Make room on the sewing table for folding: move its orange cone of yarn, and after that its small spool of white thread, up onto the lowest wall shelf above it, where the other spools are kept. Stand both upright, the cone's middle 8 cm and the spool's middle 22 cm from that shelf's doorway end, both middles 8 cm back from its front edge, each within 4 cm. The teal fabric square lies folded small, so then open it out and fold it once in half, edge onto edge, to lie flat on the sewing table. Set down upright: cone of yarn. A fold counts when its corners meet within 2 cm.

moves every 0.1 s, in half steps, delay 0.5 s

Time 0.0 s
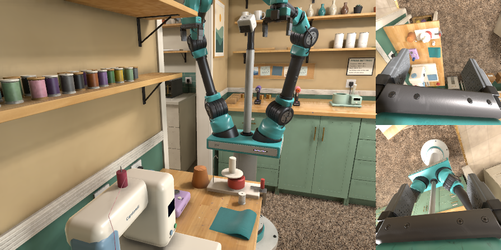C516 R505482598499600501420499560094 L601481550500600501580501440094

hold
R497498506 L498508500501502496500
R494494515498500500500 L492522499500502490500
R487486530492502499500 L483546495497506479500
R480476550488504496500 L475570494497512467500
R476472561486504496500 L467590493495516457500
R476472563486504496500 L463600490490522450500
R480478551488504496500 L459604488488528446500
R487486532492502499500 L460604486487532443500
R494494513 L460604486487538443500
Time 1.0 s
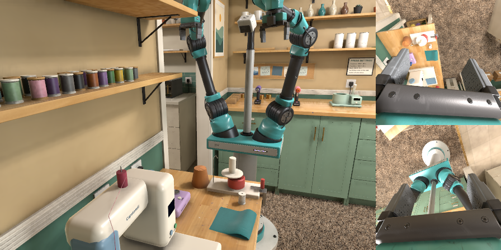C516 R503480603500600497421502561094 L598489549511599499577491437094

R497496506 L457602487487544441500
L452602484487548441500
R500500500 L450596486489550442500
L443598489491556442500
L438596494495558444500
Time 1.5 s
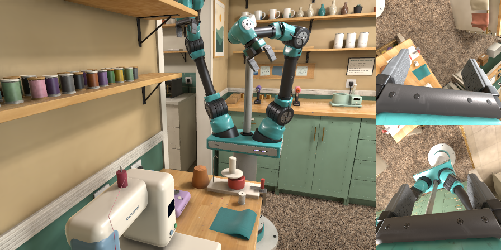C516 R498474616503599486423511563094 L588516546555581481545452425094

L432594497496560447500
L425592502498562451500
L420588508501560456500
L415586511503558458500
L411584514502558462500
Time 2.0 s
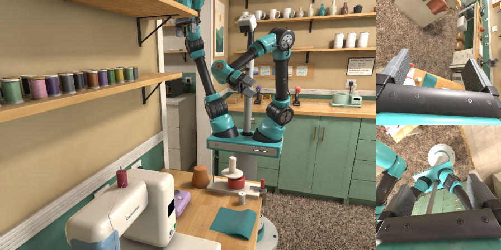C516 R498474616502599487423510563094 L574544543571540442474438426094

L406582520503556466500
L406580520505552470500
L406582516504548474500
L410588506506544477500
L416590495505538479500
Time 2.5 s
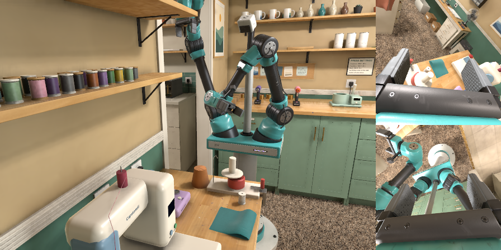C516 R498474616502599487423510563094 L552568544539513409417463459094

L427592476505530483500
L438596458506524487500
L450596442506516491500
L464590432503510494500
L473582429503506496500
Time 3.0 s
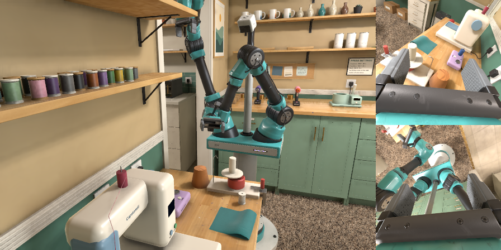C516 R498474616502599487423510563094 L527592548498512401401489501094

L479568438
L487546455
L492524472
L496510485
hold
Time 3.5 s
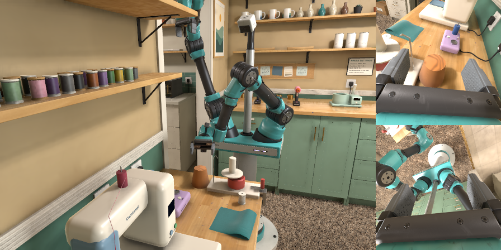C516 R498474616502599487423510563094 L513618535483517403402500518094

hold
L500500498
L499510492
L501522484
L499534478
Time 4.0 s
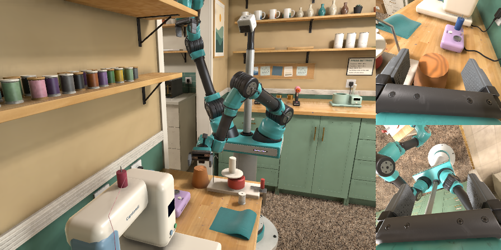C516 R498474616503599487423510563094 L511627527482517403402500518094

L500538474500500500496
L500538476
L499534478500500500495
L497530483500500500496
L498524488
L499512494
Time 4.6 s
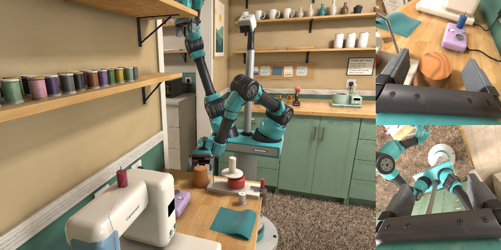C516 R498474616503599487423510563094 L511632524483517403402500518094

hold
hold
L500500500500500500495
hold
L500500500500500500495
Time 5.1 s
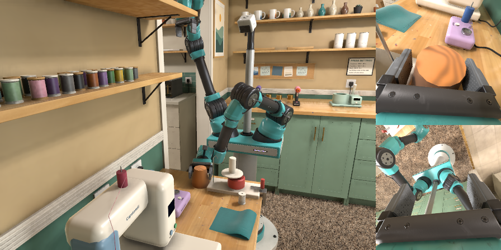C516 R498474616503599487423510563094 L510640519483517403402500518086

hold
L500500500500500500495
hold
hold
L500500500500500500495
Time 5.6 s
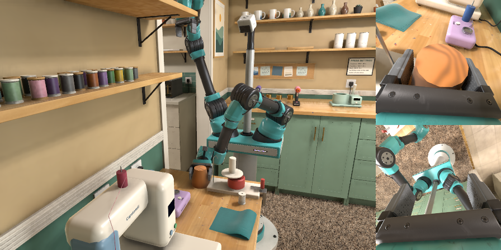C516 R498474616503599487423510563094 L510641518483517403402500518081

hold
L500500500500500500495
L500500500502500500505
L500500500502500500505
L500500500500500500505
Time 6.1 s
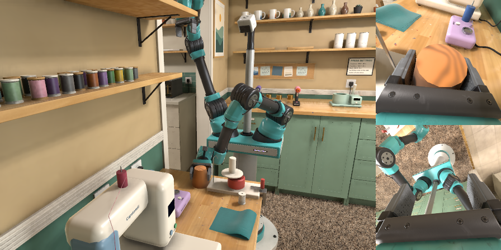C516 R498474616503599487423510563094 L510641518483517403402500518073

L500496502500500500505
L497478504500502500505
L493454505500504500505
L491426507500504500505
L489402508500504500500
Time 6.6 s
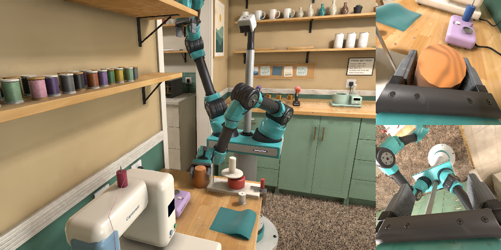C516 R498474616503599487423510563094 L510641518483518403402500518069

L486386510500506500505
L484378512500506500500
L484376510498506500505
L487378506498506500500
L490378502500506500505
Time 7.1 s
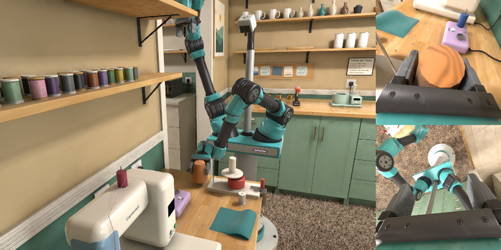C516 R498474616503599487423510563094 L509632519480518404402500520066

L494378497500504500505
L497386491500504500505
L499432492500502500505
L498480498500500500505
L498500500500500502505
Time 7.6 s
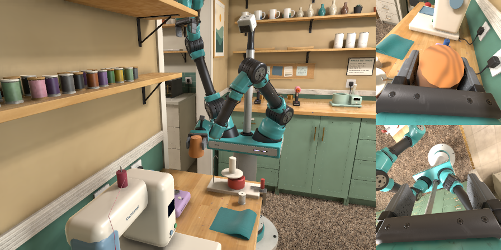C516 R498474616503599487423510563094 L505599522475517405403500525061

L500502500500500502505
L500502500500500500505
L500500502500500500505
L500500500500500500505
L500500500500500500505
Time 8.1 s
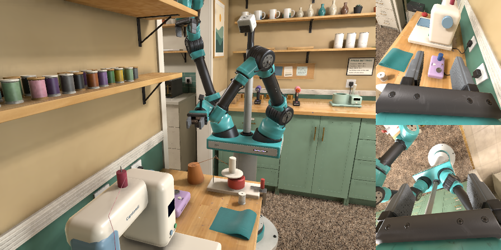C516 R498474616503599487423510563094 L504576521473518405404500528049

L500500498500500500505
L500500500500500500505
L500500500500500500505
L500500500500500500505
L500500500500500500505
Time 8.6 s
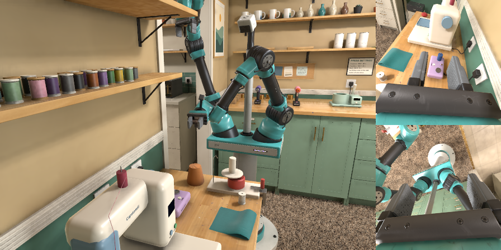C516 R498474616503599487423510563094 L504577521473518405404499528036

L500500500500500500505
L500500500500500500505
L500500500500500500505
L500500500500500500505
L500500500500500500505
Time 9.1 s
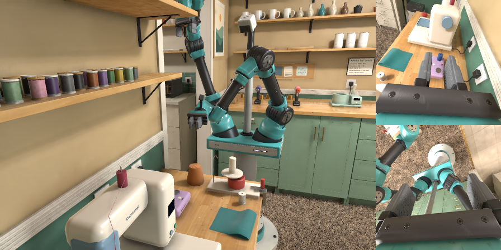C516 R498474616503599487423510563094 L504577521473518405404499528024

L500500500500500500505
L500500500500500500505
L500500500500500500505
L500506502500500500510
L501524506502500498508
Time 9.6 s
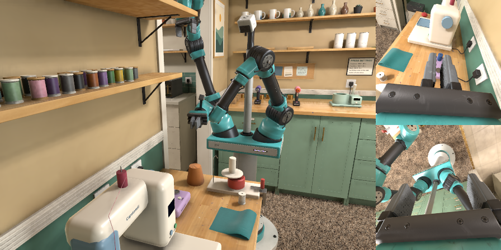C516 R498474616503599487423510563094 L504577521473518405404499528011

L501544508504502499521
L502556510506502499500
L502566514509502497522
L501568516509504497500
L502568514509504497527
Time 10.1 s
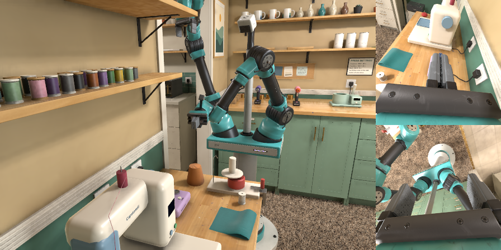C516 R498474616503599487423510563094 L504577521473518405404499528002

L504568513509502497500
L502566514507502497523
L502566514507504497500
L502566514509504497519
L502566514509502497500
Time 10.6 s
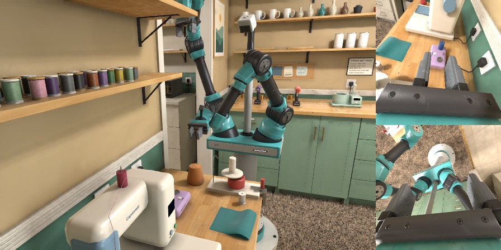C516 R498474616503599487423510563094 L504592524471524407405499530032

L502568514509502497517
L502570512507502497500
L501568506507502497506
L496564497
L494560487
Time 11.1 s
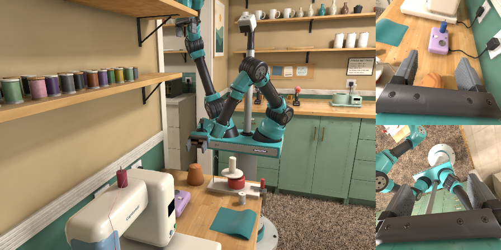C516 R498474616503599487423510563094 L505611528469531410406500533072

L491556480
L493550479502502500494
L495540483
L496530487500500500500
L497514495
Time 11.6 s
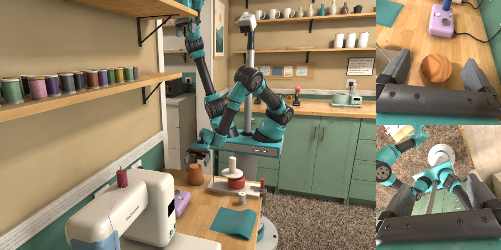C516 R498474616503599487423510563094 L505629530468537413406500534092

hold
L498502498500500500495
hold
L500502498500500500495
hold
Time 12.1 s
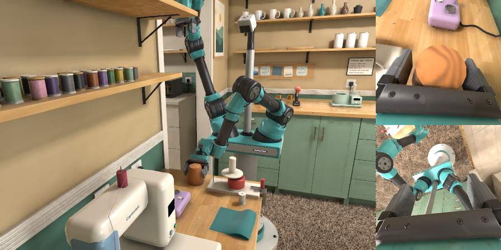C516 R498474616503599487423510563094 L503641526468537413406500535086

L500502500500500500495
hold
hold
L500500500500500500495
L500500500500500500495
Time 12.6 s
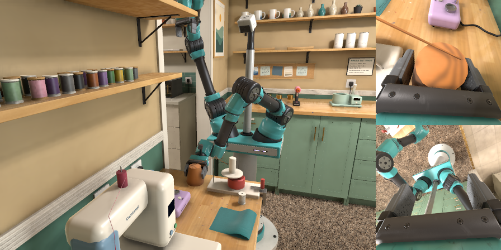C516 R498474616503599487423510563094 L503642525468537413406500535078

hold
L500500500500500500495
L500500500500500500495
L500486500500500500505
L500464500500500500505
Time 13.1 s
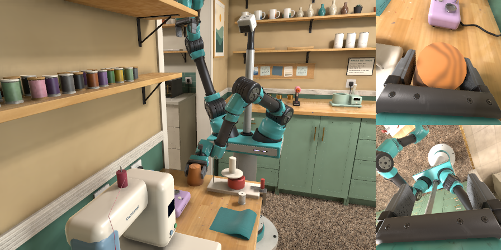C516 R498474616503599487423510563094 L503642525468537413406500535074

L500434500500500500505
L500406500500500500505
L504388501500500500505
L512380502500500500505
L519380505
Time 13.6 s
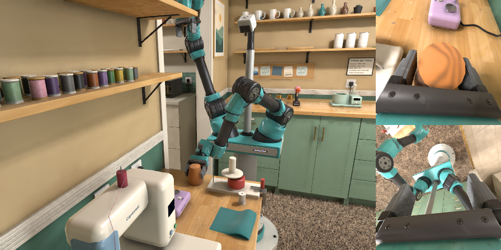C516 R498474616503599487423510563094 L503641525468537413406500535070

L526380504500500500505
L526382502
L523382497500502500505
L515378492
L508380489500504500505
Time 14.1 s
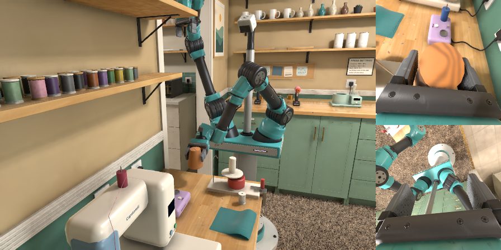C516 R498474616503599487423510563094 L504616526468538413406500535067

L502380484498506500500
L501378482498506500500
L497378481500506500505
L495380479500508500500
L494380477500508500500
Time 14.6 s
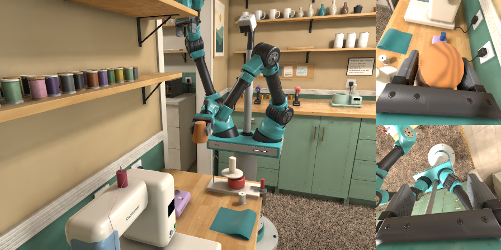C516 R498474616503599487423510563094 L510583526467538414407500536066

L493378479498506502500
L493378481498506502505
L491380480500506500500
L476386486500506500500
L456390497498506500500
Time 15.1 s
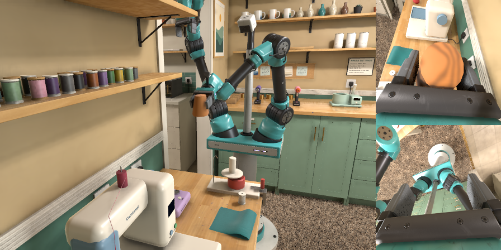C516 R498474616503599487423510563094 L510550521462538416409500542065

L431410512498506500500
L409434526
L395466538
L390486545498500502505
L394498546
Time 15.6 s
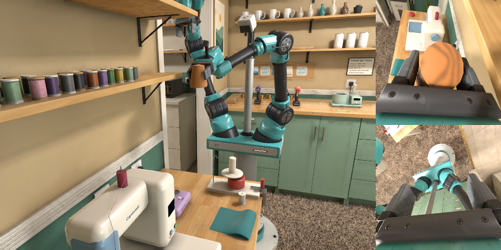C516 R498474616502599487423510563094 L507517516456538419412500547064

L402500541
L424504533
L448510522
L474516512
L489524504
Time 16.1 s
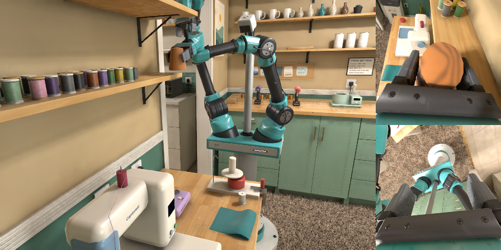C516 R498474616502599487423510563094 L482503523454538420413500550064

L500520500
hold
hold
hold
L498500500500502498525
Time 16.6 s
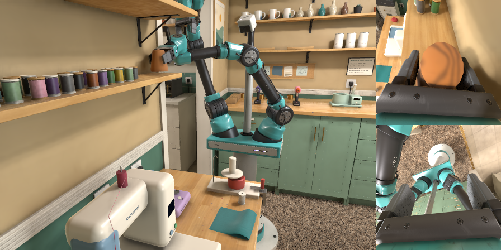C516 R498474616502599487423510563094 L464505531454537420413500550063

hold
L500502500500500500500
hold
L500500500
hold
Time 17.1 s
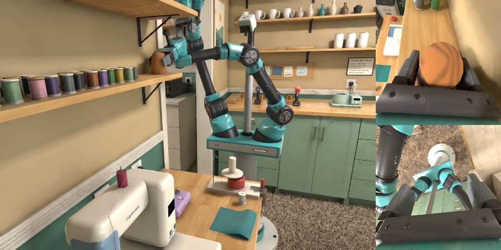C516 R498474616503599487423510563094 L464507531453537420414500550063

hold
L508498513
L518496529
L529492549
L537492562
L541490571
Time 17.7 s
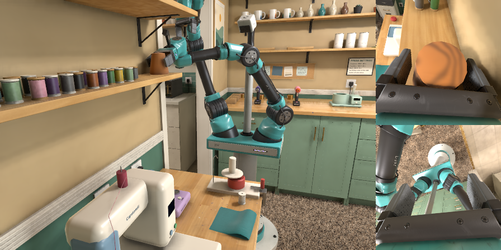C516 R498474616503599487423510563094 L464507531453537420414500551088

L542492569
L535494558
L524496542
L512498524
hold
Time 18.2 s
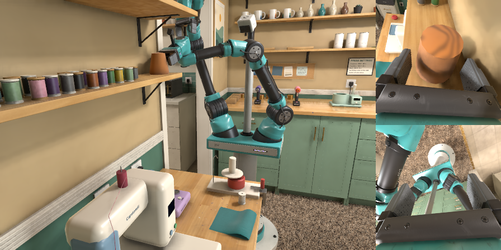C516 R498474616503599487423510563094 L470506541453537420414500550088

L500500500
L500500500
hold
L509504497506498503500
L522508491511494506497
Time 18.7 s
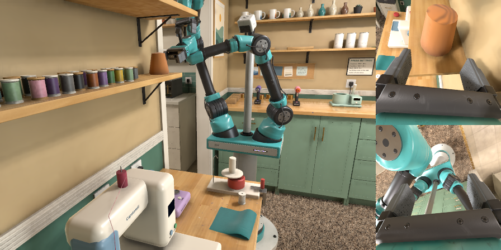C516 R498474616503599487423510563094 L478504555453537420414500551088

L546516481522486516500
L569524472536478526500
L586530467551468536500
L592532466560460546497
L590532468561454550500
L584530471561452548500
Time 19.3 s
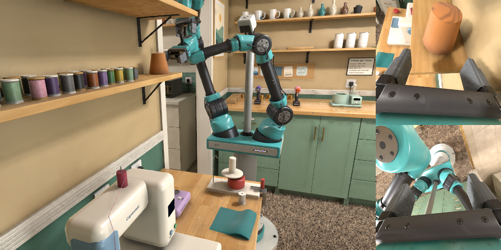C516 R498474616503599487423510563094 L480505554454539420413496549086

L577528472561448548500
L573524473561444550496
L571526475561442548500
L570524477561440548500
R505512493504498503500 L566522478560438546500
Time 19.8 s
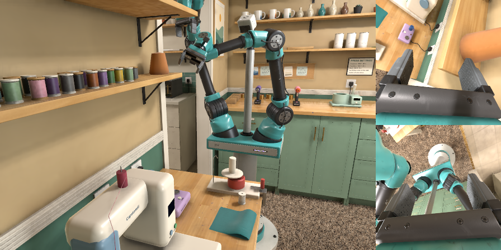C516 R498474616503599487423510563094 L502513546459559430414449507082

R513530484509492506500 L565522476560436544496
R523556469520486511500 L565522476560432544500
R533578457528478517496 L562520477560432542500
R541596444533472519500 L562520477561432540500
R542604438537468522495 L562520477561430538495
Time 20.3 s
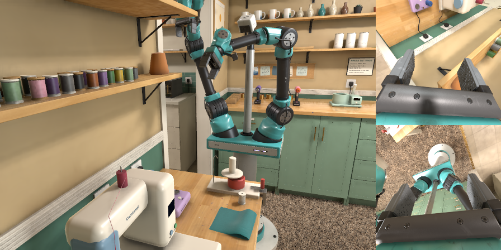C516 R498474616503599487423510563094 L523520539459576449461435435078

R545608434537464522500 L564520478563428538500
R544606436535460522497 L562520477563428538500
R544606436537458522500 L565520476563428536500
R545606434537456520497 L565520474565428535496
R545606432536454518500 L567520472567426535500
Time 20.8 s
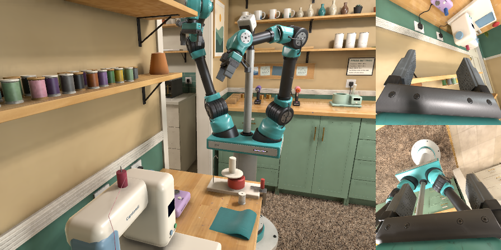C516 R505491607491599507414489549090 L540526532453582467534482408074

R545606432536454516497 L569520472567424535500
R543604432536454514500 L571522471568424533500
R543604430537454512496 L576522469568424533496
R542606426535454510500 L582524466569422535500
R536604423533456507497 L587526463567424535500
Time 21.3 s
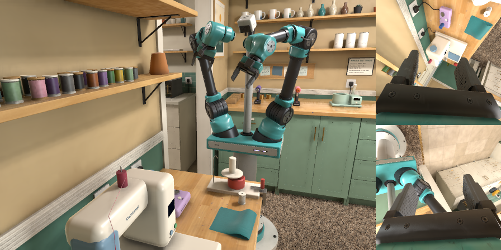C516 R517521589464587532408460505080 L557532526442579480578547459065

R528600413532458503500 L587526461564428532500
R517596403526462500496 L585524463554436529500
R504586395521468497500 L565520472537454520500
R492578385515472494497 L539514482522472512500
R474568381509476491500 L517506493510488504500
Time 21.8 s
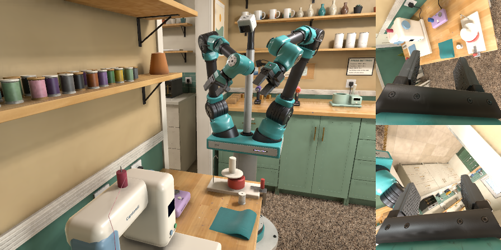C516 R529550570438568538424457452073 L578537518430569482552567553061

R463558377506478491497
R453546375501482492500 L500500500500500500500
R447540374497482493497
R453544375495482495500
R465552375494480497497
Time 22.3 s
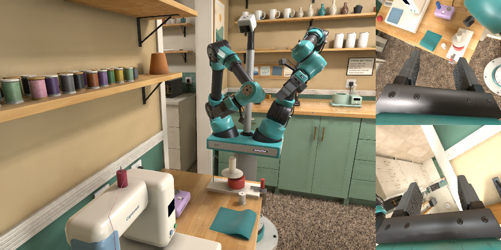C516 R532575543426560530446473420063 L596543509425561474501540591061

R490564385500478500500
R516578399504474501500
R546588424510468504500
R571592448515464506496
R590590468519462507500
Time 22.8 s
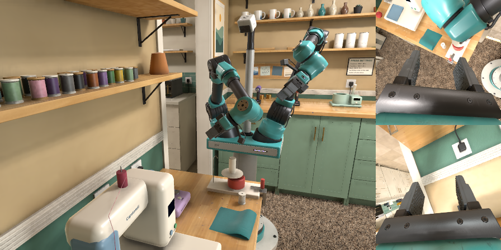C516 R521589509426565519459479411057 L597543509426561473499539592061

R596588481521464507500
R593580488515472506500
R580572492510482504500
R559552495506490501500
R539534496502496500500
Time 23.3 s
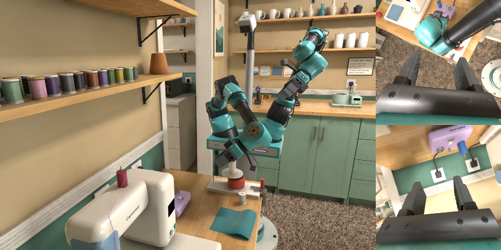C516 R529612486422562504485487402050 L597543509426561473499539592061

R517514497
hold
R500498500
hold
hold
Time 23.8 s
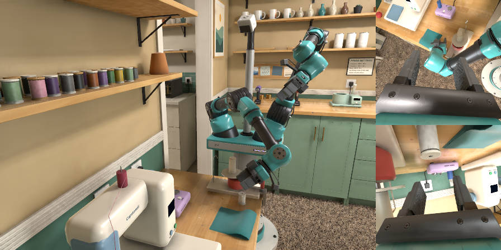C516 R552633483419559494508501400050 L597543509426561473499539592061

R494512501
R486530502
R479544503
R477548504500500500495
R481546503
R486538500
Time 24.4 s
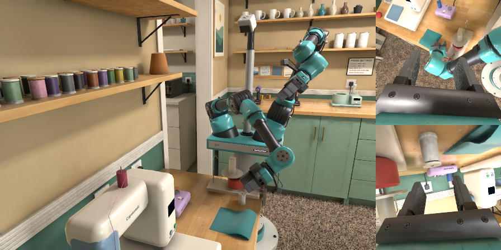C516 R554634482419559493508500400050 L597543509426561473499539592061

R492522501
hold
R500500500
R500500498500500500480
hold
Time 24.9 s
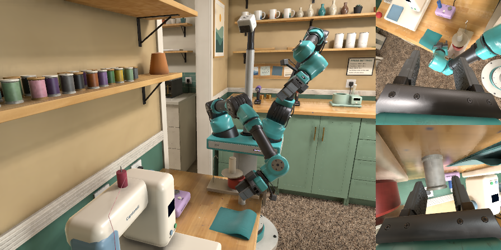C516 R549645483419559493508500400045 L597543509426561473499539592061

hold
hold
hold
hold
R500478502500500500493
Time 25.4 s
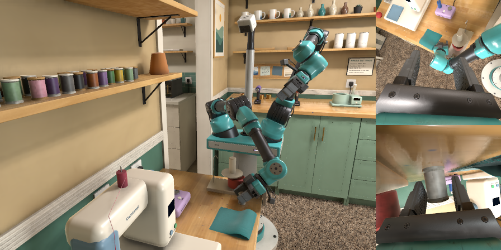C516 R548648483419559493508500400044 L597543509426561473499539592061

R500454502500500500504
R500424500
R498402500
R491386503
R485382508
R474382510
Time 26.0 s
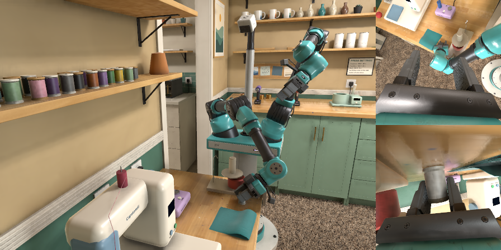C516 R548647483419559493508500400030 L597543509426561473499539592061

R464386513500498500500
R455390517
R449388518500498500500
R449394518500498500500
R449392518 L500502498
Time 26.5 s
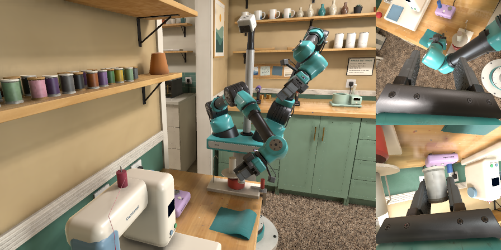C516 R546620484419559493508500400030 L597543509426561473500539592061

R449392518500498500500 L502510490500500498500
R449392518 L503524478500502498500
R447392518500498500500 L507548459499504496500
R447394518500496502500 L510568439495508495497
R446392520 L511582427488512496500
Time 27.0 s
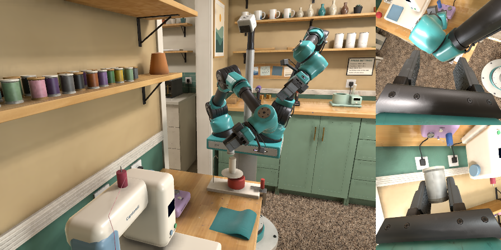C516 R534589488420559492510500401030 L597543509426561473500539592061

R449392518500498500500 L512590421482514497500
R449392518500498500500 L508592420478516497500
R448392520500498500500 L502594421474520498500
R444392520500498500500 L491598430472524500500
R439396517500498500500 L477602442470526499500
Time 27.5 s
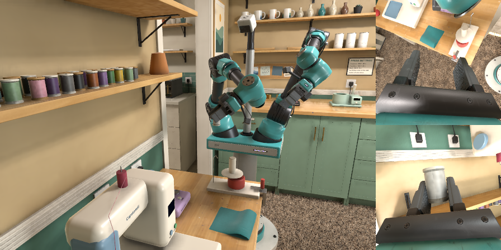C516 R520559493420559490513500401030 L599553500426563475504541591059

R428406517500498502500 L458600461465530501500
R415418515500498502500 L441600479465532501497
R401436513500498500500 L425590498465534503500
R389456509 L415586515465534503500
R386476506 L412578521465532505500
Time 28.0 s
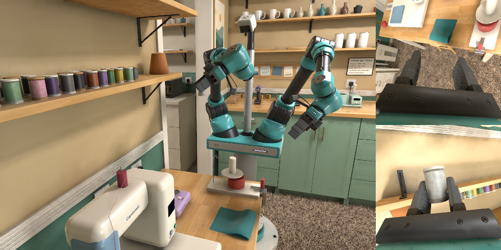C516 R506530498420559488515500401030 L600578479423559475519559578058

R382492502 L412580519467530505500
R388498503 L416584509467526505500
R401502501 L419590497469522503500
R425508500 L430594481473516504500
R453514501 L442594469477508504500
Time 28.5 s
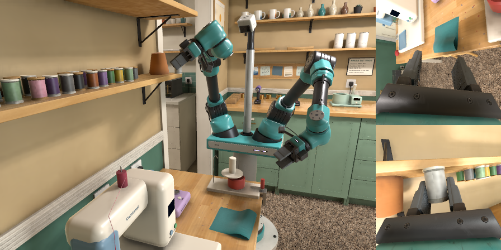C516 R481510502421559487516500401030 L582604475416550481537580547055

R478518501 L459586467486504502500
R492522499 L471572475
R500514500 L486550486
R500506500 L497534495
L500520498
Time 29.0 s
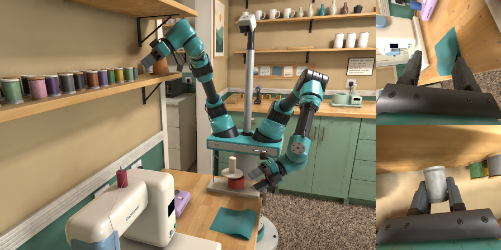C516 R453509503420559487516500401030 L560628475410542487541590513055

L500512500
hold
hold
R500502500500500500522
hold
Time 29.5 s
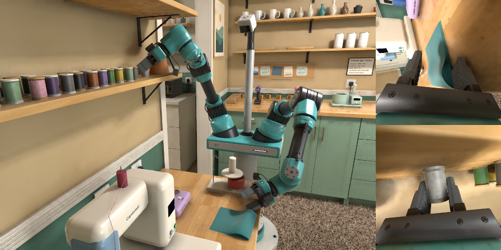C516 R450513503420559487516500401030 L553645470410541486540591506055

hold
hold
hold
hold
hold
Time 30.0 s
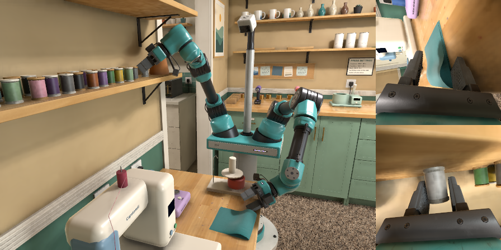C516 R450513503420559487516500401039 L553645470410541486540591506053

hold
R512498500 L496504497
R530494503 L492498497
R556488507 L489494494
R579484510 L485490490
R602484508500498500500 L486494484
R611492503504492501500 L485500481
R614504496514472502500 L485502479
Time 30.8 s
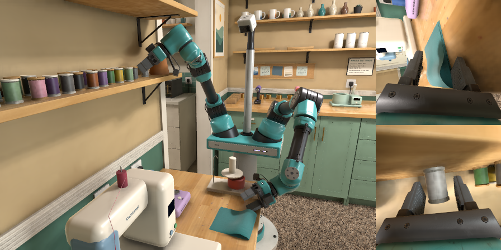C516 R451513503420559487516500401052 L553645470410541487540591506054

R611518489522450501496 L483498479
R600544483530436503500 L484500483
R588570479534432503494 L486500484500498500486
R581586476532432501500 L492504489501498496500
R577590476530434501500 L499506496501500492473
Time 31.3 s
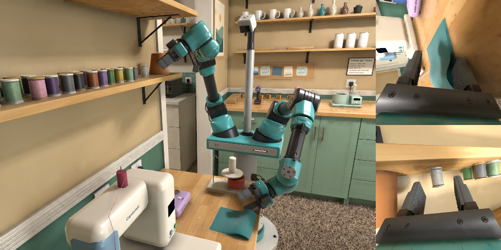C516 R474510505420558485519501402052 L549644466410541486540591506055

R566586478524444502500 L502508498501500492500
R560576481518456501500 L504508499501500492478
R540552488512472500500 L504508499502500490500
R523530494508486501500 L505506497502500490481
R511512496 L504506499502500490500
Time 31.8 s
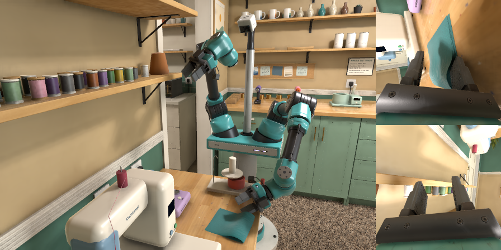C516 R501524500434564460567526431046 L546645462410542486541591507045

L504508499501500492500
hold
L502502500500500498500
hold
L500500500
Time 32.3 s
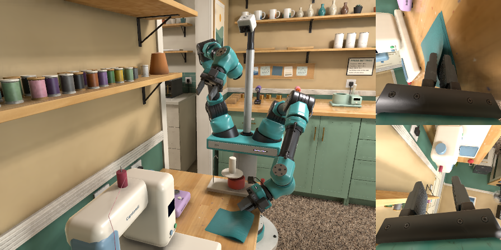C516 R514541496449570450586535462046 L546647462414549487549587508005

hold
hold
R504504499497504491500 L502480500501498496500
R509510495493512481500 L506458501501496494500
R515516492489524466500 L508440501503496492500
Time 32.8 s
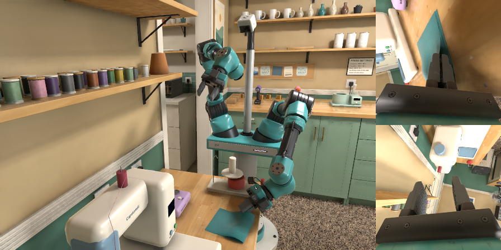C516 R514541496449570450586536463046 L547648461416553487552585508002

R522520489484536449500 L510436504504496490500
R526522488482546436500 L508430503504494490500
R526524488483552430500 L506428501506494491500
R524522488485556429500 L504428499506494491500
R524516490489556429500 L502428498505494493500
R524516490491558430500 L499420496509492495500
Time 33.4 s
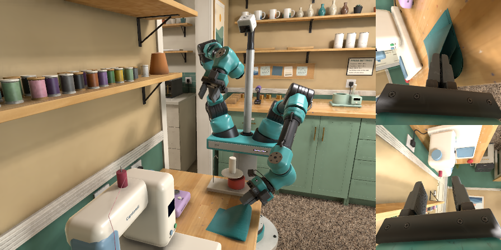C516 R517544495457577452585516450046 L548638462419557486556582511002

R522516489495558430500 L497414493511492496500
R522516491497558429500 L493406493510492498500
R522514491501556427500 L493406491510490498500
R522510491505556428500 L493408493509490497500
R520512491509556429500 L495408491508492499500
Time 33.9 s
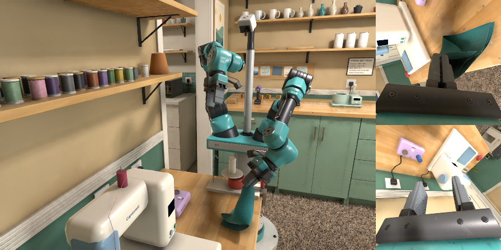C516 R524549492488588454540462417046 L550618462425564485561577519002

R520512491513554427500 L499406492508494499500
R520512491515554428500 L503406492506494499500
R517510493519554428500 L507406495504496501500
R517510495524550427500 L510406498502498500500
R515512494528548425500 L512408498502498500500
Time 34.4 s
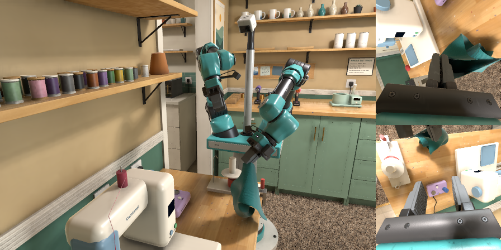C516 R530553489522585452462462416046 L548593460428567485561573531002

R517510495530548426500 L516404499
R517512495532546426500 L516410499
R517512497536544425500 L516414499
R512512498538542425500 L512434498
R512512498540540425500 L510454500
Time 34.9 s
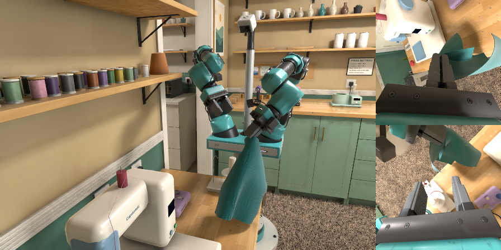C516 R535556487550569447417520448046 L550567459428568485560571537002

R512514500542540424500 L504476499
R512514502544538424500
R510514502547536422500
R510516504547534422500
R509518506547532420500
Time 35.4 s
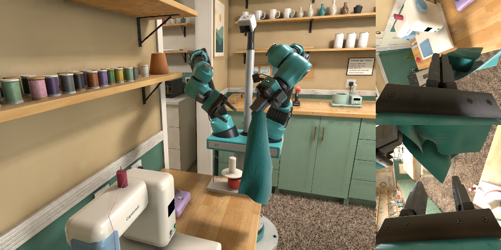C516 R539559486566546440443582500046 L554545458428568485560571537002

R507518507549532421500
R507520507549530421500
R509520509549528421500
R507524509546526426500
R508522511540522435500
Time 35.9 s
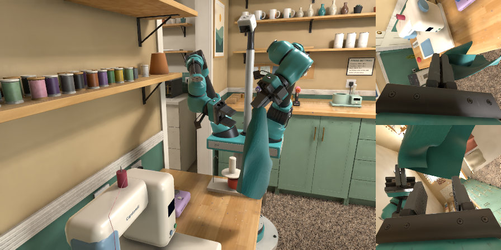C516 R542564486568524431519586548046 L555543458428568485560571537002

R505520509529516454500
R503514505519510471500
R502506502508504487500
hold
R500500500500500500500
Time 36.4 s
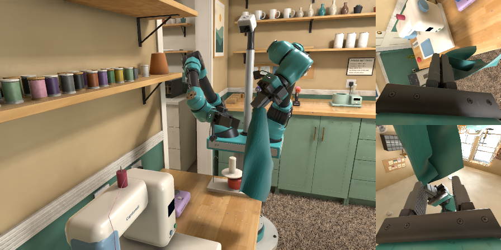C516 R544570489559511420577522560046 L555543458428568485560571537002

hold
hold
hold
hold
hold
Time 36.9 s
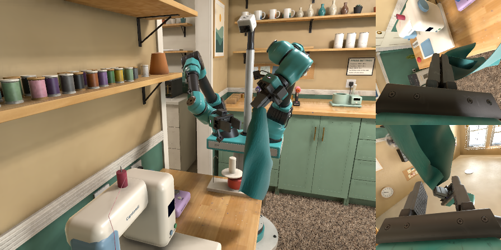C516 R545572490555510417583500556046 L555544458428568485560571537002

hold
hold
hold
hold
hold
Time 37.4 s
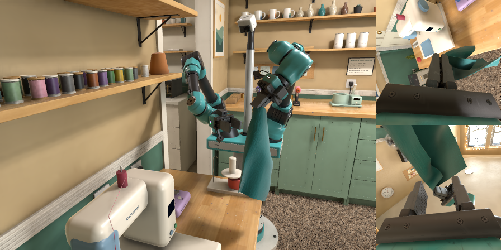C516 R545572490555510417583500556046 L555543458428568485560571537002

hold
hold
hold
hold
hold
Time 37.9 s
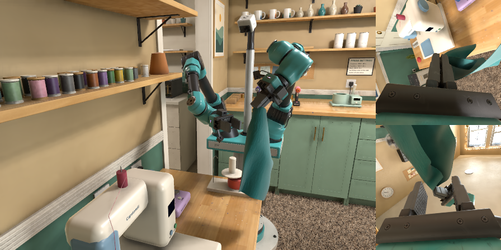C516 R545572490555510417583500556046 L555543458428568485560571537002

hold
hold
hold
hold
hold
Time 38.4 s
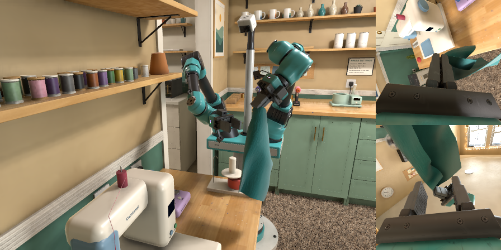C516 R545572490555510417583500556046 L555544458428568485560571537002

hold
hold
hold
hold
hold
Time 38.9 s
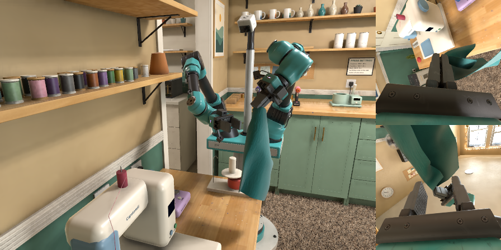C516 R545572490555510417583500556046 L555543458428568485560571537002

hold
hold
hold
hold
hold
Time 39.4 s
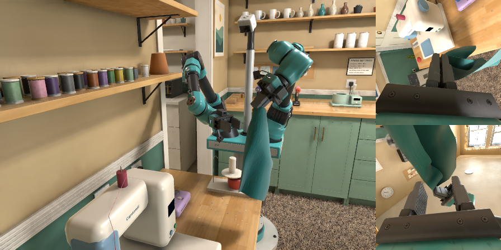C516 R545572490555510417583500556046 L555543458428568485560571537002

R517498497506502503500
R535496493513504508500
R554496490520506513500
R561498487524508514497
R559500483520508511500
R550504477515506510500
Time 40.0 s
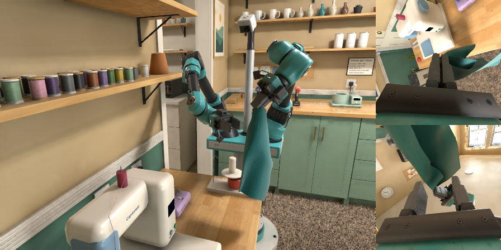C516 R545572490555511417583500555046 L555544458428568485560571537002

R539508470509502506497
R530512466504502503495
R521514467
R516510474
R506506485
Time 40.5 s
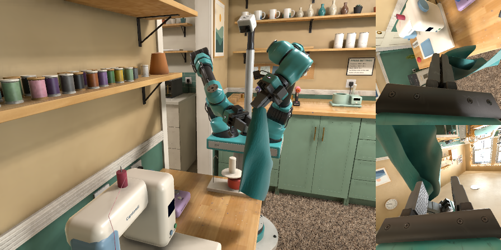C516 R560572486548531418586499550043 L555543458428568485560571537002

hold
hold
R500500500500500500462
R500500500
hold
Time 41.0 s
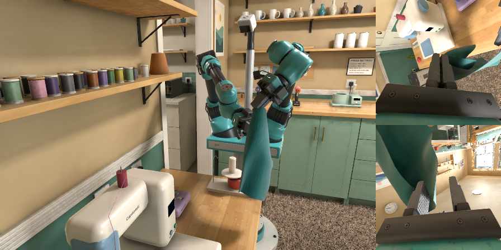C516 R566575478546534418587500549038 L555544458428568485560571537002

hold
hold
hold
hold
hold
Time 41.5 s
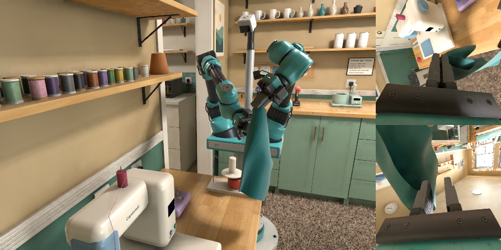C516 R567575478546534418587500549018 L555543458428568485560571537002

hold
hold
hold
hold
hold
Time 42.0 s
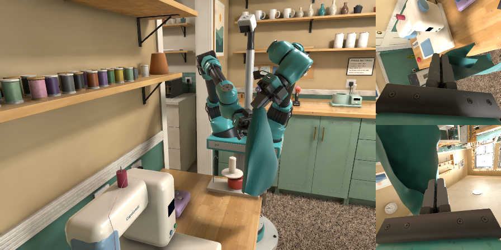C516 R566575478546534418587500549002 L555544458428568485560571537002

R498490502503492509500 L511512492
R494480501505486517500 L521524481
R494472499504484523500 L526528478
R492470499506482525500 L523528479
R490468500506480527500 L523528479500500500511
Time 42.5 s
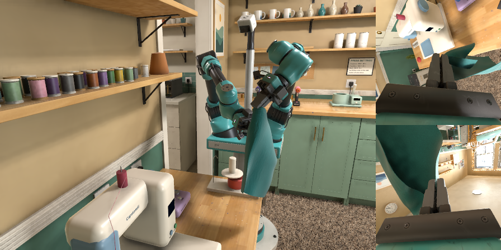C516 R566575478546534418587500549002 L555544458428568485560571537002

R488464500507478531500 L528532476
R484458499508474538500 L533536473500500498522
R484456499508470542500 L531536472
R482460501508470542500 L523530479502500500508
R480466501508472542500 L526526492507496507500
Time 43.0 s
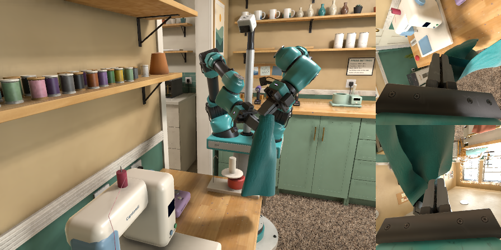C516 R565568478551546427578512562002 L560550454428568485560571537002

R482472501508472542500 L528526504516492517507
R481476503508472540500 L538534516526488526500
R481480503508470540500 L549546524537486534505
R481482503508470542500 L550552530542484539500
R481486503508472542500 L543552537544482539503
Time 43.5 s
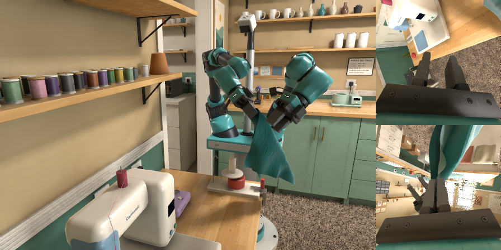C516 R560557478547569445551530580002 L568559447428568486559571538029

R481486503506472541500 L531548547542482539500
R479484503506470541500 L519550558544482541500
R479482503506470541500 L508546566544482541500
R480484501506472541500 L499544573544484541500
R482482499504470539500 L490544579544484541500
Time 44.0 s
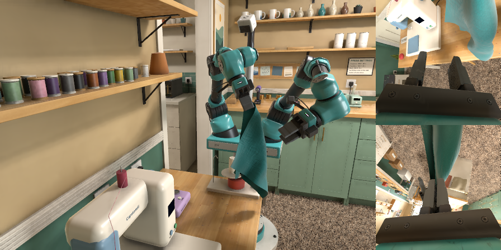C516 R555551478529587461514536592002 L579570453412548493532568566044

R480482497502466537500 L485546581544482541500
R481482495501462535500 L485542581542484539500
R483482493497460530500 L489540573539486536500
R485480492496458528500 L491532559530488529500
R485478490494458525500 L494522540519492519500
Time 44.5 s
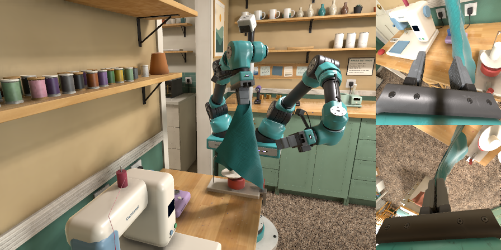C516 R549546479503596471475529592002 L582582470402514490497541591044

R488480488494456523500 L495512519510498512500
R488478488494456523500 L497504508503500505500
R488480488494456523500
R487482490495458521500
R489486490495466517500
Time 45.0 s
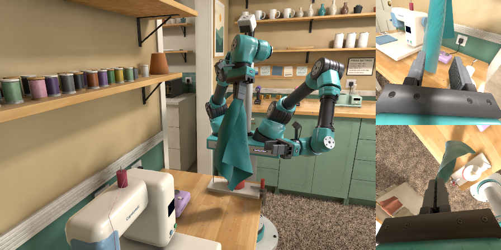C516 R544541477486593467436517575002 L579593488404489476475503597044

R493488493496476512500
R497494495497488506500
hold
hold
R500500500500500500500
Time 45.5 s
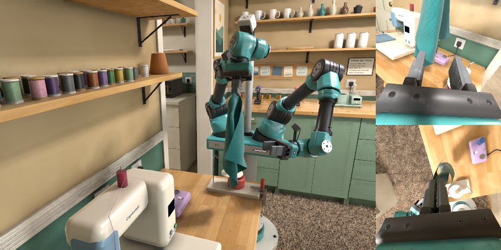C516 R541536474482588456409503542002 L579594489404486475474500597044

hold
hold
hold
hold
hold
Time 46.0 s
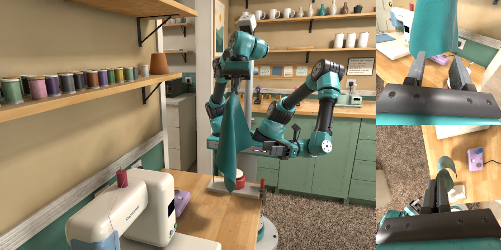C516 R540535473483587453406500535002 L579594489404486475475500597044

hold
hold
hold
hold
hold
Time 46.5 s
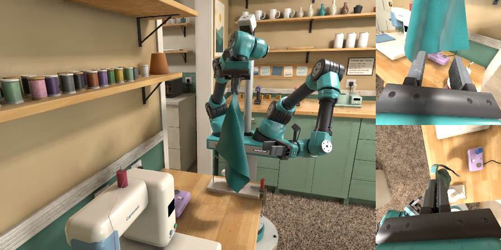C516 R540535473483587453406500535002 L579594489404486475475500597044

hold
hold
hold
hold
hold
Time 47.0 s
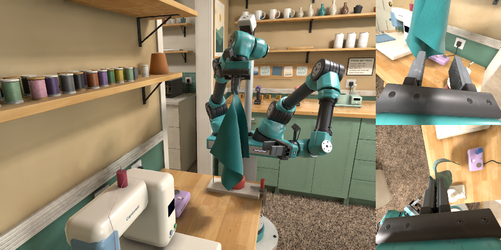C516 R540535473483587453406500535002 L579594489404486475475500597044

hold
hold
hold
hold
hold
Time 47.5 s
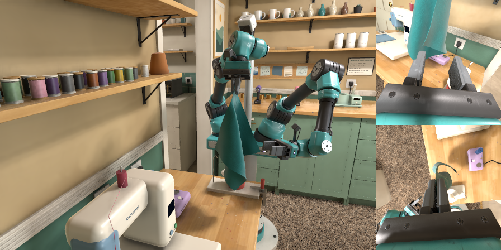C516 R540535473483587453406500535002 L579594489404486475475500597044

hold
hold
hold
hold
hold
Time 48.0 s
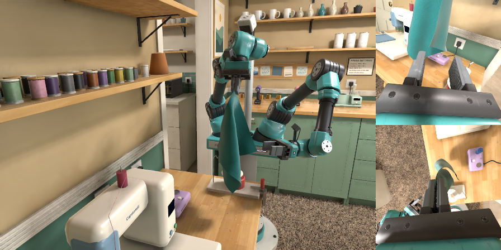C516 R540535473483587453406500535002 L579594489404486475475500597044

hold
hold
hold
hold
hold
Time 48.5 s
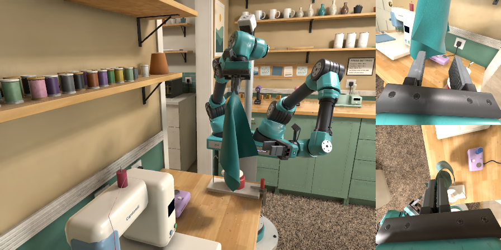C516 R540535473483587453406500535002 L579594489404486475475500597044

hold
hold
hold
hold
hold
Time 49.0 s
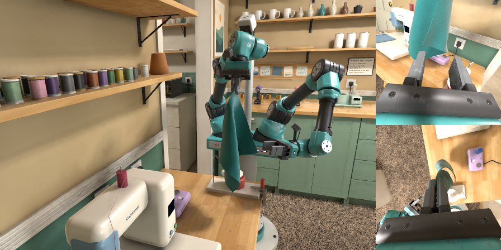C516 R540535473483587453406500535002 L579594489404486475475500597044

hold
hold
hold
hold
hold
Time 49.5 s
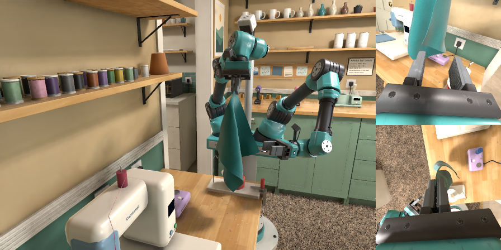C516 R540535473483587453406500535002 L579594489404486475475500597044

hold
hold
hold
hold
hold
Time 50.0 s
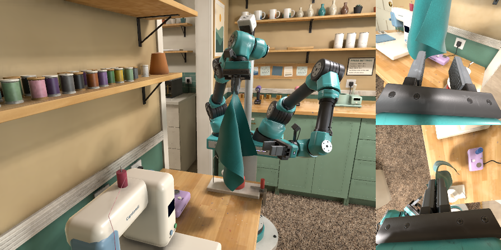C516 R540535473483587453406500535002 L579594489404486475475500597044

hold
hold
hold
hold
hold
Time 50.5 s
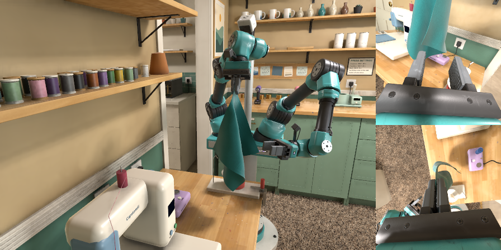C516 R540535473483587453406500535002 L579594489404486475475500597044

hold
hold
hold
hold
hold
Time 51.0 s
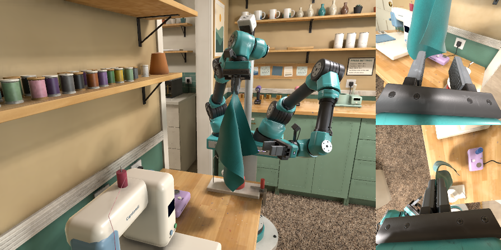C516 R540535473483587453406500535002 L579594489404486475475500597044

hold
hold
hold
hold
hold
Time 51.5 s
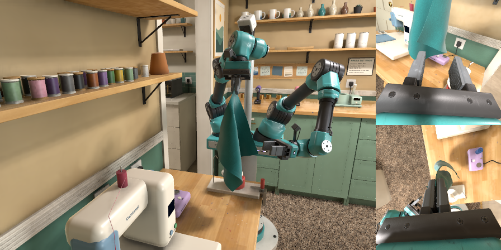C516 R540535473483587453406500535002 L579594489404486475475500597044

hold
hold
hold
L496498489500510498500
L489496478501520496500
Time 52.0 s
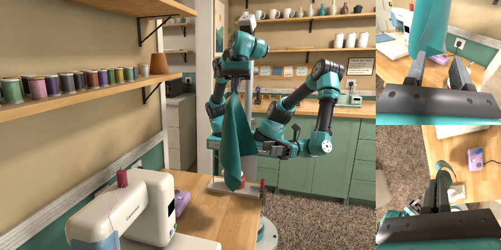C516 R540535473483587453406500535002 L579594489404486475475500597044

L483492469501532494500
L480490460499540494500
L479488454499544492500
L477488456501544492500
L469490465501538494500
L463494480501528496496
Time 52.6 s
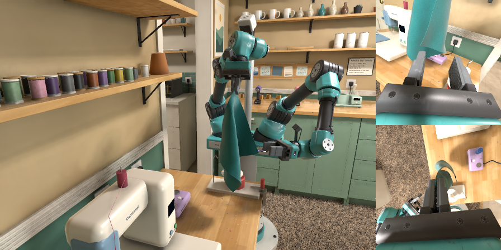C516 R540535473483587453406500535002 L577593486402488485485500599044

L458494495500514498500
L457496505500506500500
L460496510
L470498508500500500460
L483500505500498500500
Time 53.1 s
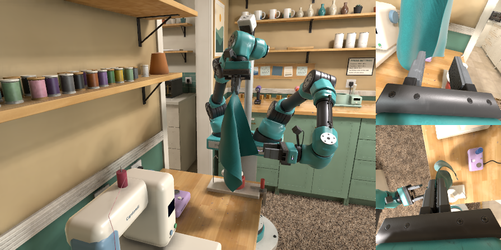C516 R540535473483587453406500535002 L570590476403494524524500597044

hold
hold
hold
hold
hold
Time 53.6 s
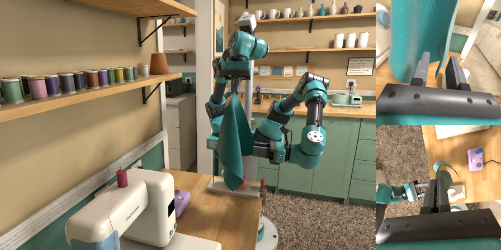C516 R540535473483587453406500535002 L560589477404495529529500596027

hold
hold
hold
hold
hold
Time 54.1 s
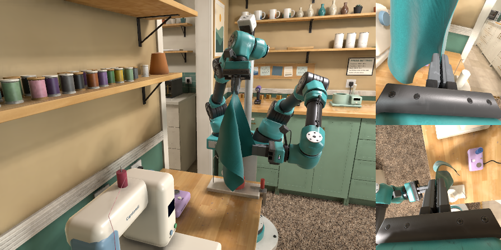C516 R540535473483587453406500535002 L560589478404495528528500596002

hold
R495506507501510496500 L504494499499496494500
R487510516502520490500 L510488500498492488500
R480514523501530484500 L514482500497490481500
R476520525501536480500 L518482499497488479500
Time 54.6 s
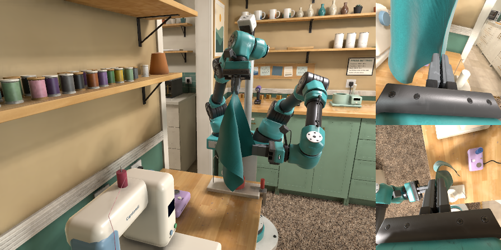C516 R540535473483587453406500535002 L560589478404495528528500596002

R476522527501538480500 L518478499496486477500
R475520529501540480500 L518478499496486475500
R477518529501540480500 L518478501496486475500
R478520527501538480500 L520478501496486477500
R475522529501538480500 L518476501494488477500
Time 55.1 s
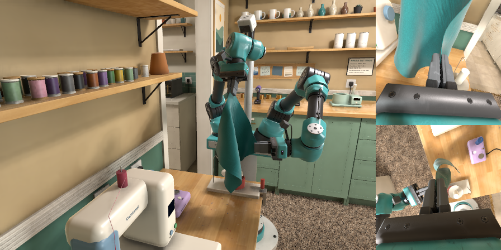C516 R537537477483588457414508551002 L562586477403505522522499598002

R475524530501540478500 L516476502492490474500
R477524531500538476500 L515478506490492472500
R479526531500538476500 L515476508489494470500
R479526533500536476500 L513474510485498469500
R481528533498534473500 L510474512481502469500
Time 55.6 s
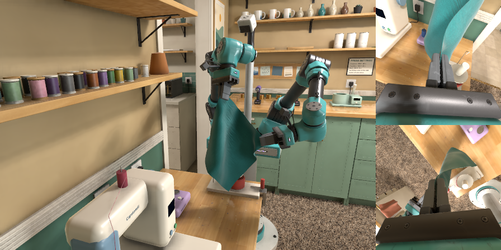C516 R530543485485592463441522578002 L568580477404527509509499600002

R478530535496534471500 L508474515479506466500
R478532535496532471500 L505474517477508464500
R482532536496530473500 L503472519475512466500
R483530534496528473500 L501474520475514466500
R483530534496526473500 L501474518475514466500
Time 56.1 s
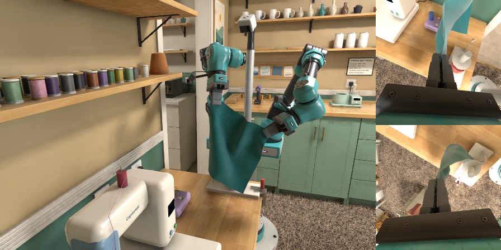C516 R525550494494594467479531593002 L571574479415552499505509599002

R483530532496524473500 L501476518477512466500
R488522524497520479500 L502480514482510473500
R489516519498514486500 L500486510485508481500
R496508510499508492500 L501492504491504491500
hold
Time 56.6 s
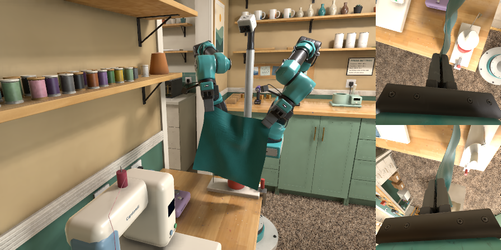C516 R519559503508593463515535592002 L573567485436576492521527594002

L500502500
hold
hold
hold
hold
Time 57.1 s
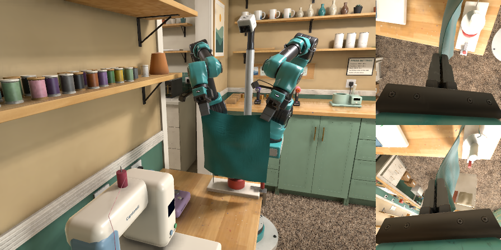C516 R517564508516590459533534588002 L573563487450585485533534588002

hold
hold
hold
hold
hold
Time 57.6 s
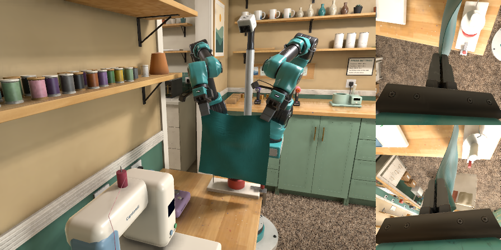C516 R517563508516590459533534588002 L573563487450585486532534588002

hold
hold
hold
hold
hold
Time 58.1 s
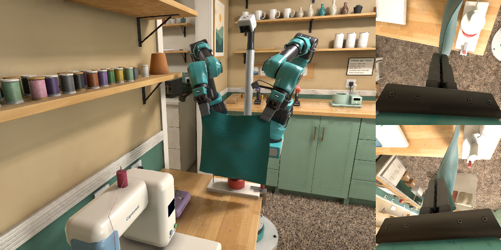C516 R517563508516590459533534588002 L573563487450585486532534588002

hold
hold
hold
hold
hold
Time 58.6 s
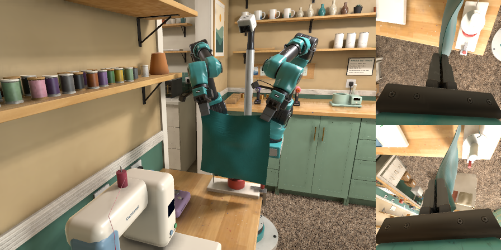C516 R517563508516590459533534588002 L573563487450585486532534588002

hold
hold
hold
hold
R494518497500500502500 L496518497
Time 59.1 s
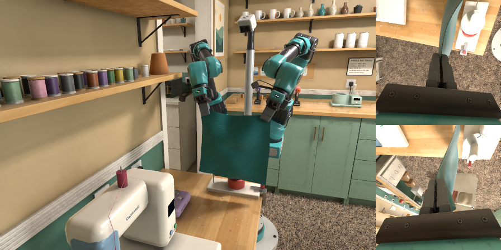C516 R517563508516590459533534588002 L573563487450585486532534588002

R489540494499502504500 L491540494
R483560489499502506500 L485558492
R480568489501502506500 L483566489498500502500
R478574484501504506500 L480574485
R477570480499504506500 L481570481
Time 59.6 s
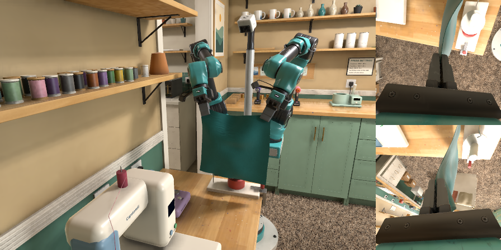C516 R517564508516590459533534588002 L573563487450585485532534588002

R475562466499502506500 L477562466498500500500
R476552450497500504500 L475552452
R475548441 L476548444496500501500
R477546442498500502500 L479548442
R480548444496500501500 L480550444496500501500
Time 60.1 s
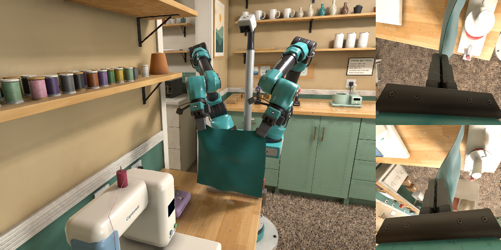C516 R512581505510591459533535588002 L568580484449585485532535588002

R480554446 L482554447496500501500
R482556449496500501500 L484556449496500501500
R486556449495500503500 L486558449496500501500
R485558451495502503500 L483556451496500501500
R483558451494502501500 L483556451496500501500
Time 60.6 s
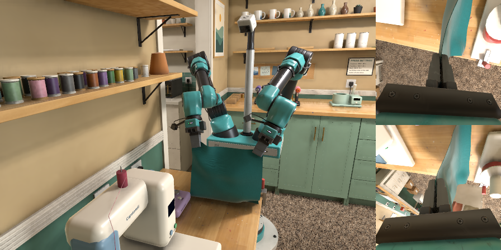C516 R505595491508590458532538587002 L562595471449584483532537587002

R484556449494500501500 L486558449493500503500
R486556449495500503500 L486556449493500503500
R486558449495502505500 L486556447493500503500
R486556449493502507500 L486556445493500503500
R488554449491502507500 L486554445491500503500
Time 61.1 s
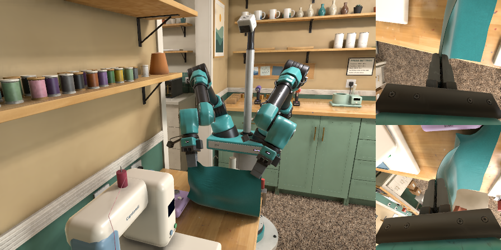C516 R501611477506589455532541585002 L558610457448583480532541586002

R487554451493502505500 L486554447491500503500
R487554451493502505500 L486554447491500503500
R487550453493502505500 L488552449491500503500
R490542462493502505500 L488542458493498503500
R494530475 L492530470496498501500
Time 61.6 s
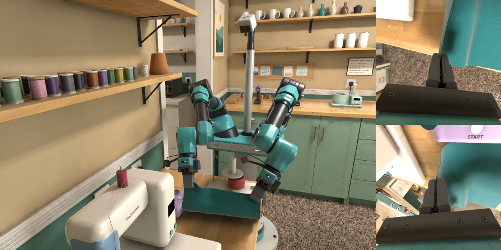C516 R497626463503587450530547583002 L554626442446580476531546583002

R496514485498500502500 L496514485
hold
hold
hold
hold
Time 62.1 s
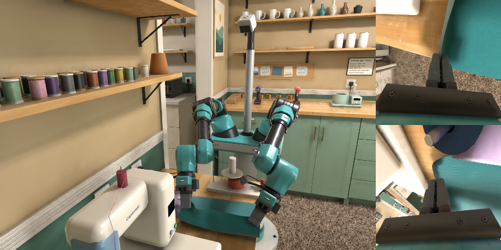C516 R494640451498584445530553580002 L550639429444577471530552580002

hold
hold
hold
hold
R503490507500500498500 L504490513
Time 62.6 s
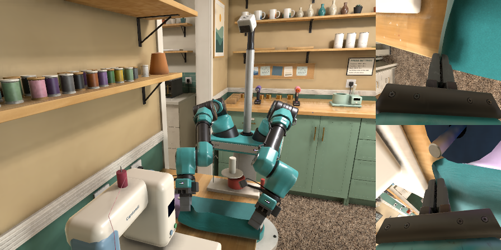C516 R493641450498583445529553580002 L550640428444577470530552580002

R506478515503498494500 L510476528502500500500
R507466519503496492500 L512462540504500499500
R510466524504496490500 L513462549507502497500
R512460528504494488500 L514458551507502497500
R513460534506494489500 L516464553506500499500
R516474543506494487500 L517480557504500499500
R521492550504494486500 L519502558504500499500
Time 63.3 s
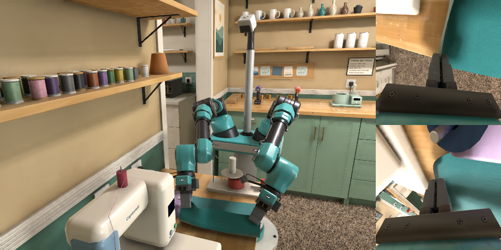C516 R494638452501584446530551580002 L551637432444578471529552580002

R518516553502496490500 L518522555504502499500
R518530553499496492500 L516536553504502499500
R516540551499496492500 L515544549504500501500
R517538549499496492500 L517544547504500501500
R515536545499496494500 L515540545504502501500
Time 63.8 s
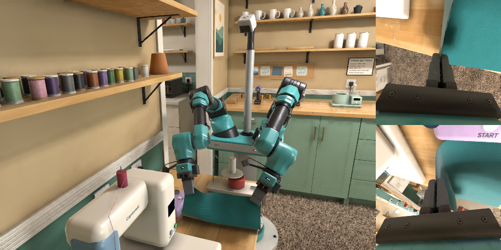C516 R498629462513586450531545584002 L556629447445580475531547583002

R514534543499498494500 L512536542504502501500
R510530538499498492500 L510530538506502499500
R509526534499496492500 L509526536506500499500
R507526531501496494500 L509524534506500501500
R507526531501496494500 L509524532506502501500
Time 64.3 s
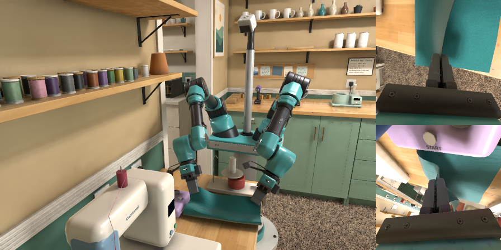C516 R503638476521584450531543585002 L560639461445581478531544584002

R506524529499496494500 L508522528506502501500
R504518523499498494500 L506518525506502501500
R504510513 L504510515
hold
R500502502
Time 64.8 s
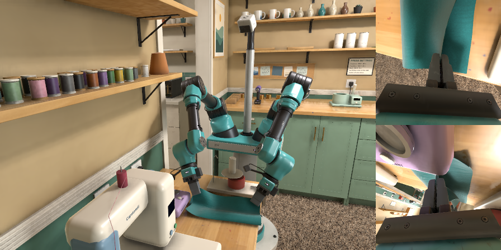C516 R505645486528582450531542585002 L563647471445582482532540586002

hold
hold
hold
R498494488
R496488473
R495486469
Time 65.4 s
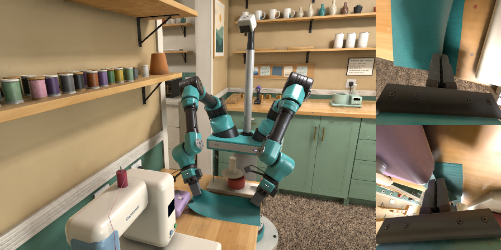C516 R506649490531581450532541585002 L564650475444582485532538587002

R495486467
R495486467500500502500
R494490471
R497502491
R502516510
R503518519500500498500
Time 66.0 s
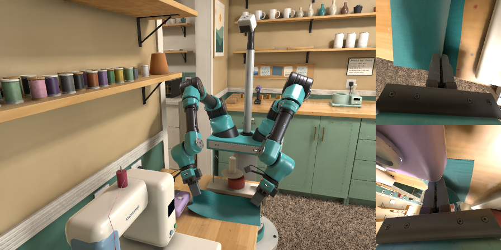C516 R505647486531581450532541586002 L564650475444582485532538587002

R503518519
R502510510
hold
R502502500500500500500
R500502500
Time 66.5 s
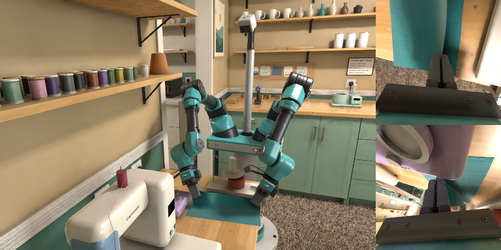C516 R505646481530581450531541586002 L564650475444582485532538587002

hold
hold
hold
R500500500500500500514 L500500500502500500514
hold
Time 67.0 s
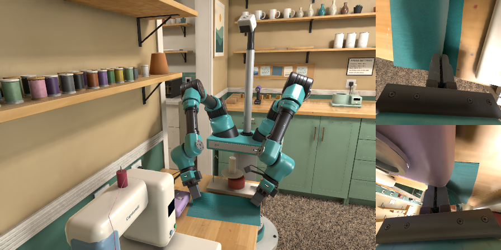C516 R505648484531581450532541586002 L564650475444582485532538587002

hold
L500500500
R500498502 L502498500
R497484508 L508484501
R492468515 L515468504
R489454519 L521454505
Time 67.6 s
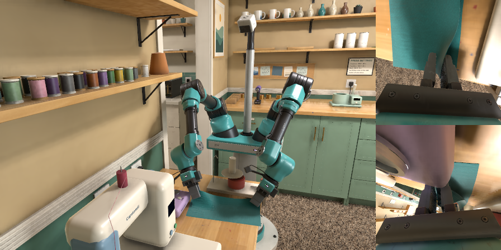C516 R505648484531581450532541585015 L564650475444582486532537587016

R491450521500500500506 L523448506500500498506
R495442517 L524442502
R504438513502500500509 L520436499500500500513
R517424509 L521418493
R523416506500500500507 L522404489500500500507
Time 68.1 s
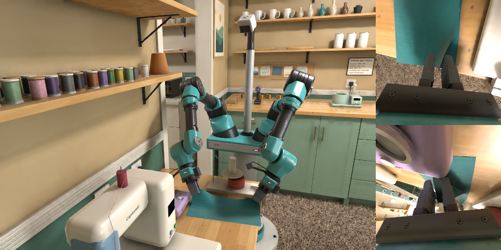C516 R504644486531581450532541585016 L566645476444582486532537587016

R526418504 L522402487
R524432502500500500503 L518412489500500500503
R518446501 L513432492
R512466500 L507456493
R506484499 L503480496
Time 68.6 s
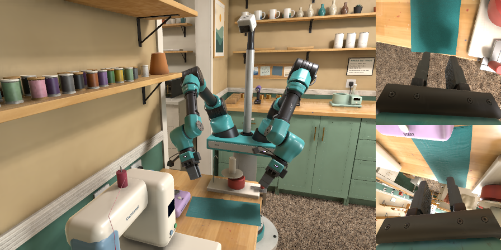C516 R506626490531581450532541586035 L572626475445582486532537587034

hold
hold
hold
hold
hold
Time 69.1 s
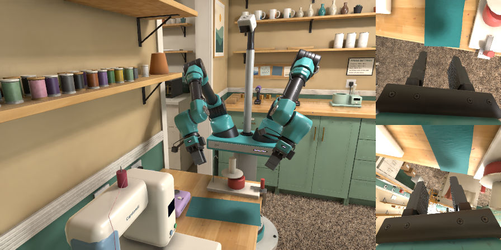C516 R510611490531581450532541585040 L576607473445582486533537587040

hold
hold
hold
hold
hold
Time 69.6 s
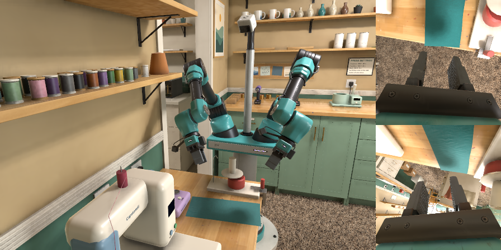C516 R511611490531581450532541585040 L576607473445582486533537587040

hold
hold
hold
hold
hold
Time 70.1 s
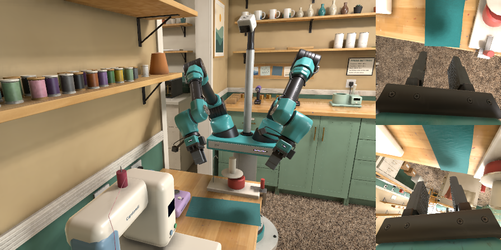C516 R511611490531581450532541585040 L576607473445582486533537587040

done
